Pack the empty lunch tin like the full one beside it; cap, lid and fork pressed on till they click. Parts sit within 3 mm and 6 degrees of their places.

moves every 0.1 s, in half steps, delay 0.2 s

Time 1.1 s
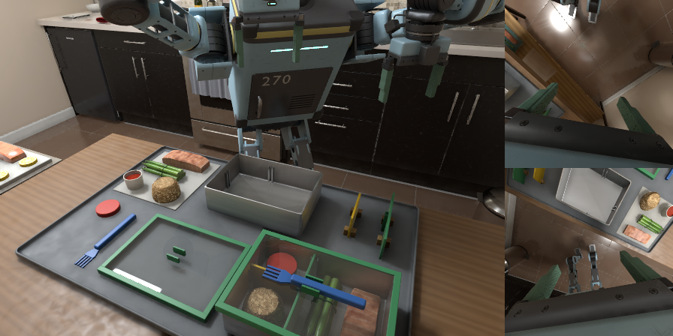C534 R506551424500600500402500479110e431516434 L585573425500600500598500521110e645530472

hold
B503497494
B511490479
B519482462
B524476452
B524476453
B518483465
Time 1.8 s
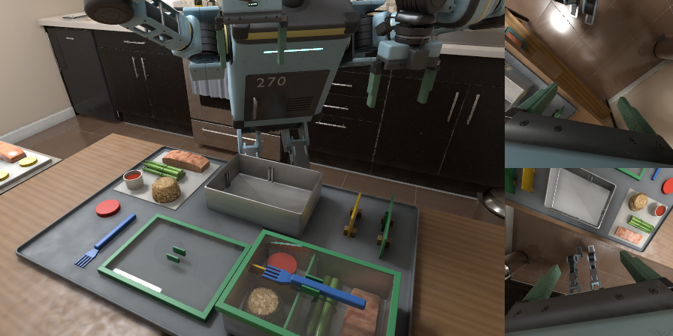C534 R494551419500600500401500487110e423516434 L573573414500600499599500513110e639530460

B508492483
hold
hold
hold
hold
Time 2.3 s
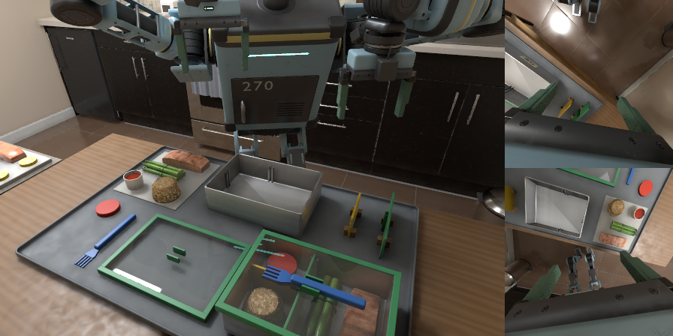C534 R479551415500600500400500495110e406516436 L557573403500600500600500504110e624530439

hold
hold
hold
R496508501500510500460 L500504485500490500460
R490518503500522500460 L497510472500480500460
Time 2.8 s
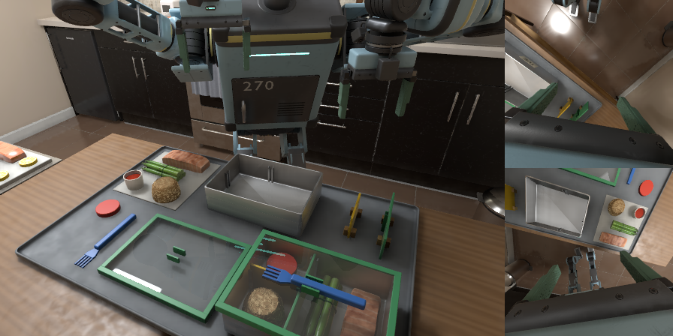C534 R479551415500600500400500495110e407516436 L557573403500600500600500504110e625530439

R486526502500530500460 L498514461500472500460
R485528505500536500460 L497514453500466500460
R485530505500538500472 L497516451500464500460
R483530505500538500500e481504512 L497516451500464500461
R483530505500538500500e479506513 L496516449500464500500
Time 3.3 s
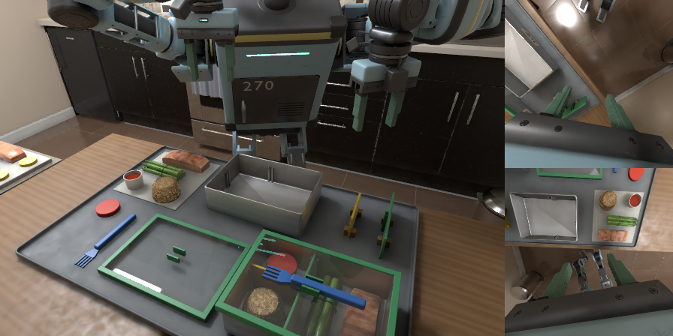C534 R476557416500600500402500521059e404518438 L557576393500600500596500528056e621531436

R485530505500538500500e481506512 L496516449500464500500
R485530505500536500500e483506512 L497516451500464500500
R485528505500536500500 L497514451498464501500
R485528505500538500500 L497514451498466501500
R483530505500538500500 L499516450500466500500
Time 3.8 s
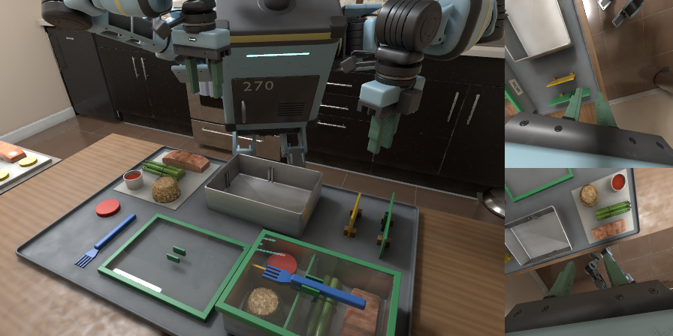C534 R471565417500600500416500554052e399520441 L556581379500600501580500559024e614533431

R483530505500538500500e482522504 L497516453500464500500
R485530505500536500500e482526502 L497514457500464500500
R485530505500536500500 L497514459500464500500
R485530505500538500500 L498516461499464498500
R485528505500538500500 L499514465497464499500
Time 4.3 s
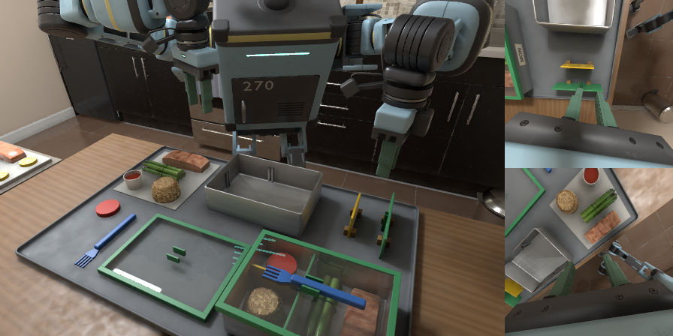C534 R467574418500600500441500581052e394525443 L555585366500600501556499583024e605535426

R485526505500536500500 L498514467498466501500
R487526504500536500500 L499520463500468500500
R489526504500538500500 L497526459500470500500
R489526504500538500500 L498528467500474500500
R489524504500538500500e488504510 L500526479500480500500
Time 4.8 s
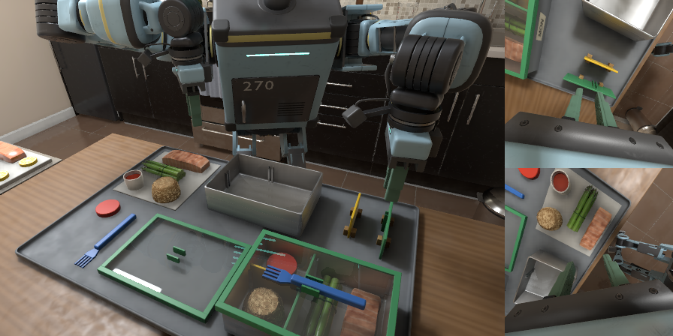C534 R463581420500600500473500596052e390528445 L554590356500600501525499597024e596539423

R489522504500538500500e490504509 L501516489497488499500
R490522503500536500500e494506506
R490522503500536500500e492506507
R490524503500538500500
R487538504500538500500
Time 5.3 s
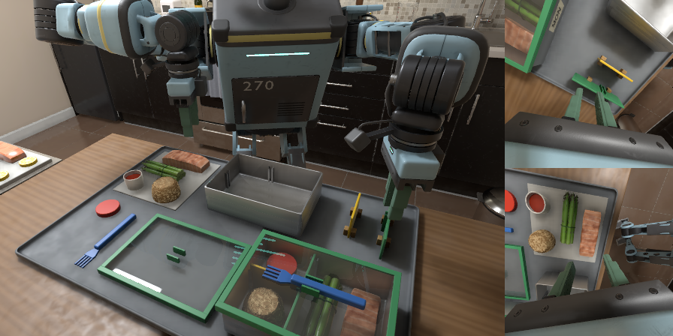C534 R460588421500600501509499600052e387530447 L554594352500600500513500599024e590542421

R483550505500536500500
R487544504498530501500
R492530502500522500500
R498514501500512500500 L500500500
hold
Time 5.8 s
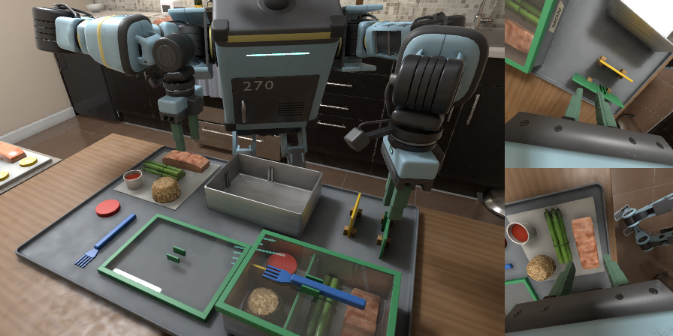C534 R456598422500600500541500591052e384535449 L554594352500600500513500599024e590542421

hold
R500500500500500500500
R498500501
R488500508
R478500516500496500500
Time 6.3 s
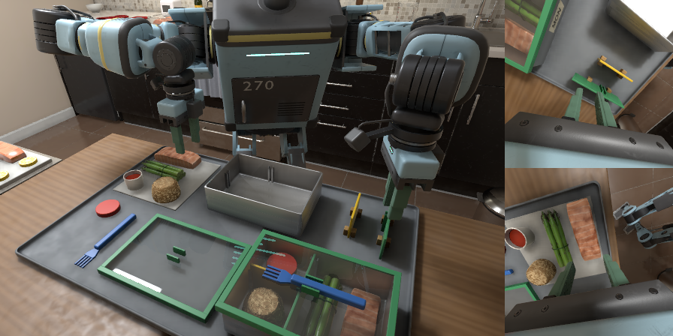C534 R456600422500600500544500590052e384536449 L554594352500600500513500599024e590542421

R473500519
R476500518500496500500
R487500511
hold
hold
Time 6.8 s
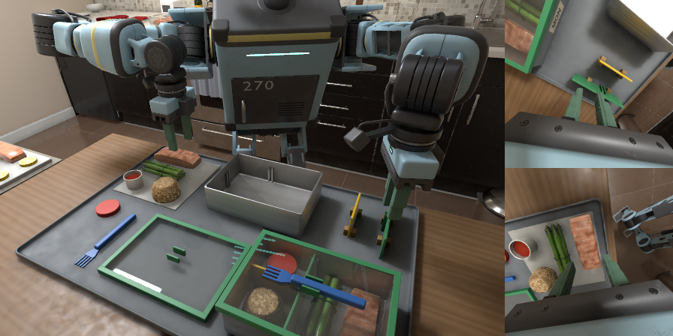C534 R451600426500600500542500591052e379539455 L554594352500600500513500599024e590542421

R489512506
R478524509e486512521
R480536509
R489540506
R496538501
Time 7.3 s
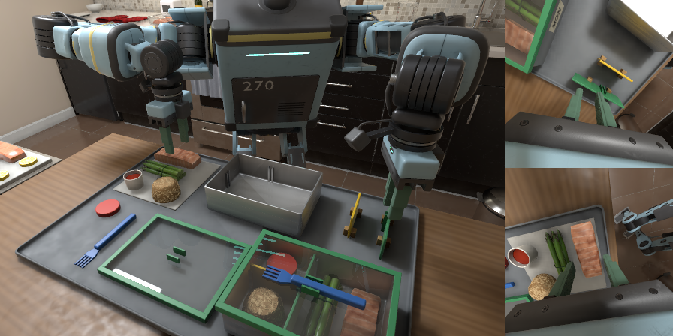C534 R448603427500600500542500591052e377540458 L554594352500600500513500599024e590542421

R500528500
R500514500
hold
hold
R500500500500500500497
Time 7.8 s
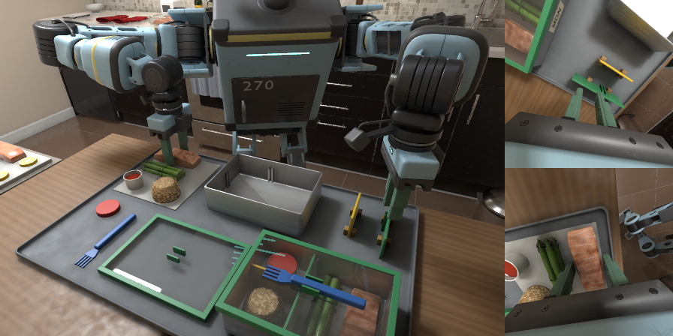C534 R447611428500600500542500591052e376544458 L554594352500600500513500599024e590542421

R500500500500500500496
hold
R500500500500500500497
hold
R500500500500500500497
hold
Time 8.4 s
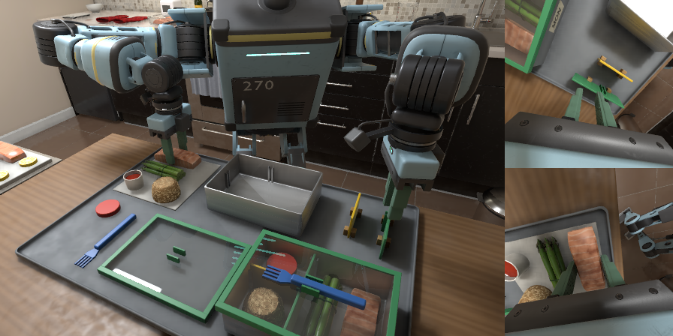C534 R447611428500600500542500591045e376544458 L554594352500600500513500599024e590542421

hold
R500500500500500500497
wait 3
R500486500 L500500500500492500500
R500472500500498500500 L500500500500482500500
R500452500500494500500 L500500500501472502500
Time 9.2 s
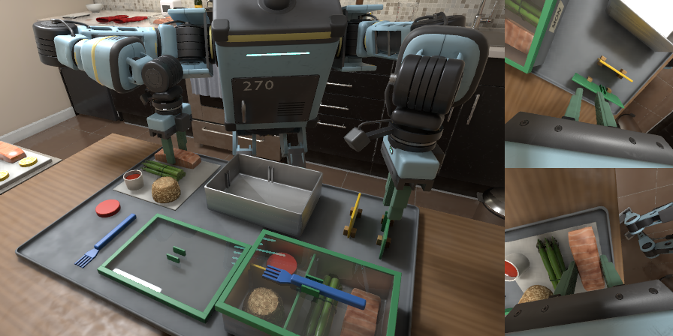C534 R447611428500600500541500591042e376544458 L554594352500600500513500599024e590542421

R504438499500490500500e502472506 L498500501501466502500
R514438491500480500500 L500500500502466499500
R526448481500470500500 L500500500502466499500
R534464474500464500500 L499500498500466500500
R541476470500464500500 L499500498500466500500e498490501
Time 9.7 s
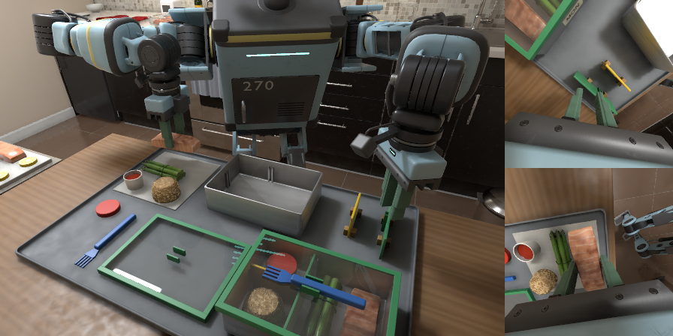C534 R448597427500600500533500594042e377539459 L554594352500600501487499599024e590542421

R550488465500466500500 L500500500500466500500
R556496459500464500500 L498500501500464500500
R559498456500464500500 L500504500500464500500
R561498455500466500500 L499500498500466500500
R564500456500466500500 L500498500500466500500
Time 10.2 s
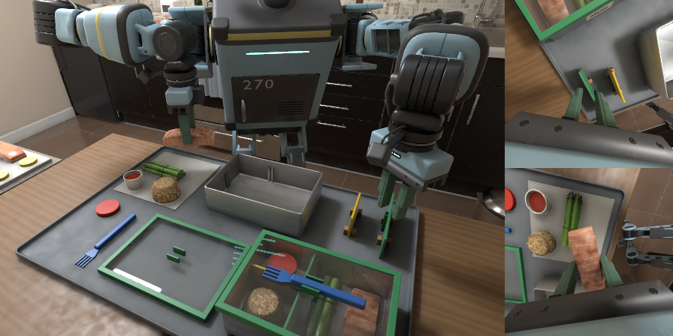C534 R460592418500600500499500600042e388532445 L554594352499600500454499589024e589541421

R563498455499466498500e561490455 L500498500500466500500
R561498455499464498500 L500500500500466500500
R561498455498464501500 L498500501502466499500
R561498455498466501500 L498498501500466500500
R563500455499466498500 L500500500500466500500
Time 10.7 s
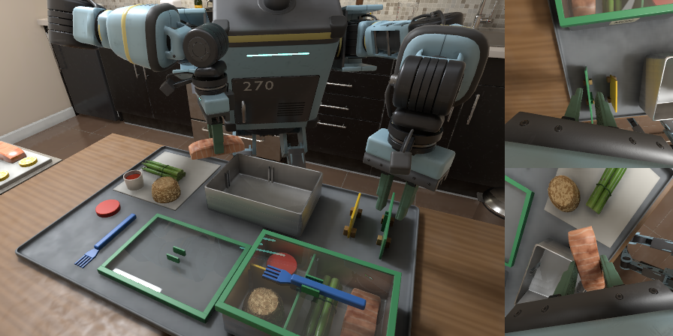C534 R478592405500600500466500594042e405530431 L554595352499600500427499569024e589541421

R561500455500466500500 L502500499500472500500
R562500457500464500500 L498500501500480500500
R562500457500464500500 L498500501500488500500
R556500459499466498500e563506480
R551498463499466498500e556502486
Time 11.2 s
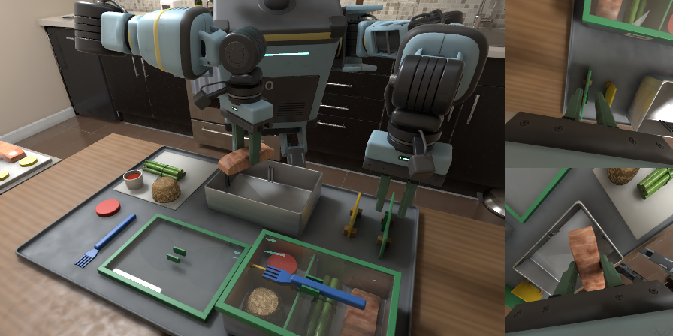C534 R495591393500600500436500577042e423532421 L553594352499600500411499546024e589540421

R548500466500466500500
R545502469498466501500
R541502470498470501500
R536504474499482498500
R529508480499492498500
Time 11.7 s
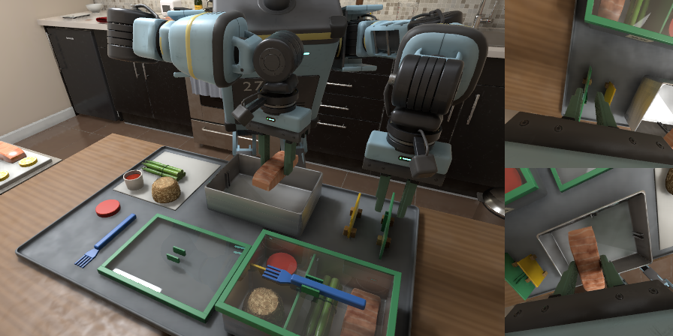C534 R509592383500600500415500552042e440534417 L553594352499600500410499544024e589540421

R517506488
hold
hold
hold
R503512501500498500500
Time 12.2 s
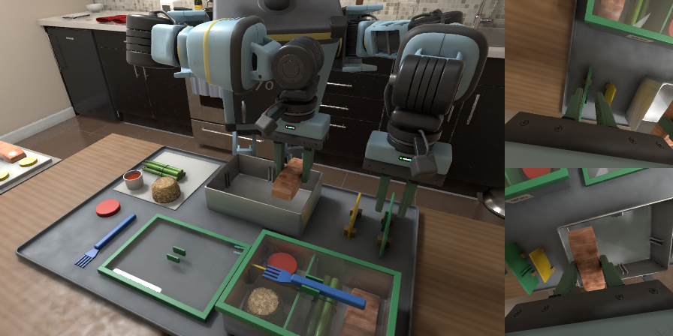C534 R516593378500600500410500544042e447536415 L553594352499600500410499544024e589540421

R505528503500496500500
R503548503
R501558502
R500552500
R500540500
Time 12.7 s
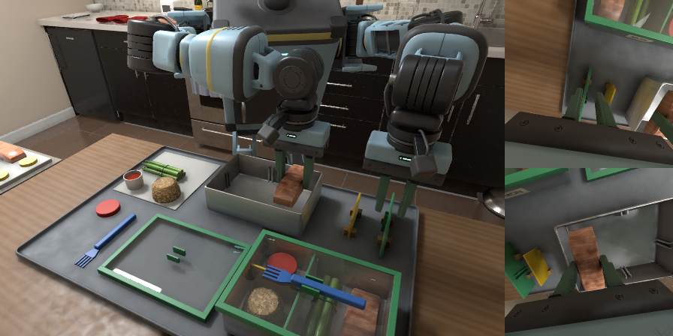C534 R516599378500600500409500542042e447539415 L553594352499600500410499544024e589540421

R500530500
R500522500
R500510500
hold
R500500500
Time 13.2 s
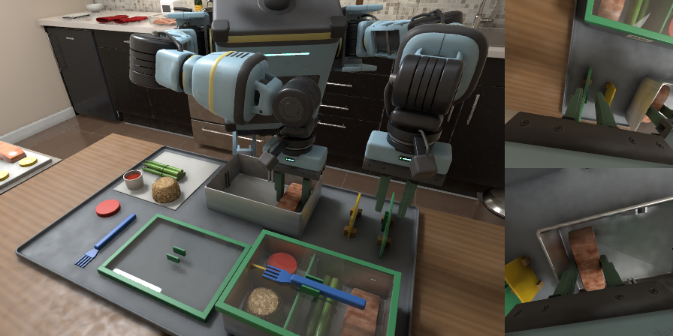C534 R516610378500600500409500542042e447545414 L553594352499600500410499544024e589540421

hold
R500500500500500500505
hold
R500496500
R500478500
R500456500
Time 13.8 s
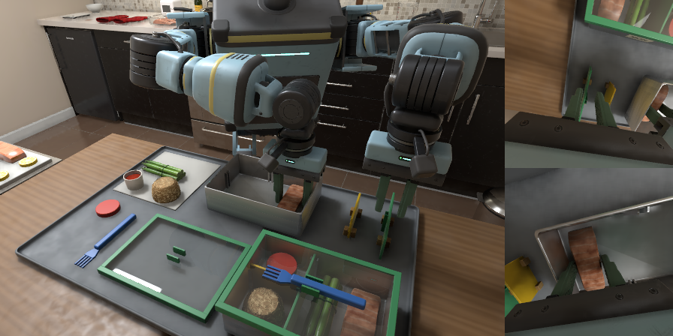C534 R516610378500600500409501542047e447545414 L553594352499600500410499544024e589540421

R498428501500504500500
R490414501500508500500e494452508
R461430508500516500500e464452512
R427458515501526502523
R403482518501530502500
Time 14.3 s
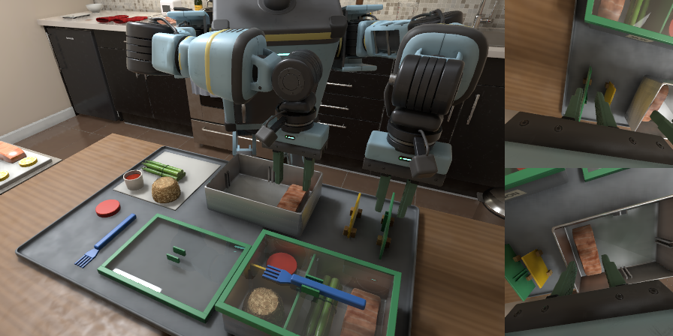C534 R515596378501600500411501545047e446538415 L553594352499600500410499544024e589540421

R395492521500530500500
R396498523502528499500
R396500523502528499500
R393500521500528500500e408496542
R395500521501528502500e414498546
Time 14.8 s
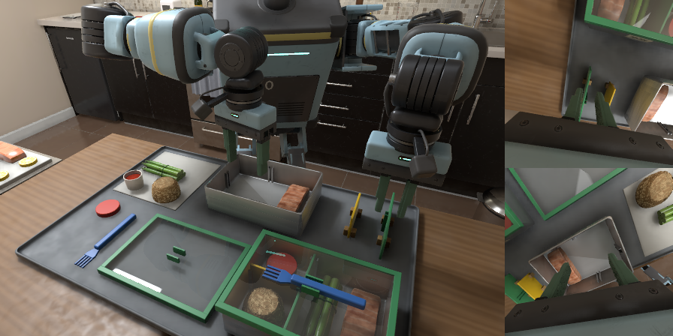C534 R491590384500600500426500567070e422533421 L553594352499600500410499544024e589540421

R396504523501530502500e419506549
R397508520500530500500e421508555
R407518519502530499500
R421526517500528500500
R447536511501520502500
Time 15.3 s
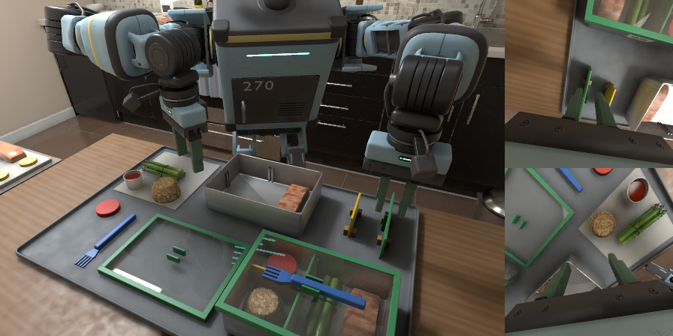C534 R461591390500600500447501585070e398534435 L553594352499600500410499544024e589540421

R474534504501514502500
R492522501
R498508501
hold
L500500500
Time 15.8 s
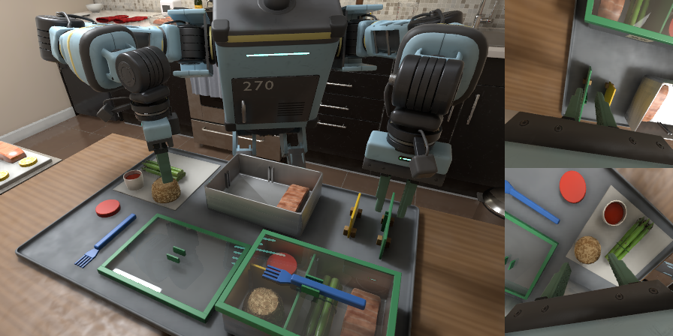C534 R449598392500600500463500593070e389539442 L553594352499600500410499544024e589540421

R500502500
R499518498
R499536496
R499548496
R499550498
R500542500
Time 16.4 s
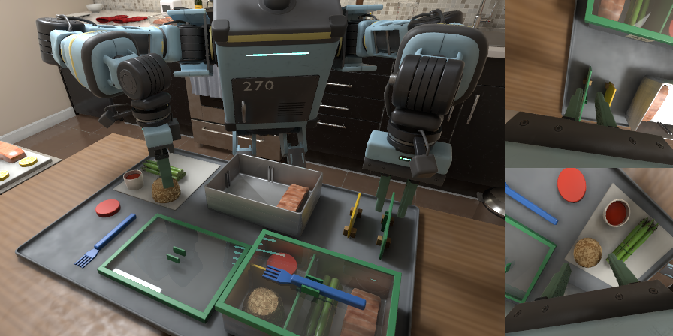C534 R449602392500600500463500593070e389541441 L553594352499600500410499544024e589540421

R500530500e501506497
R500516500
hold
hold
R500500500500500500497
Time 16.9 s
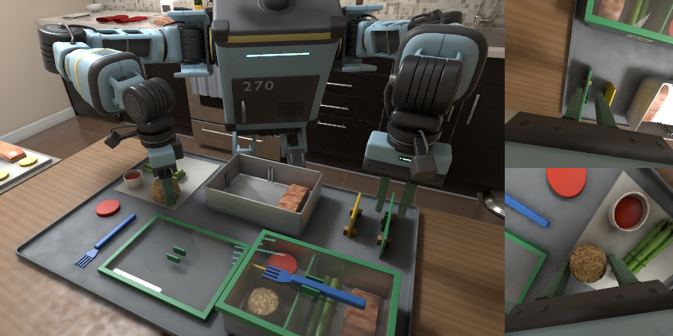C534 R449612392500600500463500593070e389544440 L553594352499600500410499544024e589540421

R500500500500500500496
hold
R500500500500500500497
hold
R500500500500500500497
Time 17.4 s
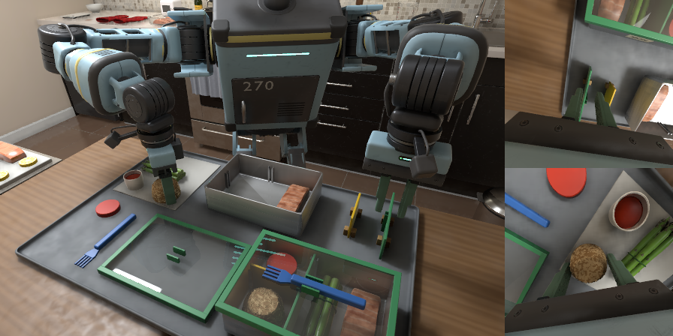C534 R449612392500600500463500593062e389544440 L553594352499600500410499544024e589540421

hold
R500500500500500500497
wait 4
R500486500
R502466499
R504442499
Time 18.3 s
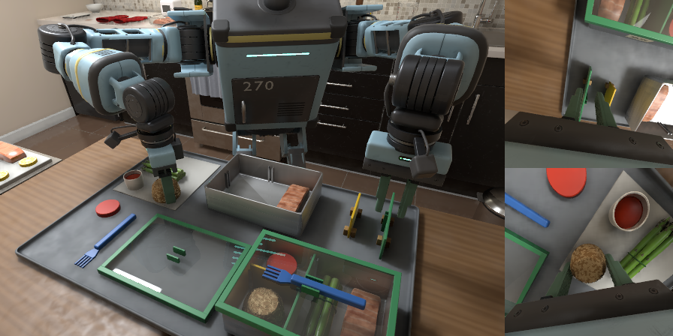C534 R449612392500600500463500593059e389544440 L553594352499600500410499544024e589540421

R512424498
R544428492e531462480
R577446486e556460459
R597472482502500499500
R605490479
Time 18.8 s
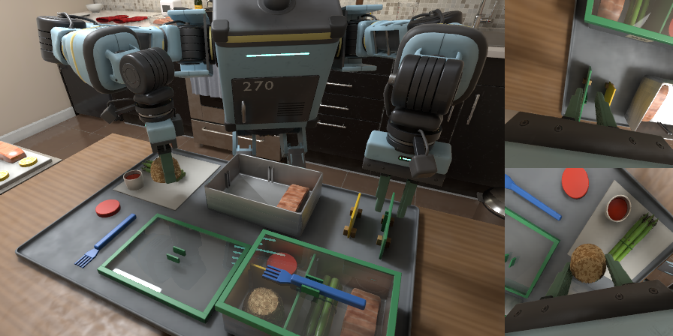C534 R453597391500600500463500593059e392537439 L553594352499600500410499544024e589540421

R603500482
R596502484
R574506487
R549508490e539498483
R523506495e519494494
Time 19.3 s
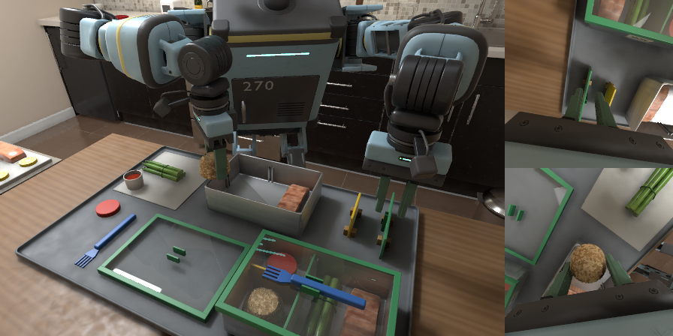C534 R480593386500600501463499593059e413534425 L553594352499600500410499544024e589540421

hold
R500500500499500498500
hold
R500502500
R500512500
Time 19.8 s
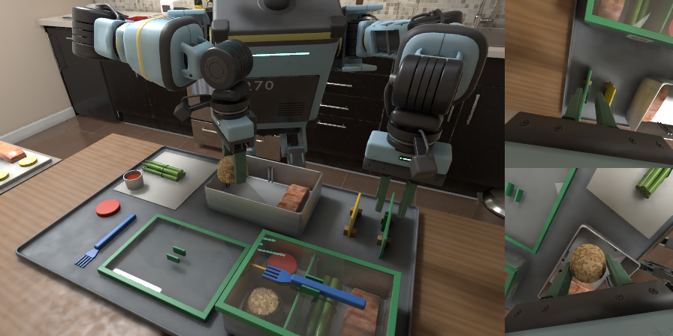C534 R487595385501600500463500593059e419533422 L553594352499600500410499544024e589540421

R500528500
R497546499498500501500
R497556499
R500550500
R500540500
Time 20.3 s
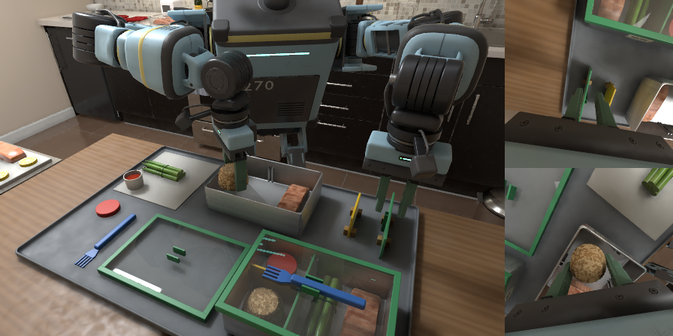C534 R487601385501600500463500593059e419536421 L553594352499600500410499544024e589540421

R500530500
R500522500
R500512500
hold
hold
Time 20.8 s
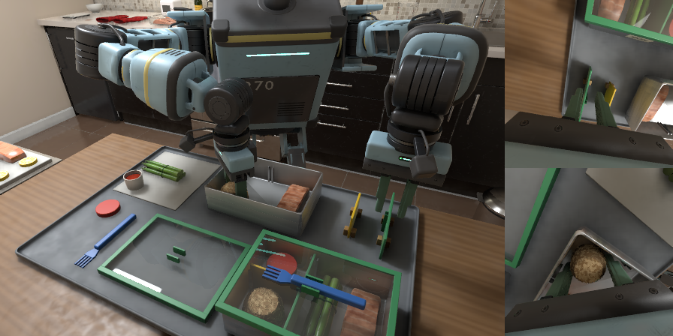C534 R487611385501600500463501593059e419542420 L553594352499600500410499544024e589540421

R500500500500500500505
hold
hold
hold
R500496500
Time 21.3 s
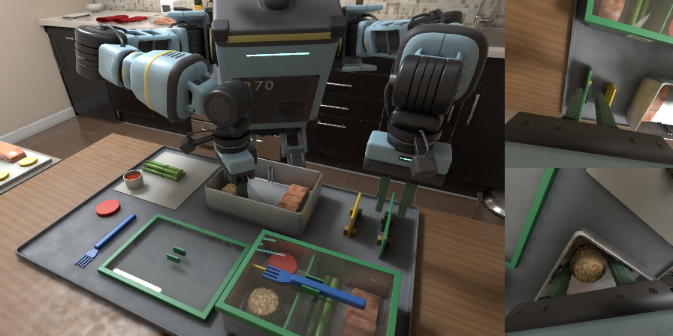C534 R487612384501600499463501593064e419542420 L553594352499600500410499544024e589540421

R500480500
R500460500
R500432500e499462509
R496416501500502500500
R481426512500514500500
R462446525503528501497
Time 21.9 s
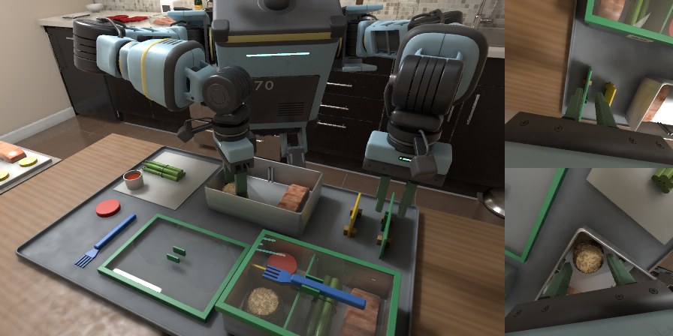C534 R487603384501600499463501593064e419537421 L553594352499600500410499544024e589540421

R445468532503534501500
R435486540500536500497
R425496547500536500500e427494548
R419500549500536500497e427496555
R420502551503536501500
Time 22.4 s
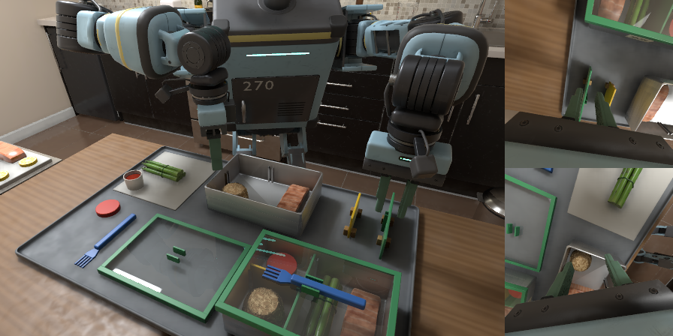C534 R475590392500600500487500599058e407531429 L553594352499600500410499544024e589540421

R423502550503536501497
R430508543500536500500
R439512538500536500497
R444522535501534502500
R451532530501530502500
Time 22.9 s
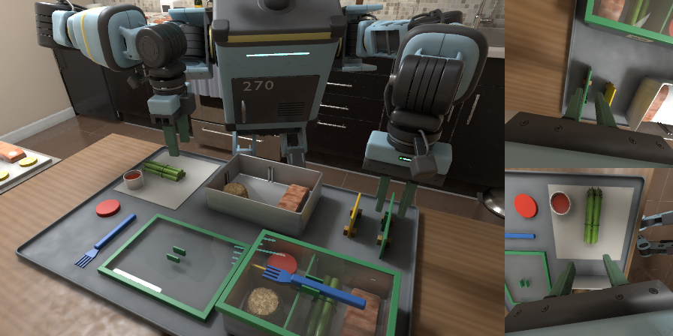C534 R454591405501600500521500598052e387533445 L553594352499600500410499544024e589540421

R466538519502524499500
R484536509500516500500e488512514
R495524504500508500500
hold
hold
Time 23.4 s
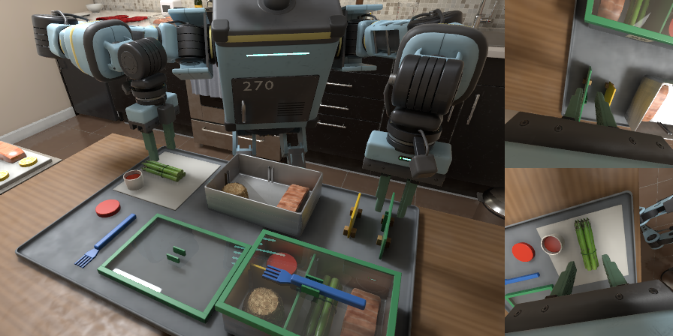C534 R443599412501600500546500589049e379539455 L553594352499600500410499544024e589540421

hold
R489512504501500502500
R480528509
R483540507
R492546502
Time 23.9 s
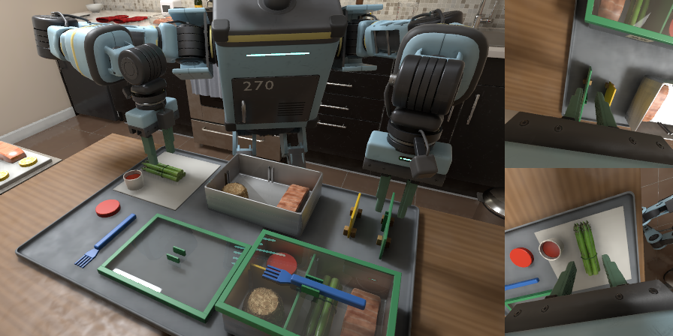C534 R442602413500600500547500588049e378540456 L553594352499600500410499544024e589540421

R498540501
R500528500
R500514500
hold
hold
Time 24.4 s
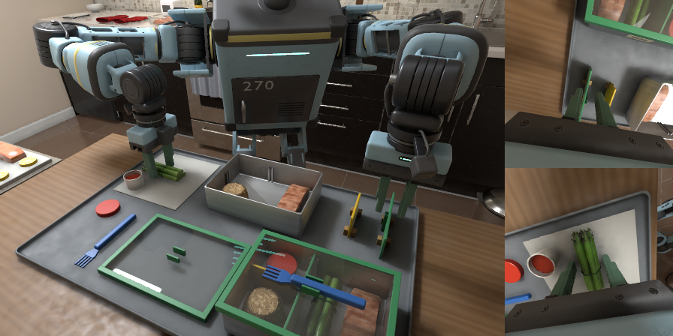C534 R440612413500600500547500588049e377545457 L553594352499600500410499544024e589540421

R500500500500500500497
R500500500500500500496
hold
R500500500500500500497
hold
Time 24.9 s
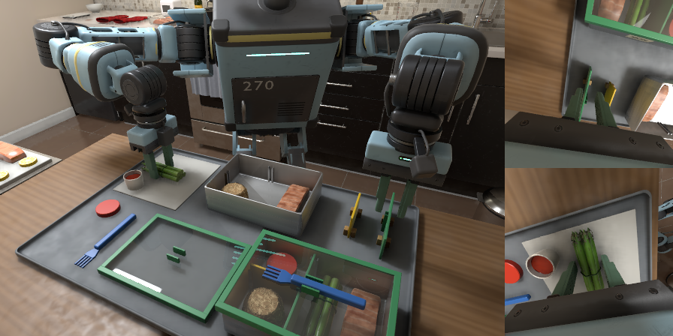C534 R440612413500600500547500588045e377545457 L553594352499600500410499544024e589540421

R500500500500500500497
hold
R500500500500500500497
hold
hold
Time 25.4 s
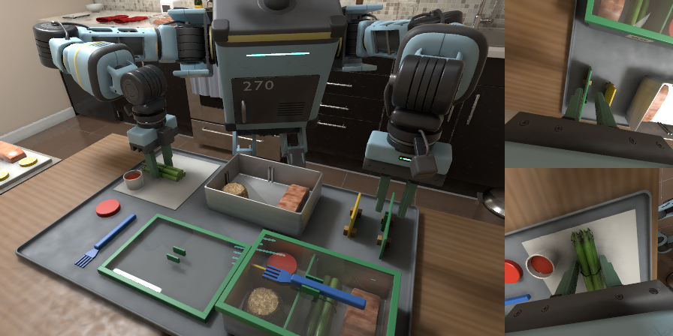C534 R440612413500600500547500588037e377545457 L553594352499600500410499544024e589540421

R500500500500500500497
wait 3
R500486500
R500470500500498500500
R500452500500494500500e500480506
R502440499500488500500e502472506
R513442496500478500500
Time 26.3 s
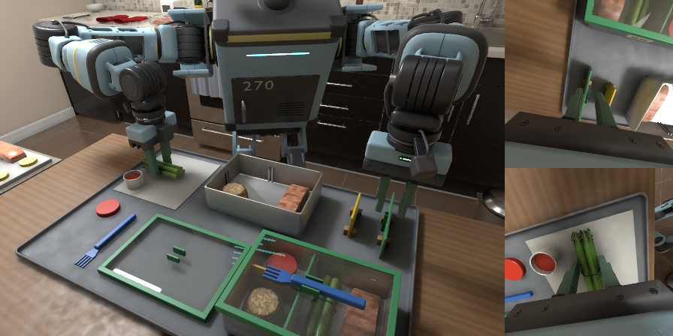C534 R440609413500600500546500589035e377544457 L553594352499600500410499544024e589540421

R522452491500468500500
R529466485500464500500
R534476483500464500500
R543486482500464500500
R550492480500462500500
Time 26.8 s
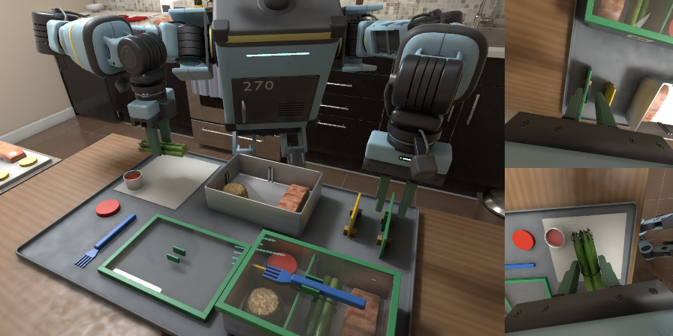C534 R444595411500600500524500597035e380538455 L553594352499600500410499544024e589540421

R555496474500464500500
R557498473500464500500
R559500475499464498500e549486455
R559500475499464498500e548484459
R559498473500464500500
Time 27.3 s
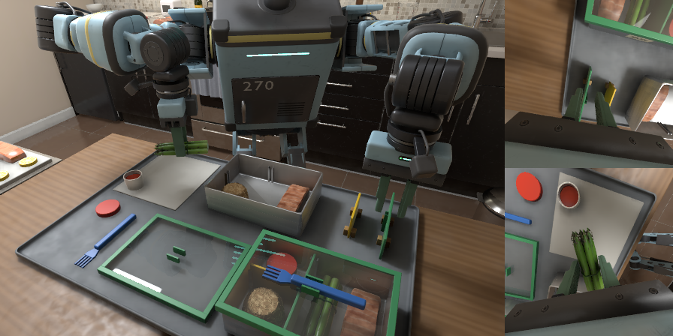C534 R458593405500600500489500599035e390534442 L553594352499600500410499544024e589540421

R559498473500464500500
R559500473500464500500
R559500475500464500500
R559500475500464500500
R559500473499464498500
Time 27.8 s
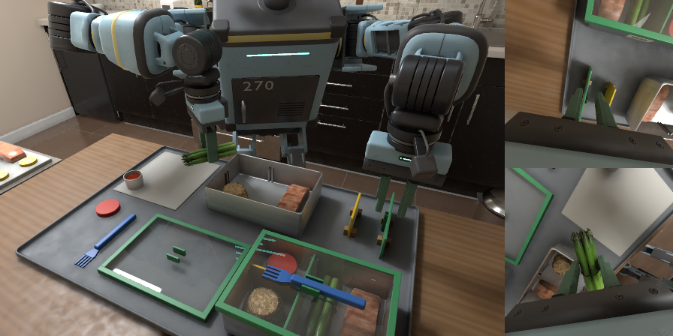C534 R475593398500600500455500589035e404532431 L553594352499600500410499544024e589540421

R555500474499464498500
R552500477497464499500
R548500480498464501500e549496482
R544500480500464500500
R540500481500466500500
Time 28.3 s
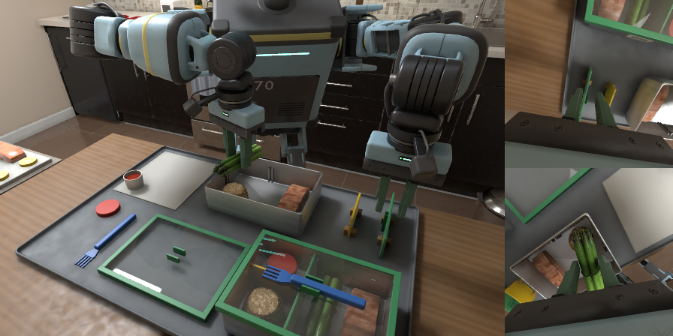C534 R490593391500600500427500569035e419533422 L553594352499600500410499544024e589540421

R539504483500470500500
R537506484499480498500
R533508485499488498500
R520504491
hold
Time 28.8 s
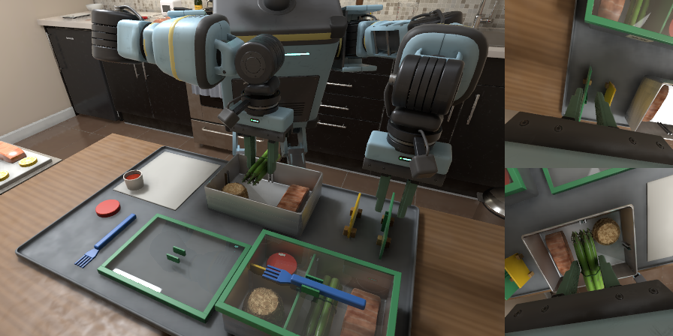C534 R502594386500600500410500545035e431534418 L553594352499600500410499544024e589540421

hold
hold
R499520498
R499540498
R500556500
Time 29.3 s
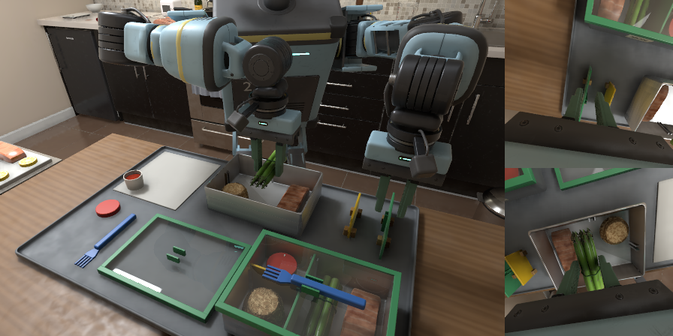C534 R504594385501600500410501543035e433535417 L553594352499600500410499544024e589540421

R500562500
R501554502
R502536499
R506520498
R507512496
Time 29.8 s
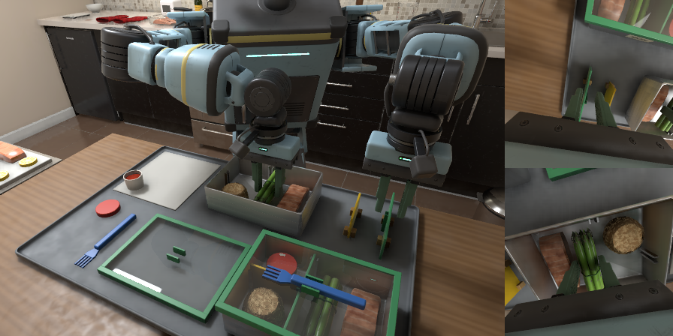C534 R504608384501600500410500543035e433542416 L553594352499600500410499544024e589540421

R509506495
R509504495
hold
R502500499
hold
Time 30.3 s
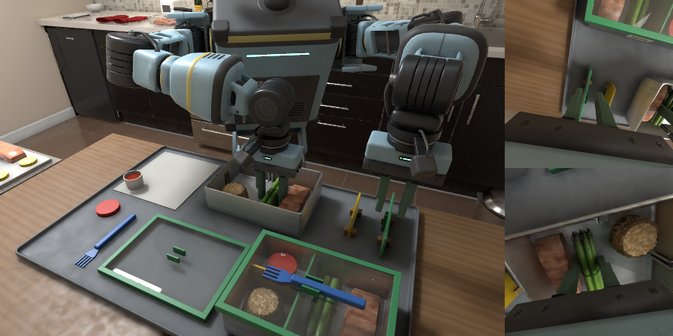C534 R506612383501600500410501543035e436545415 L553594352499600500410499544024e589540421

hold
R500500500500500500507
hold
hold
hold
R500488500
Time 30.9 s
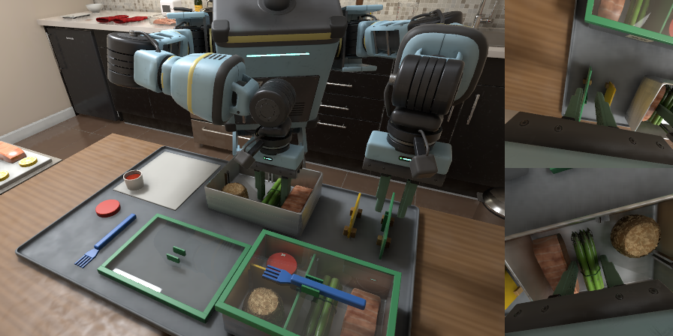C534 R506612383501600500410501543042e436545415 L553594352499600500410499544024e589540421

R500470500e501478502
R500444500e500464506
R501418502
R479416500
R443436499
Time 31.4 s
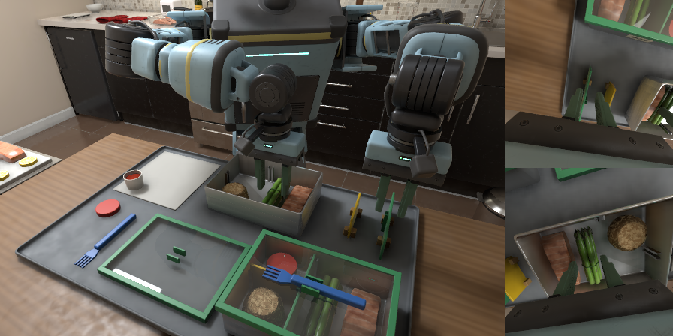C534 R506602383501600500410501543042e436540416 L553594352499600500410499544024e589540421

R415460498500500500518
R400482496
R396496496e419498530
R394502496
R394500498
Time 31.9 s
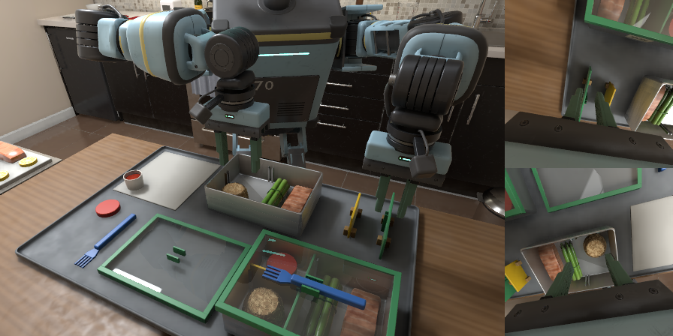C534 R487590383501600499410501543060e421534421 L553594352499600500410499544024e589540421

R394500498
R396500497
R394502498e439504545
R396500497
R394500498
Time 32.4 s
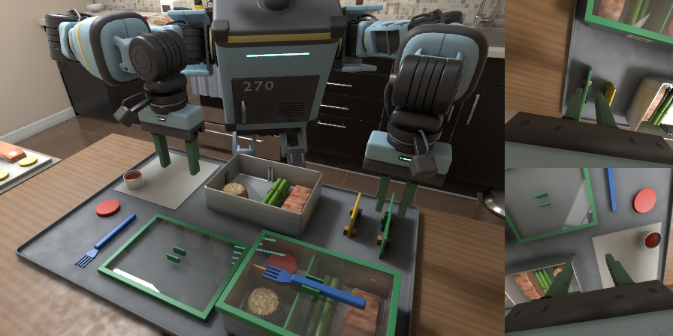C534 R458590382501600500409501543060e400537432 L553594352499600500410499544024e589540421

R396506497
R396512497
R405526497
R417546497
R442554497501500502500e481520521
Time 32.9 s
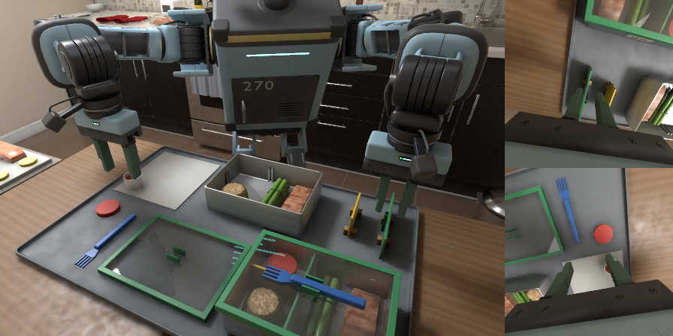C534 R429592382501600499410501543060e386541445 L553594352499600500410499544024e589540421

R470550499e492510509
R492532501
R500514500
hold
hold
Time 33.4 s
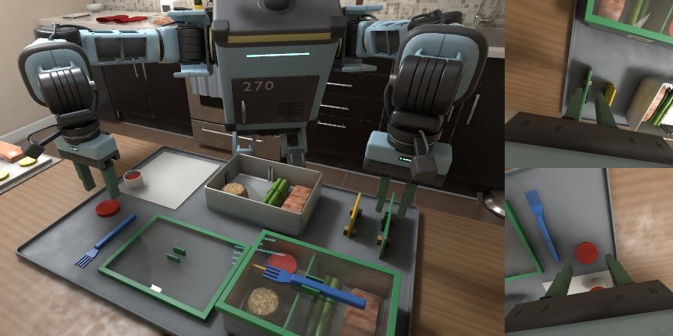C534 R418603381500600500409500542060e381545450 L553594352499600500410499544024e589540421

R501512497
R503526495
R503534495
R501532496
R501528497
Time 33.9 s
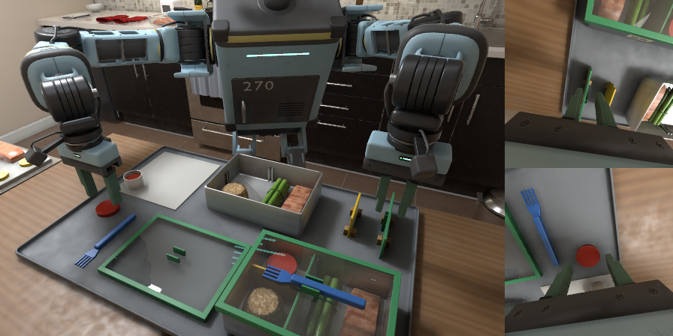C534 R419607381500600500409500542060e381546449 L553594352499600500410499544024e589540421

R502522499
hold
R500502500
R500500500500502500460
R500500500500502500460
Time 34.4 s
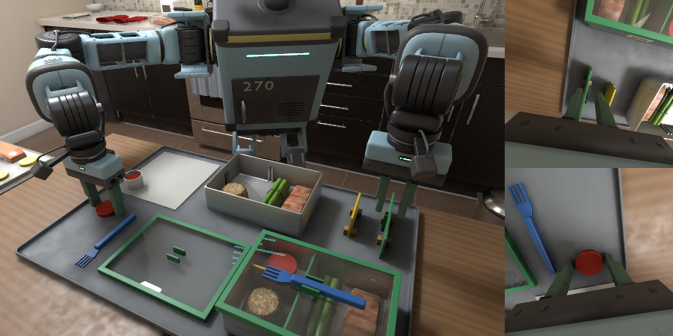C534 R419613380500600500409500542060e382549448 L553594352499600500410499544024e589540421

R500500500500500500460
R500500500500498500490
R500500500500500500490
R500500500500500500490
hold
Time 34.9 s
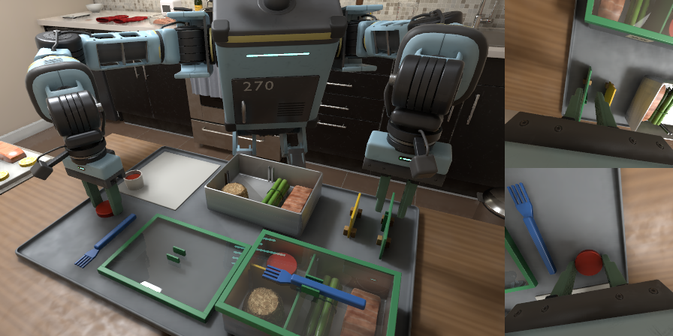C534 R419613380500600500410500543048e382549448 L553594352499600500410499544024e589540421

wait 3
R500488500
R501474502
R501454504
R504438511
R515436533
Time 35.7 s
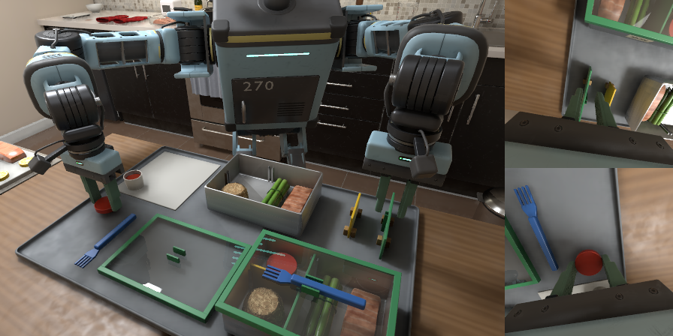C534 R419609380500600500410500543048e382548448 L553594352499600500410499544024e589540421

R523448558
R529468572e481488533
R530490574e480492536
R523502558e485502526
R515504539
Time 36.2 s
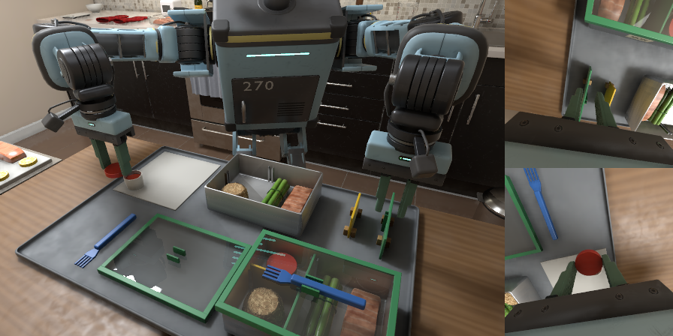C534 R424596394500600499410500543048e378544455 L553594352499600500410499544024e589540421

R509504520
hold
hold
hold
R499518496
R497536497
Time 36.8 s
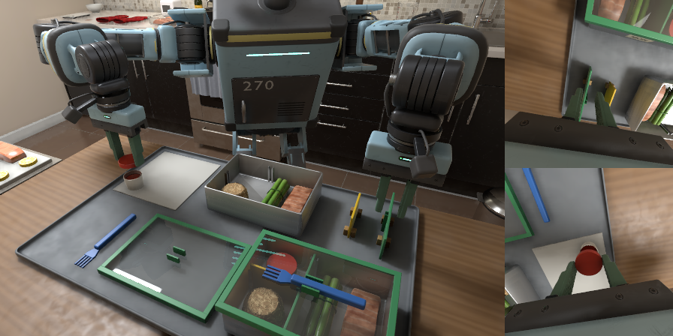C534 R427596401500600500410500543048e376545459 L553594352499600500410499544024e589540421

R497534497
R499524498
R500518500
R500516500
hold
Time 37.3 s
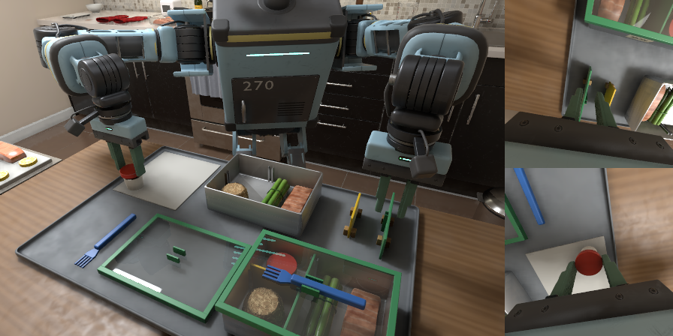C534 R427603400500600500410500543048e376547459 L553594352499600500410499544024e589540421

R500502500
hold
hold
R500506500
R500512500
R500514500
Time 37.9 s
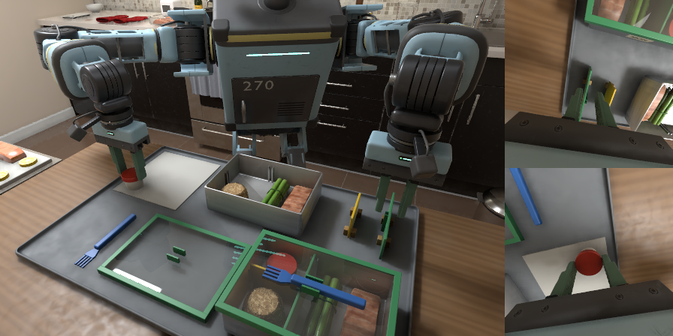C534 R427605401500600500410500543048e375547459 L553594352499600500410499544024e589540421

R500520500
R500526500
R500530500
R500530500
hold
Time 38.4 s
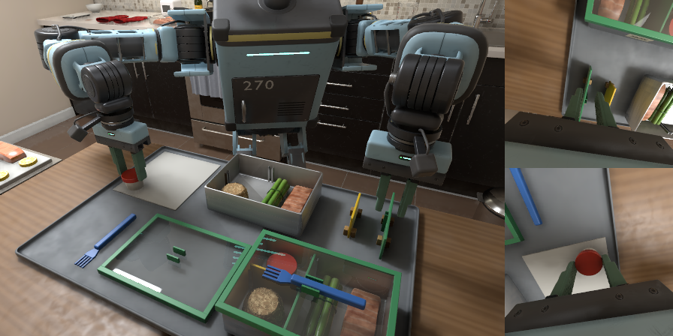C534 R427606401500600499410500543048e375548459 L554594352499600500410499544024e589540421

hold
R500518500
R500504500
R500492500
R500478500
R501456502
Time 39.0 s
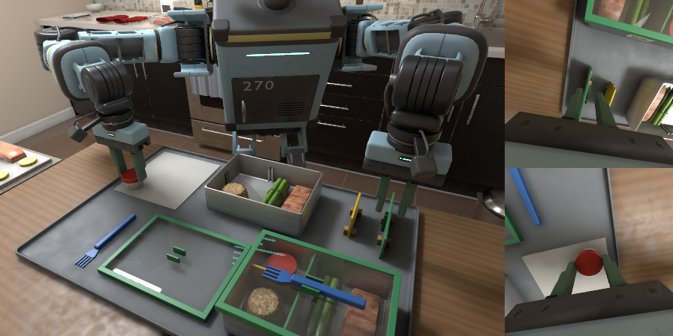C534 R427606400500600500410500543048e375548459 L553594352499600500410499544024e589540421

R506438500e507472496
R527430498
R554432499
R580456500
R594480499
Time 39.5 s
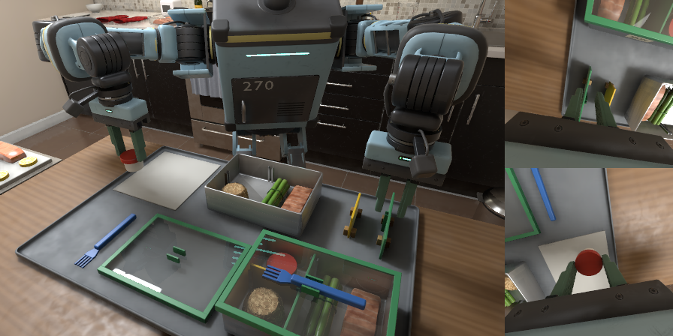C534 R431591400500600500410500543048e377543457 L553594352499600500410499544024e589540421

R602494499e552474439
R601500499e557474442
R601500499e561478443
R601500499e568484443
R602500499e573484445
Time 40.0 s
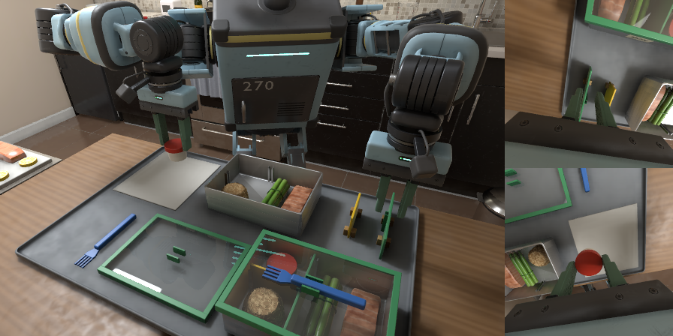C534 R458587400500600500410499543048e390535442 L553594352499600500410499544024e589540421

R601502499e575484451
R597500501e576486457
R588502499e573488464
R567506500
R544508501499500498500
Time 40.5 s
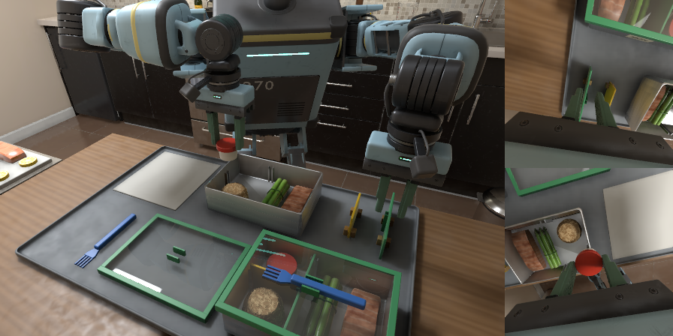C534 R485587400500600500410499543048e410531427 L553594352499600500410499544024e589540421

R521506500
hold
R500500500
hold
R500502500
R500514500
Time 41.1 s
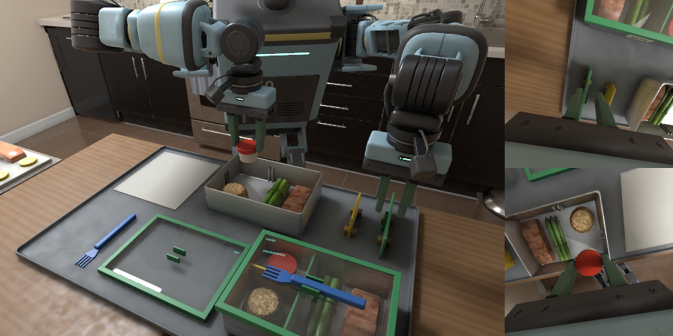C534 R494589400500600500410500543048e419530423 L553594352499600500410499544024e589540421

R501530502
R501546502
R500556500
R498550501
R498542501
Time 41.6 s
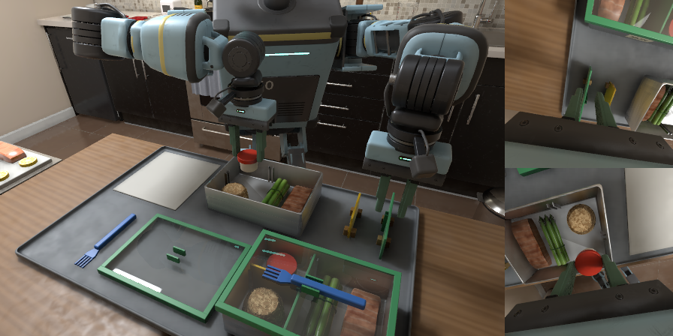C534 R494596400500600500410500543048e419533422 L553594352499600500410499544024e589540421

R500530500
R500522500
R500512500
hold
hold
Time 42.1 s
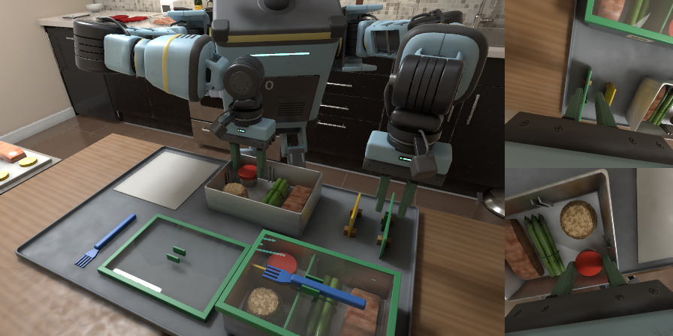C534 R494606400500600500410500543048e419539421 L553594352499600500410499544024e589540421

R500500500500500500510
R500500500500500500503
R500496500
R500480500e501482504
R500460500
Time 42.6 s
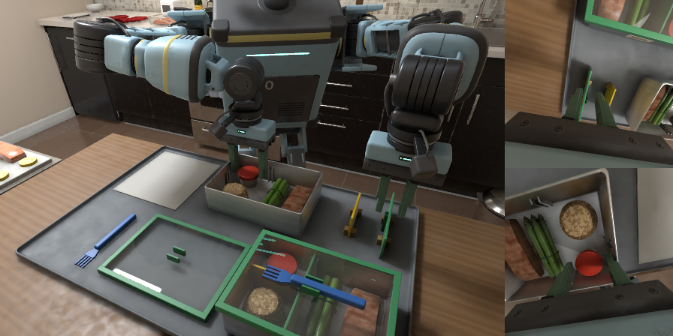C534 R494606400501600500410500543051e419539421 L553594352499600500410499544024e589540421

R497444497500508500500
R493438490500518500500
R486452477500528500500
R480472464501534502483
R476486457501536502500
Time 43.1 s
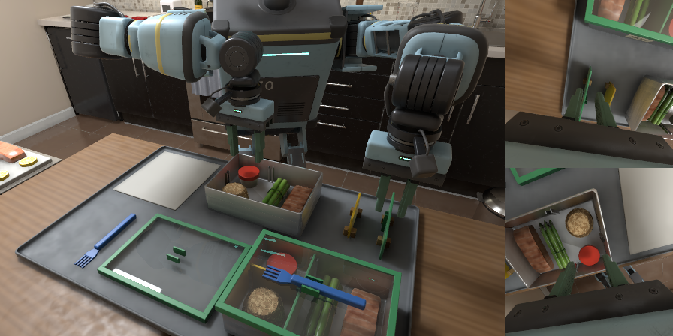C534 R492593399501600500414501551051e418533423 L553594352499600500410499544024e589540421

R475494455500536500500
R472498450500536500500e497494503
R468500445500536500500e498500501
R469498443500536500500e501506497
R467502443500536500500e503504497
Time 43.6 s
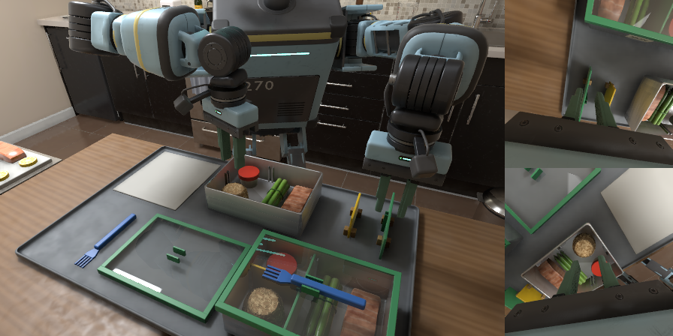C534 R485590386500600500437500577034e417531423 L553594352499600500410499544024e589540421

R470500445498536501500
R469500443498538501500
R467502443500538500500
R467502443500536500500 L500502500
R470502445500536500500 L502514499
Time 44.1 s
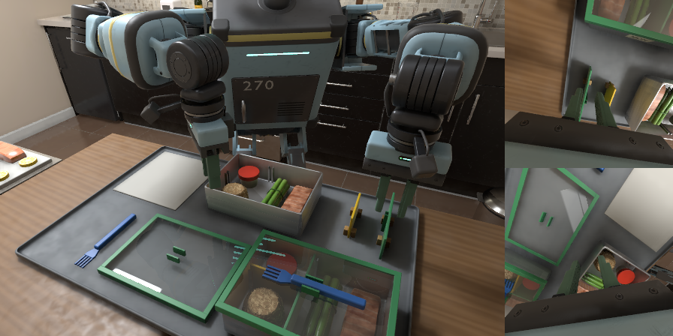C534 R476590370500600500468500595034e419533423 L553594352499600500410499544024e589540421

R471502448500536500500 L506526500500498500500
R474506452501536502500 L506534500
R475508455499536503500 L502534499500498500500
R479510461498536501500 L500530500
R480516464500536500500 L500522500
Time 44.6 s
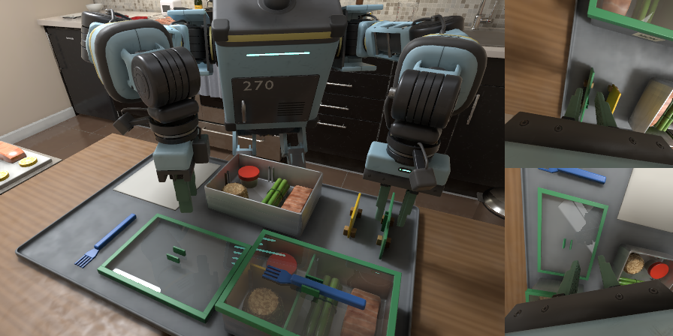C534 R468591356500600501503499600034e424536420 L554600352499600500410499544024e590542421

R480528464500536500500 L500512500
R480538464498536501500 L500504500500500500476
R486540477498530501500
R493534490500522500500
R499520496500512500500
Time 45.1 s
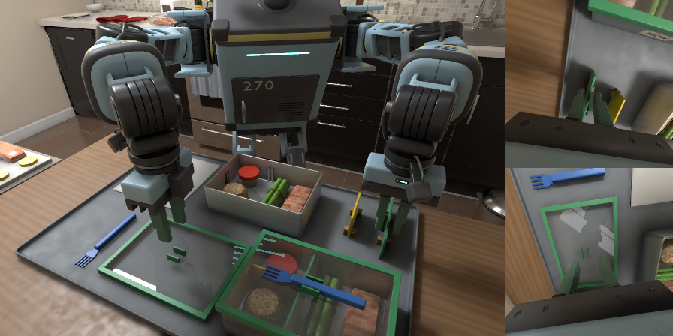C534 R463598346500600500536500593034e431541417 L554604352500600500410500543010e591545420

hold
R500500500
hold
L500498500
L500488500
L500474500
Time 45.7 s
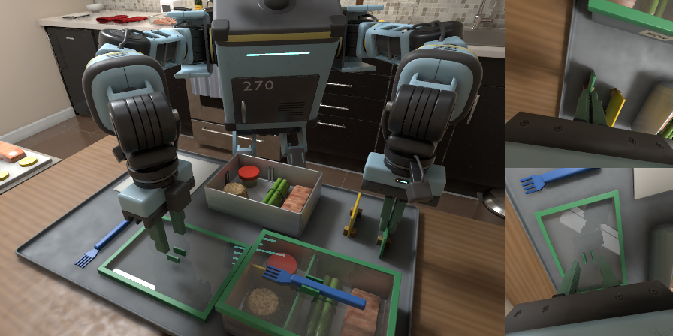C534 R462602345500600500543500590034e431544416 L554604352499600500410499543003e591545420

L500452500
L496436501
L478432511500496500500
L455438523500492500500e483458505
L433460534501490497500
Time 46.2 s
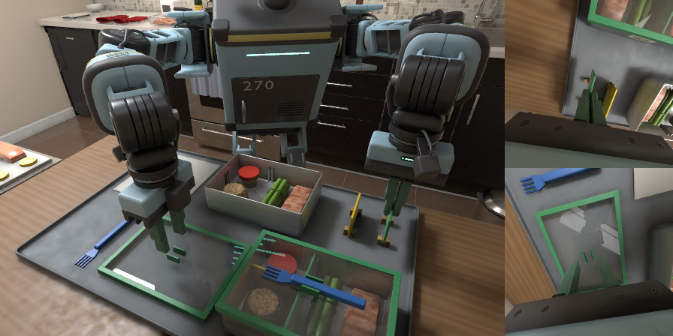C534 R462601345500600500543500590034e431544416 L554592352499600500409499542003e590540421

L418484539502488499500
L412496541500490500500
L415500542500490500500
L413500543500490500500
L411500543500490500500
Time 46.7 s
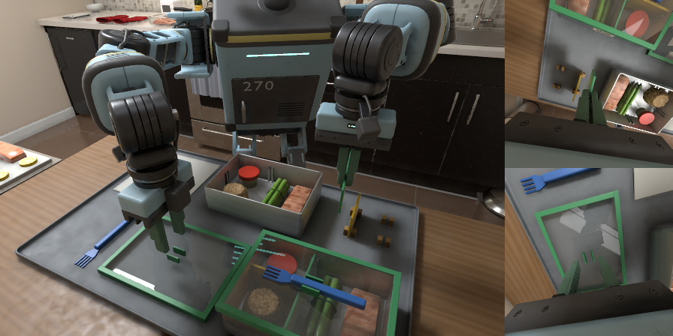C534 R462601345500600500543500590034e431544416 L533585362500600500406500534003e583533422

L413500543500490500500
L413502543501490502500
L416502539501490502500
L425504535500490500500
L443508527500494500500
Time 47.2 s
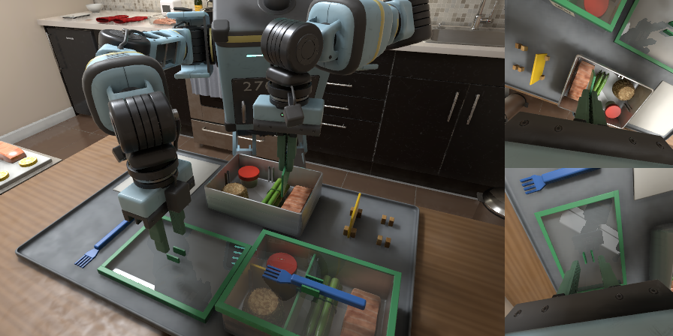C534 R462601345500600500543500590034e431544416 L509585374500600500403500524003e571531422

L464510518
L483506507500498500500
L496502501
hold
hold
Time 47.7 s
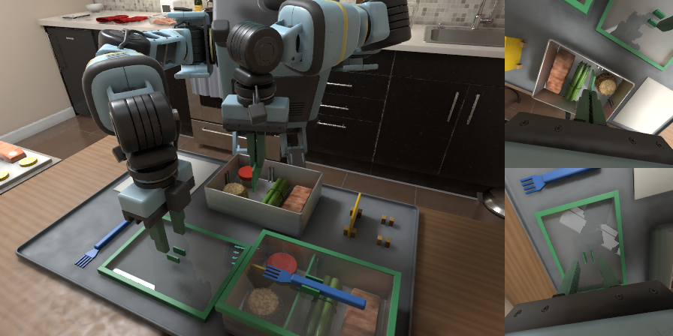C534 R462601345500600500543500590034e431544416 L497587380500600500402500520003e562532423

L496500495
L495500491500502500500
L496504493
L497510499
L500516500
L500518500500502500500
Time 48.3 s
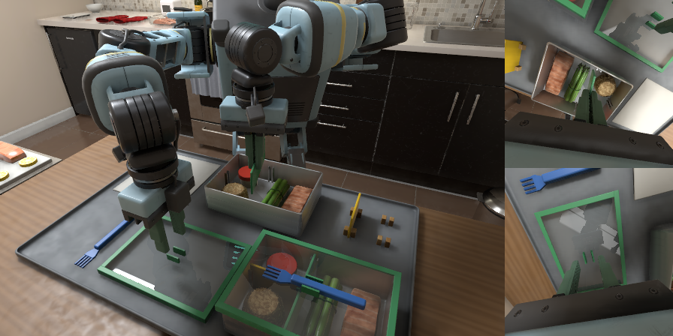C534 R462601345500600500543500590034e431544416 L497587378500600500402500521003e560533423

L498514501500514500500
L494508502500526500500
L490504503500530500500
L492506502500530500500
L496506501500518500500
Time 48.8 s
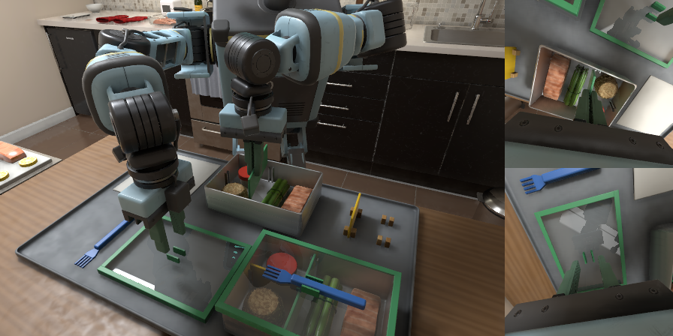C534 R462601345500600500543500590034e431544416 L496591378500600500405500530003e560535422

L498510501
L500520500
L500530500500500500500e501510497
L500536500e499508498
L500536500e499514496
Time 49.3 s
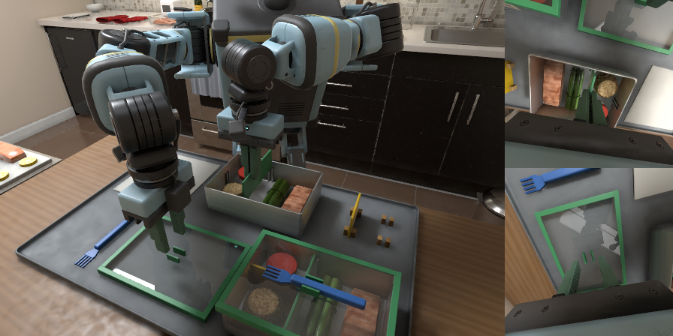C534 R462601345500600500543500590034e431544416 L495594379500600500410500543003e559537422

L500530500
L500522500
hold
hold
L500502500
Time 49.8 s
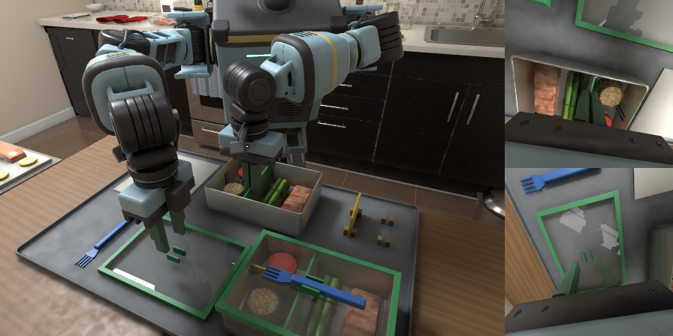C534 R462601345500600500543500590034e431544416 L495603379500600500410500543003e559540421

hold
L500502500500500500515
hold
L500500500
hold
L500496500
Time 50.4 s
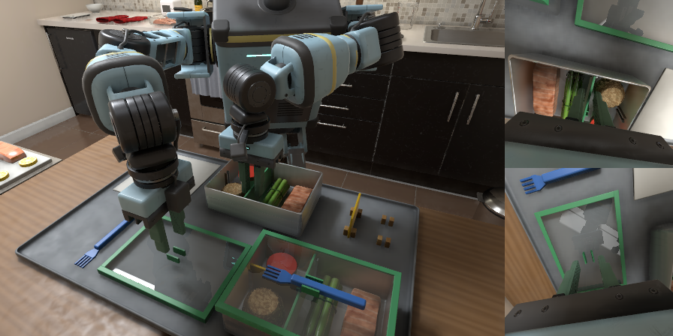C534 R462601345500600500543500590034e431544416 L495603379500600500410500543018e559540421

L500482500
L504464499
L523448493
L544446488
L570462482
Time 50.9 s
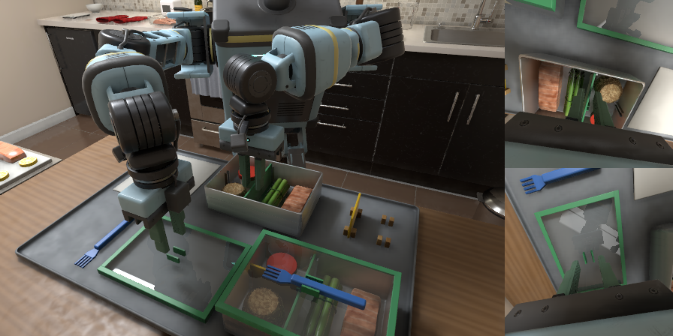C534 R462601345500600500543500590034e431544416 L496598379500600500410500543018e560538422

L587484476502500499506
L595494474
L595500474
L593502475
L593502475500500500500
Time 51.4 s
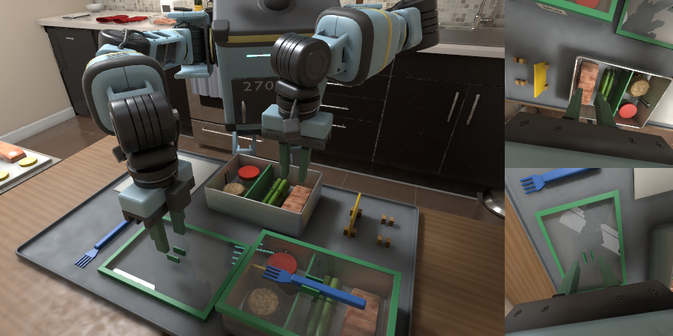C534 R462602345500600500543500590034e431544416 L517591372500600500410500543024e575534421

L591506475
L579512479e549502509
L556516484
L534518489500500500500
L515514495
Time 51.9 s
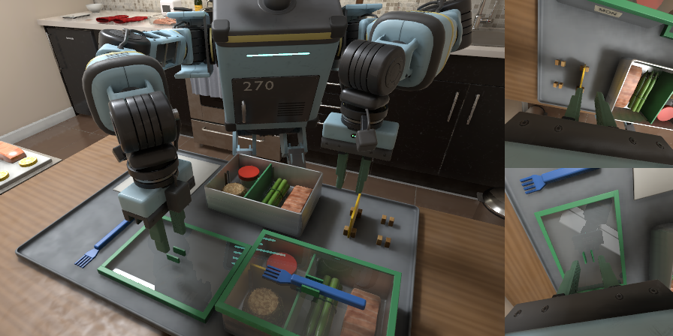C534 R462601345500600500543500590034e431544416 L541592366500600500410500543024e593535423

hold
hold
hold
hold
L500514500
L497528499
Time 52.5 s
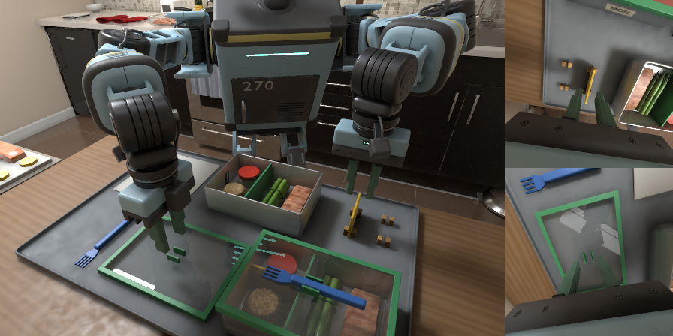C534 R462601345500600500543500590034e431544416 L544595365500600500410500543024e595536423

L497536499
L500534500500498500500
L500530500
L500522500
L500512500
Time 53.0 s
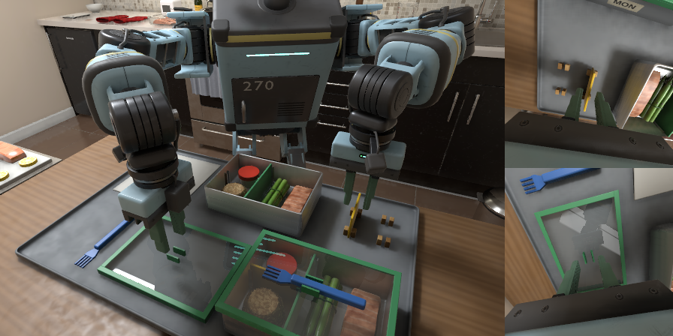C534 R462602345500600500543500590034e431544416 L544602365500600500410500543024e595539422

hold
L500500500
L500500500500500500476
hold
hold
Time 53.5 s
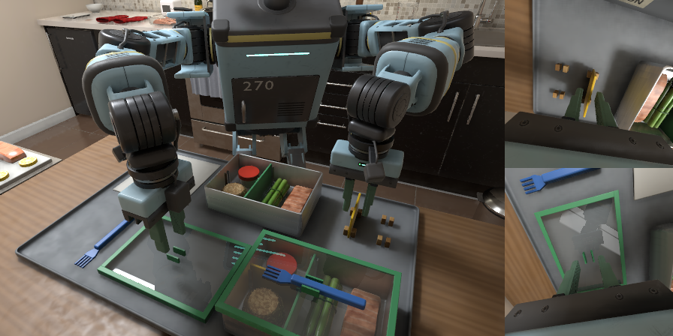C534 R462601345500600500543500590034e431544416 L544605365500600500410500543024e595541422

hold
hold
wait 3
L500486500
L500470500
L500448500
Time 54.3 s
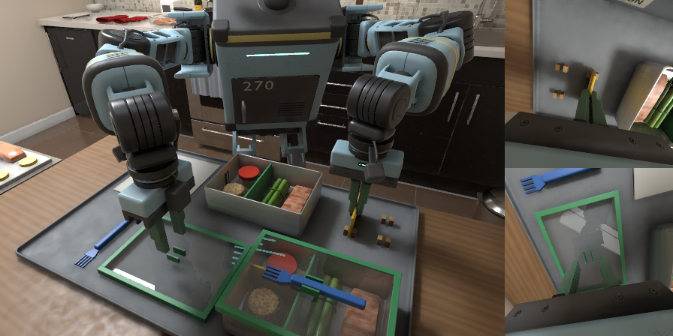C534 R462601345500600500543500590034e431544416 L544604365500600500410500543003e595541422

L499432503500504500500
L487432506500516500500
L475444512500528500500
L466462517500534500500
L462480520500536500500
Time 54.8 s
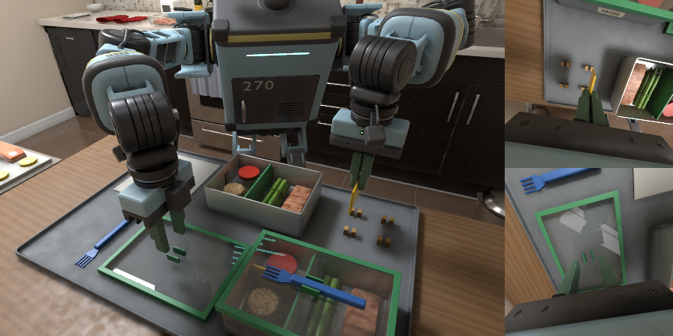C534 R462601345500600500543500590034e431544416 L542589366500600500413500550003e594535423

L455492523500536500500
L446496528500536500500
L440500530500536500500e473490500
L438500530500536500500
L438498530500538500500
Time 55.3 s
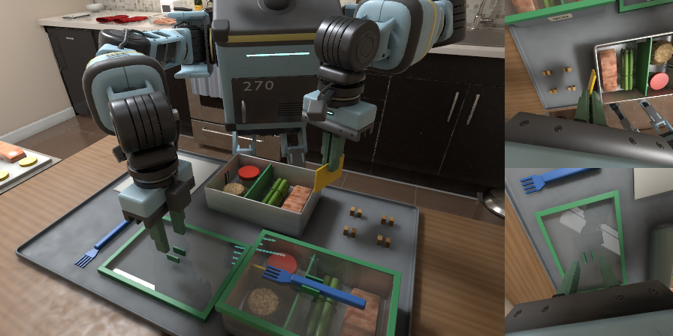C534 R462602345500600500543500590034e431544416 L529585372500600500436500577003e589532423

L439500532501536502500
L439502532501536502500
L436500531500536500500
L438500530498536501500
L444500528498536501500
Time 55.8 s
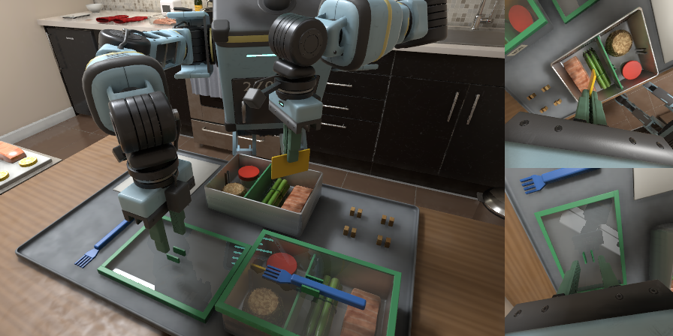C534 R462601345500600500543500590034e431544416 L512585381500600500467500594003e579531422

L450500527500536500500
L453502523500536500500
L456502520500534500500
L460504519500530500500
L462508520500522500500
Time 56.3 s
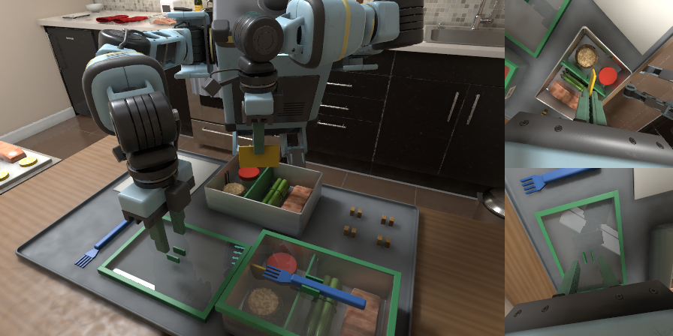C534 R462601345500600500543500590034e431544416 L497585389500600499501501600003e568532422

L468510517500512500500
L482506508
L494502502
hold
L500500500500502500500
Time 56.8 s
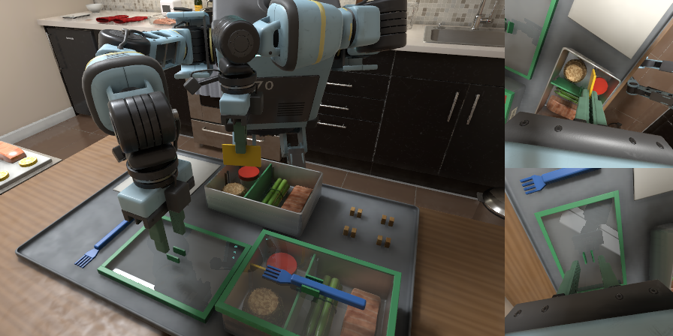C534 R462601345500600500543500590034e431544416 L489587393500600500515500599003e561533423

hold
L500500500500500500500
L500502500
L500510500
L500518500
L499522498
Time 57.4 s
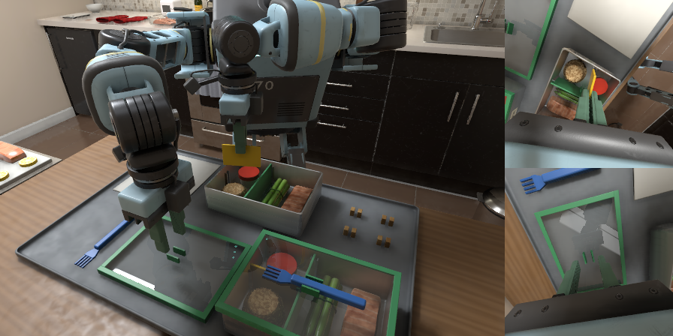C534 R462601345500600500543500590034e431544416 L489587393500600500516500599003e561534423

L501520497500502500500
L500516500500516500500
L500508500500530500500
L500504500500536500500
L500504500500536500500
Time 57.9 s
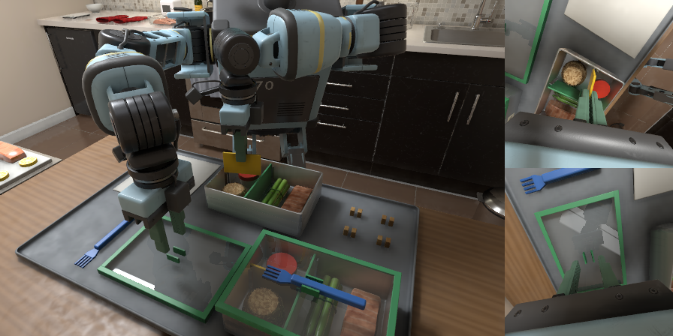C534 R462601345500600500543500590034e431544416 L489592392500600500521500598003e561536422

L500504500500522500500
L500506500500508500500
L500518500
L500530500
L500536500e504510499
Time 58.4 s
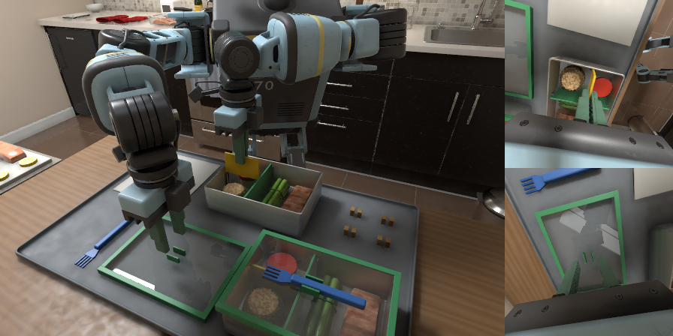C534 R462601345500600500543500590034e431544416 L489593392500600500544500590003e561538421

L500536500
L500530500
L500522500
L500510500
hold
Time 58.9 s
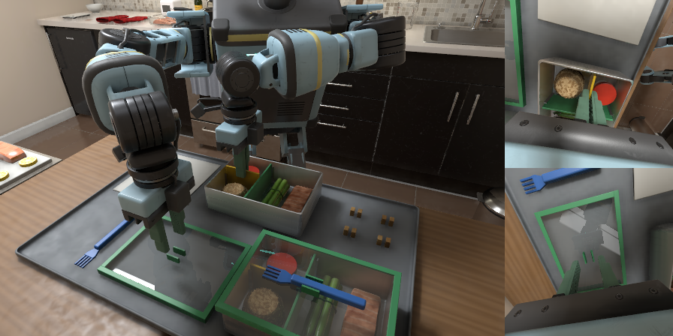C534 R462602345500600500543500590034e431543416 L489602392500600500544500590003e561541421

hold
L500500500500500500515
hold
hold
hold
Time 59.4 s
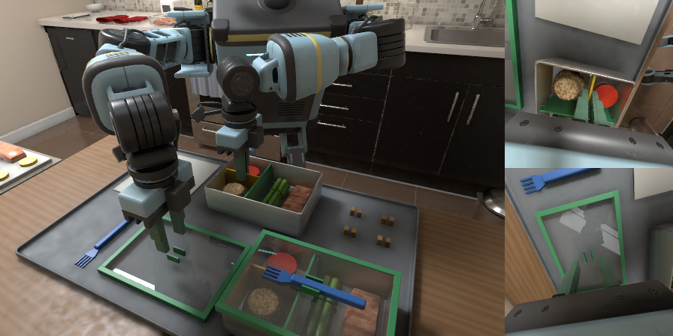C534 R462601345500600500543500590034e431543416 L489603392500600499544500590013e561542421

L500490500
L500472500
L511454494
L529442486
L553448475
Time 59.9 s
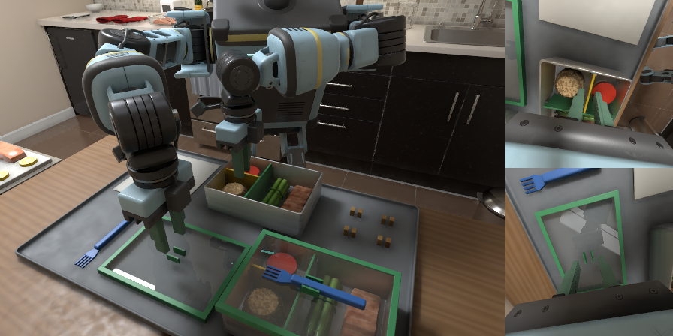C534 R462601345500600500543500590034e431543416 L490599392500600500544500590018e561541421

L575472465501500502500
R502508499 L588490459503500501540
R503520497 L590498459502500499540
R503530497 L589498457500500500538
R501532497 L589498457
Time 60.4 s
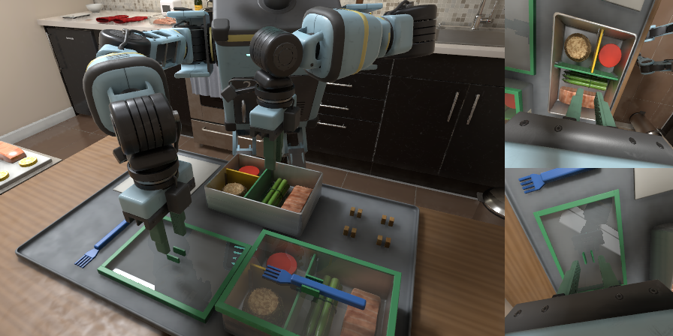C534 R462603345500600500543500590034e431544416 L508590384499600500544500590029e575536421

R501530497 L591498456
R500524500 L589500457
R498516501 L589500457e543496509
L584498461e539496511
R500500500498500501466 L569496467
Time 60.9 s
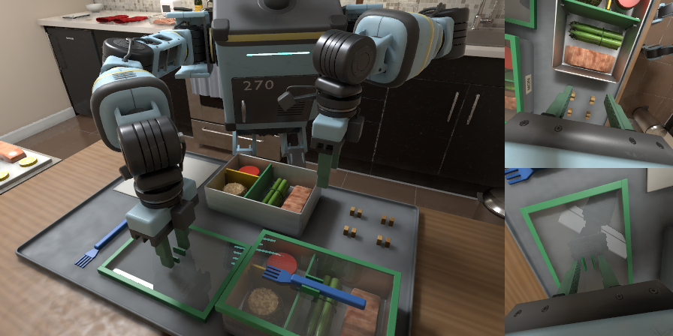C534 R463610344500600500543500590034e432548415 L533590371499600500544500590060e591538422

L551500475
R500502500 L531502484
hold
hold
hold
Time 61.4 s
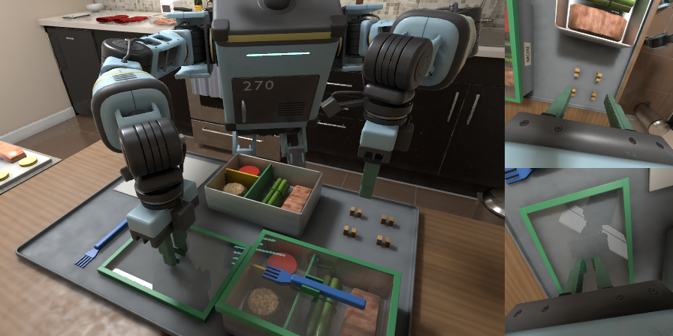C534 R463611344500600500543500590021e432548415 L548590364499600500544500590060e598538423

hold
hold
R500488500
R500470500
R503444501
R506424504
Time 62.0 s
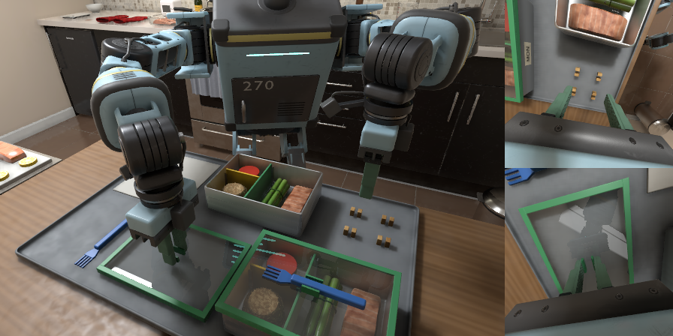C534 R463609344500600500543500590020e432548415 L548590364500600500544500590060e598538423

R519416519502498499500e501448510
R537422536
R554446556
R566472567
R571490572500500500500
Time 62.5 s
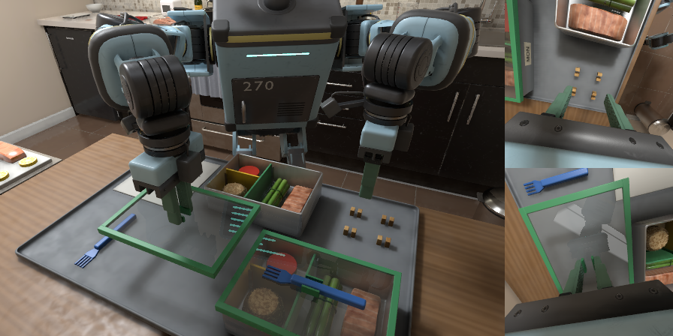C534 R469590350500600500542500591020e431537417 L548590364500600500544500590060e598538423

R574498575
R572500576
R572498574
R571498572500500500500
R565502565
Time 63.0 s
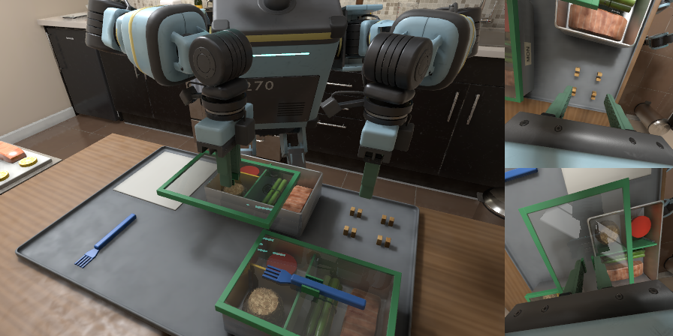C534 R488588371500600500543500591020e428530420 L548590364500600500544500590060e598538423

R550502551e517488501
R534502535e513488502
R516502516 L500500500
hold
R500500500499500498500
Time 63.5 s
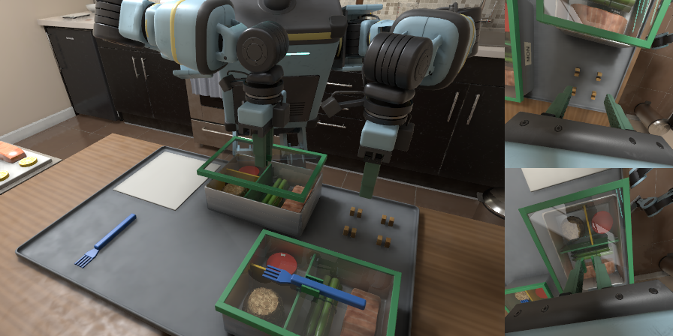C534 R502588385500600500542500591020e433526420 L548590364500600500544500590060e598538423

hold
hold
R497508499503500497500
R496518499504500494500
R495520497504500492500
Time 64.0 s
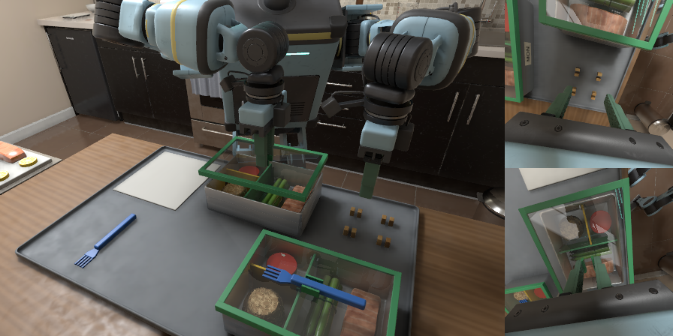C534 R502589385501600500542500591020e433526420 L548590364500600500544500590060e598538423

R497516499504500492500
R500514500
R500512500
R500510500
R500508500
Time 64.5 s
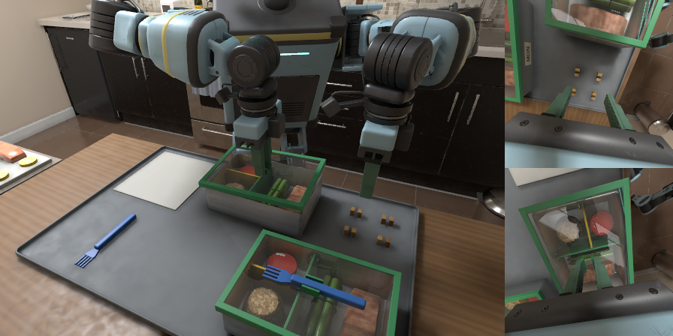C534 R502594385506600503542494590020e430530419 L548590364500600500544500590060e598538423

R503504501
R505502503
R505502503499500503500
R503504501496500508500
R502506499496500508500
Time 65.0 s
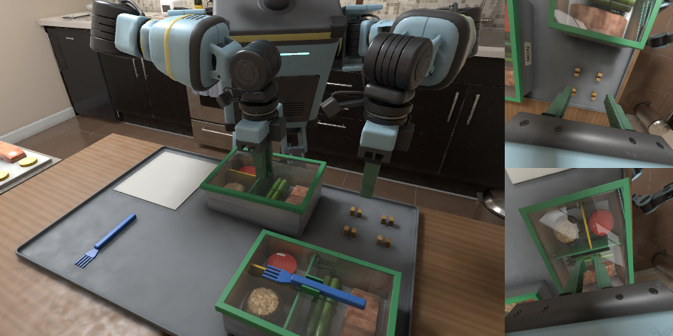C534 R502595385506600503543495590020e430531419 L548590364500600500544500590060e598538423

R502506499497500505500
R498504501499500503500
R498504501
hold
hold
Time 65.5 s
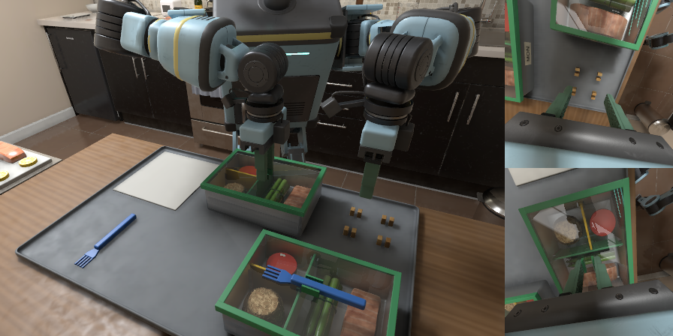C534 R502597385501600500543499590020e433530419 L548590364500600500544500590060e598538423

hold
R500506500
R499512498
R500514500
R500518500500500500500
R498524501
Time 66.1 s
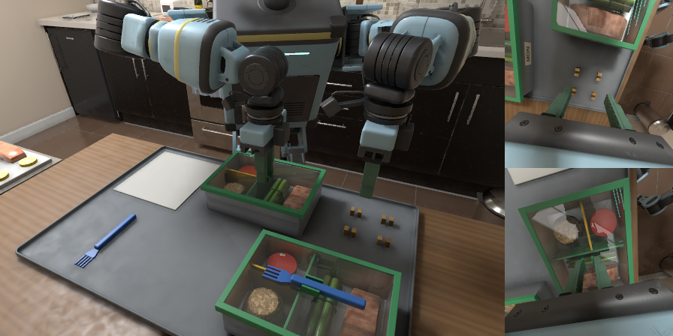C534 R502598385501600500543500590020e433531419 L548590365500600500544500590060e598538423

R498530501
hold
hold
R498536501
R498540501
hold
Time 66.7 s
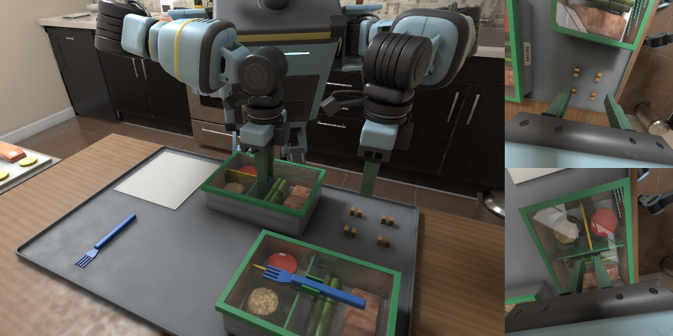C534 R502598385501600499543500590020e433531418 L548590365500600500544500590060e598538423

hold
R498518501
R498502501
R498498501
R500498500503500501512
hold
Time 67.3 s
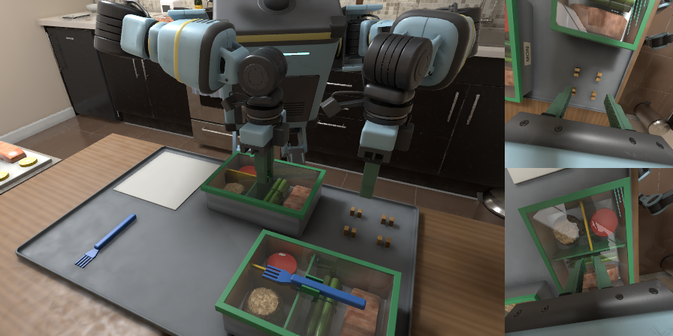C534 R502598385501600499543500590020e433531419 L548590364500600500544500590060e598538423

hold
hold
R500498500
R498482501e503486503
R496464499500496500500e496480508
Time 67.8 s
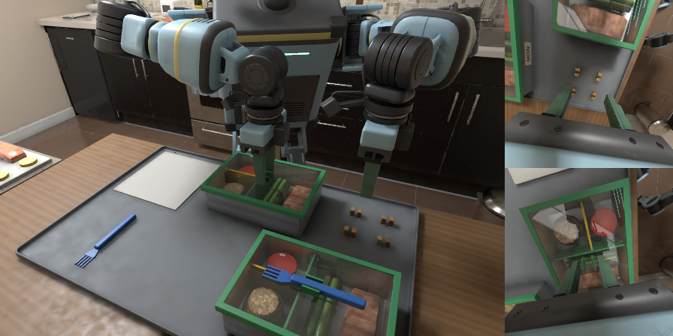C534 R502598385500600500543500590032e433531418 L548590364500600500544500590060e598538423

R482458495500484500500e487478511
R463460491500472500494e470488512
R451474486500466500500e461500510
R447488485500464500500e461502510
R440494483500464500500e457506512
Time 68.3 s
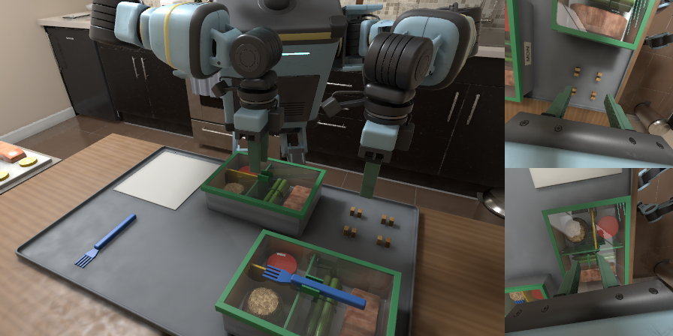C534 R498589384500600500532500595032e430527421 L548590364499600500544500590060e598538423

R433498481501464502500
R429502481500466500500
R426500480500466500500
R426500478500464500500
R428500479500464500500
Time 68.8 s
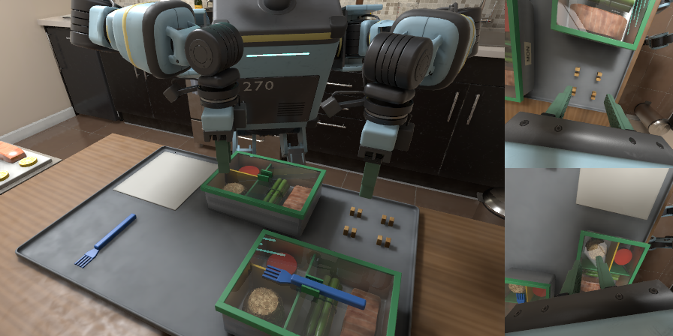C534 R481587379500600500498500600026e417530424 L548590364499600500544500590060e598538423

R426502480500464500500
R426502480500464500500e466508517
R426500480500464500500e468504519
R429498481498466501500
R431504480501464502500
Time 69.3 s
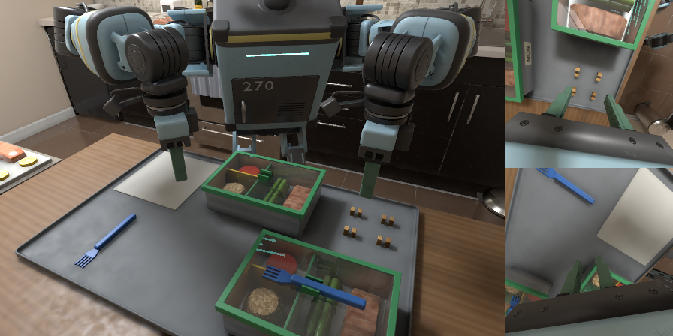C534 R460587373501600500464500593026e406533429 L548590364499600500544500590060e598538423

R435506481501464502500
R440510483500466500500
R445514486500464500500
R451522486500464500500
R458528486500464500500
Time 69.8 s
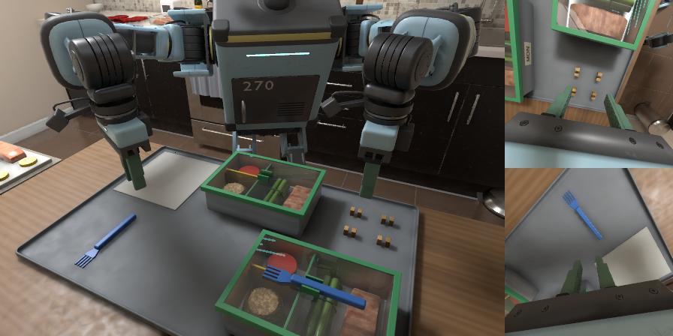C534 R442588368500600500436500576026e399537433 L548590364500600500544500590060e598538423

R463542489500464500500
R470550491500466500500
R484550495500472500500
R493540498498480501500
R498522501498490501500
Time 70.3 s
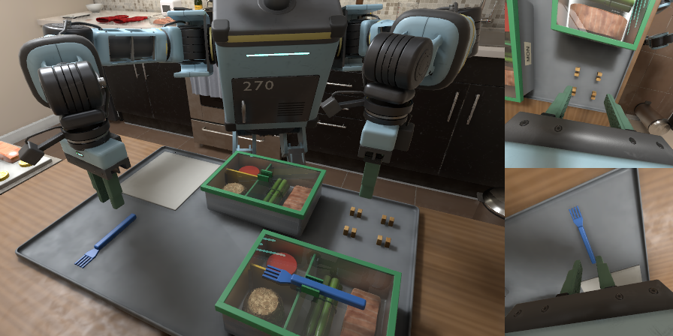C534 R430598365500600501414500550026e396543434 L548590364500600500544500590060e598538423

R501506502500496500500
hold
hold
R501514496500502500500e504500494
R502528493e506504494
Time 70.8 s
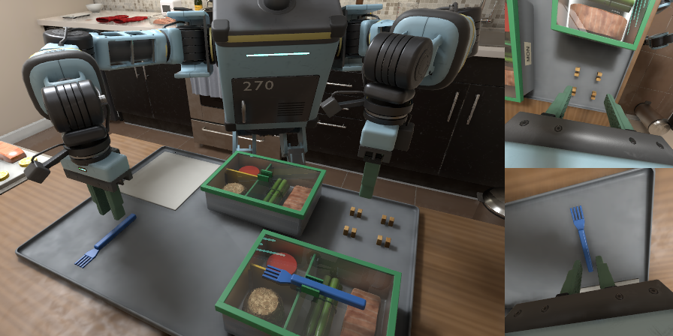C534 R429603365500600500409500541026e395545434 L548590364500600500544500590060e598538423

R503536495500502500500
R503536497
R501530497
R500522500
R500512500
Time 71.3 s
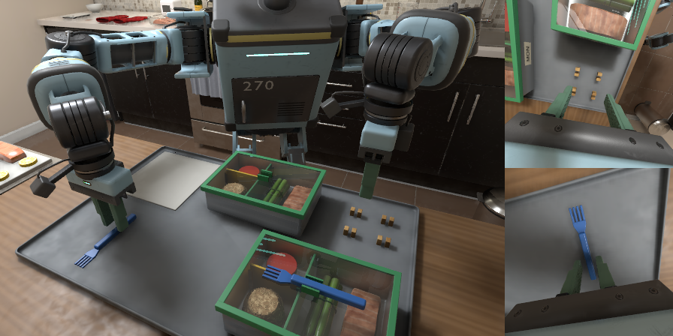C534 R430611363500600500409500542026e396547433 L548590364500600500544500590060e598538423

hold
hold
R500500500500500500474
hold
hold
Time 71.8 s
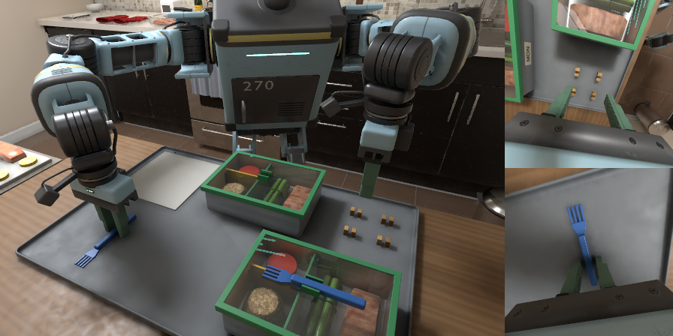C534 R430614363500600500409500543026e396549433 L548590364500600500544500590060e598538423

hold
hold
hold
R500486500
R500468500500504500500
R500446500500516500500
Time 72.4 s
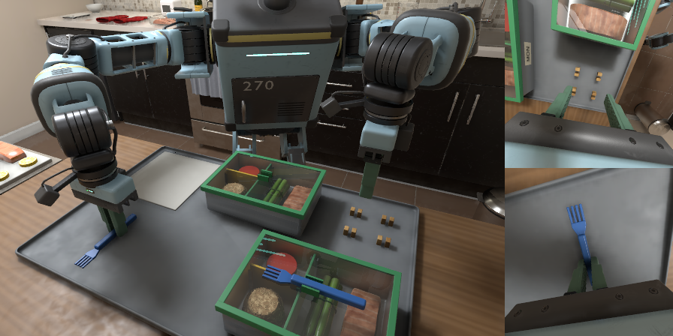C534 R430613363500600500409500543011e396549433 L548590364500600500544500590060e598538423

R502432499500528500500
R507428502500534500500
R516434505500536500500
R530444507501536502500e514464498
R541458510503536501500
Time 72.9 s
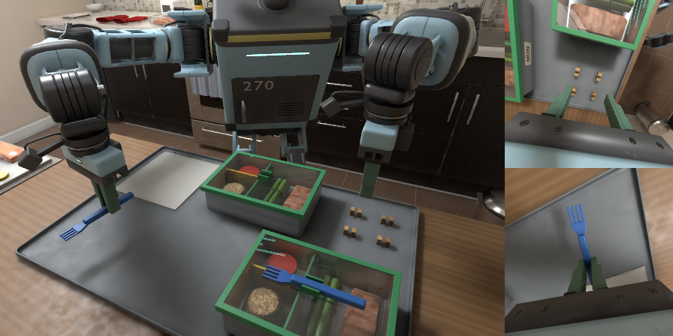C534 R431597364500600500421500561011e396543433 L548590364500600500544500590060e598538423

R554470512500538500500
R566484515500538500500
R575492518500538500500
R582498520500536500500
R582500520500536500500
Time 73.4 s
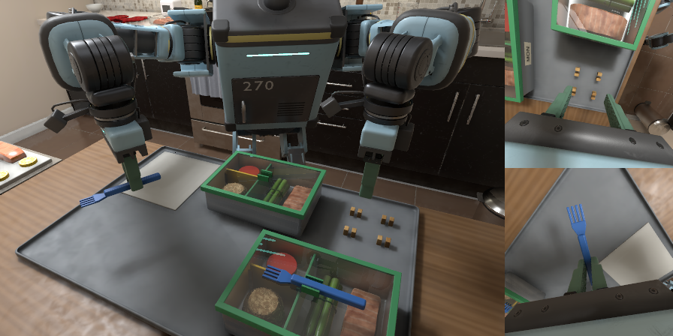C534 R445588367499600500448500585011e401536431 L548590364500600500544500590060e598538423

R582500520499538498500
R582500520499538498500e537484484
R582500520500538500500
R582500520500538500500
R582500520500536500500
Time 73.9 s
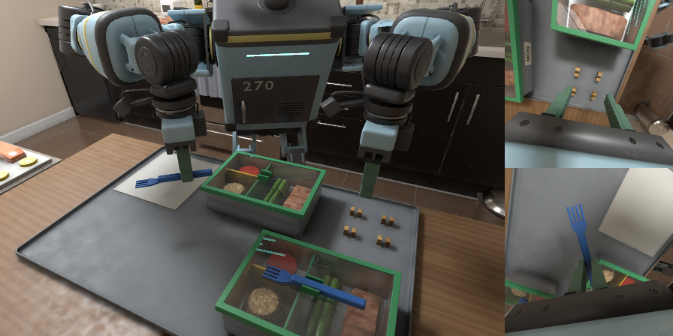C534 R468588373500600500481500598011e410533426 L548590364500600500544500590060e598538423

R582500520500536500500
R580500521500538500500
R573498517499538498500e549482490
R566498515499538498500e549486490
R559500515500536500500e546492492
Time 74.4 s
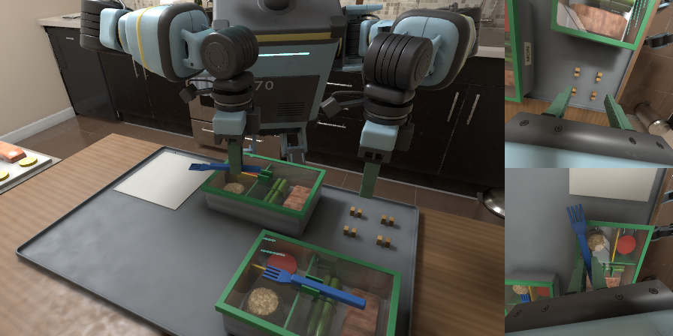C534 R491588378500600500517500599011e425530421 L548590364500600500544500590060e598538423

R555502514500532500500e540496494
R548502512500520500500e537492497
R541502510499508498500e532496496
R525502507
hold
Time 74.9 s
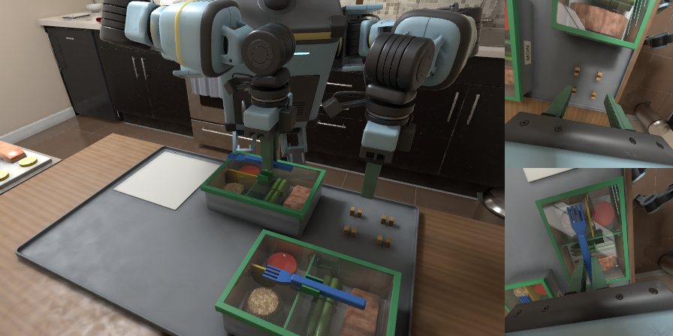C534 R506588382502600500544499590011e436527419 L548590364499600500543500590060e598538423

hold
hold
L510498499
L526498496
L546498492
L556500491
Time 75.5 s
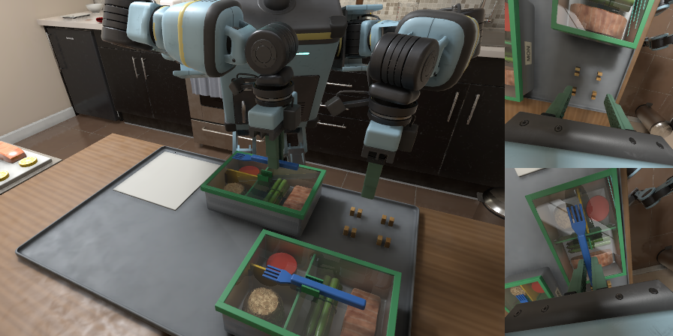C534 R508588382504600500544499590011e437528419 L549590364497600500544501590060e600539424

L550500492
L534500495
L518500496
hold
hold
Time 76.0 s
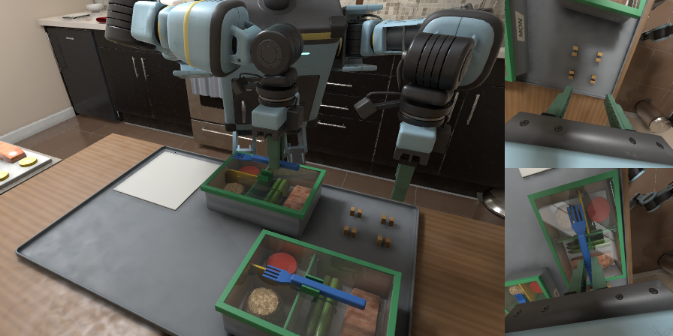C534 R508589382501600500543500590011e439527419 L561590362499600500544500590060e605539426

hold
R500516500501500502500
R499532498
R501534497
R500526500
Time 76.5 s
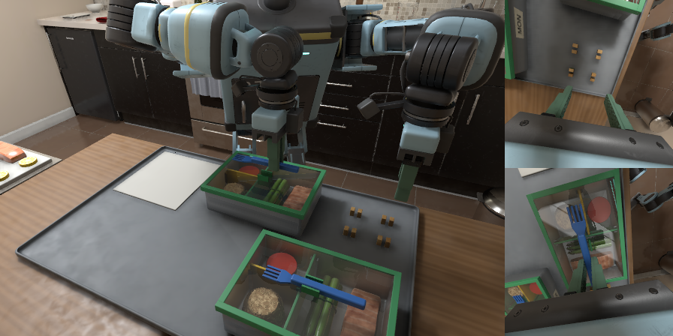C534 R508591382500600500543500591011e439528419 L562590362500600500544500590060e606539426

R501520502
R500516500
R500510500
hold
R500500500
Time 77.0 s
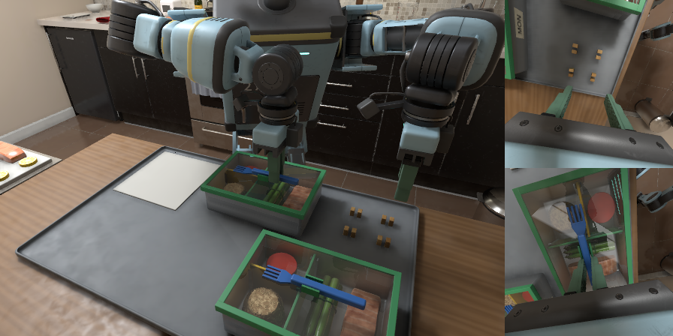C534 R508597382500600500542500591011e439531417 L562590362500600500544500590060e606539426

hold
hold
R500504500
R500510500
R502514499
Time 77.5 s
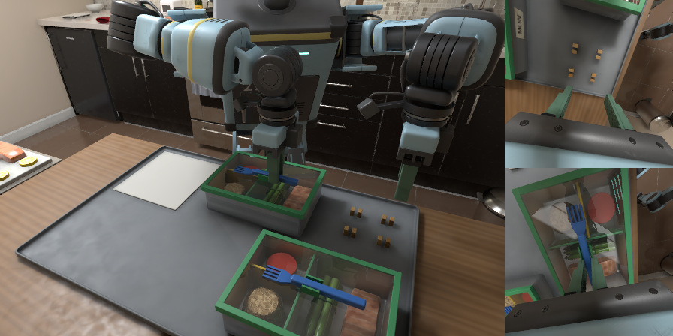C534 R508597382500600500543500590011e439531417 L562590362500600500544500590060e606539426

R502518499
R501524497
R501528497
R501534497
R501540497
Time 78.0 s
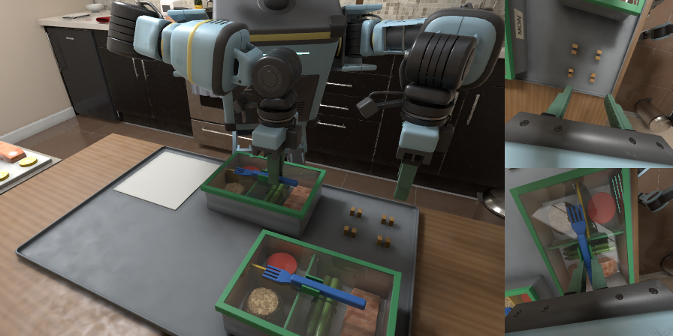C534 R508598382500600500543500590011e439532417 L562589362500600500544500590060e606539426

hold
hold
R502520499
R502504499
R502500499
R502500499500500500515
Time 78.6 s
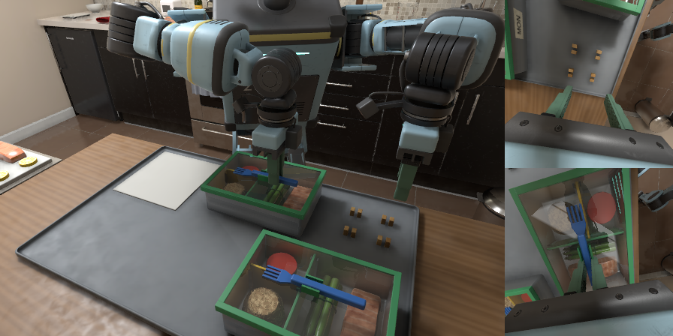C534 R508598382500600500543500590011e439532417 L562590362500600500544500590060e606539426

hold
hold
hold
R500498500
R500482500
R496464501
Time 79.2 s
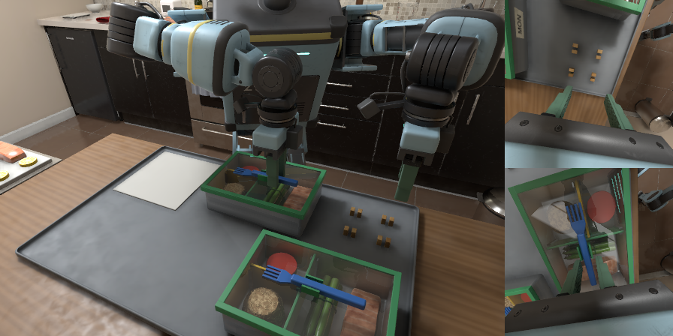C534 R508598382500600500543500590026e439532417 L562590362500600500544500590060e606539426

R482448516
R467444534500500500534
R451450549e441460527
R441464559
R438472562
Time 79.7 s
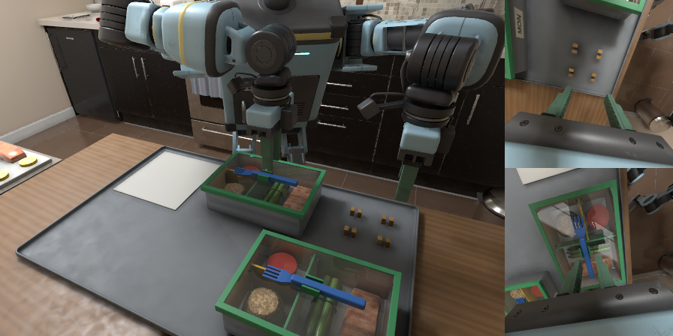C534 R504588386500600499543500590028e434527420 L562590362500600500544500590060e606539426

R442478556
R455484544
R470490531
R486496515
hold
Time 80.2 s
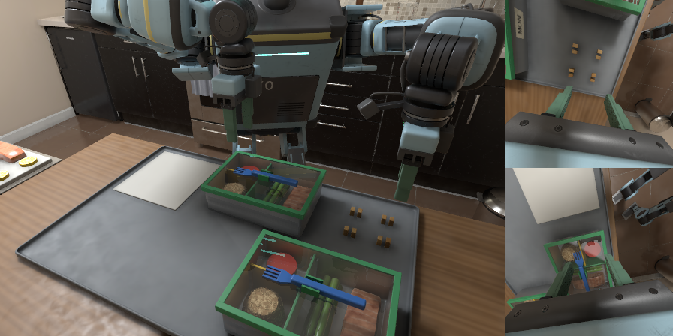C534 R489580401501600499543500590060e416521428 L562590362500600500544500590060e606539426

R500500500
hold
hold
hold
hold
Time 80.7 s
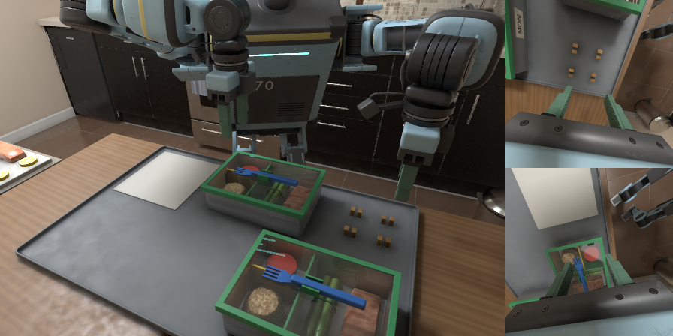C534 R487579403500600500543500590060e414521430 L562590362500600500544500590060e606539426

hold
hold
hold
hold
hold
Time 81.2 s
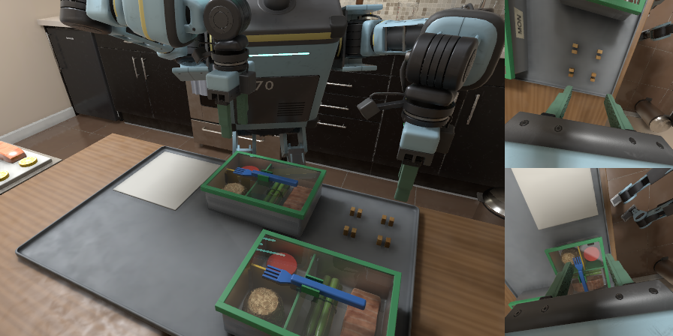C534 R487579403500600500543500590060e414521430 L562590362500600500544500590060e606539426

done
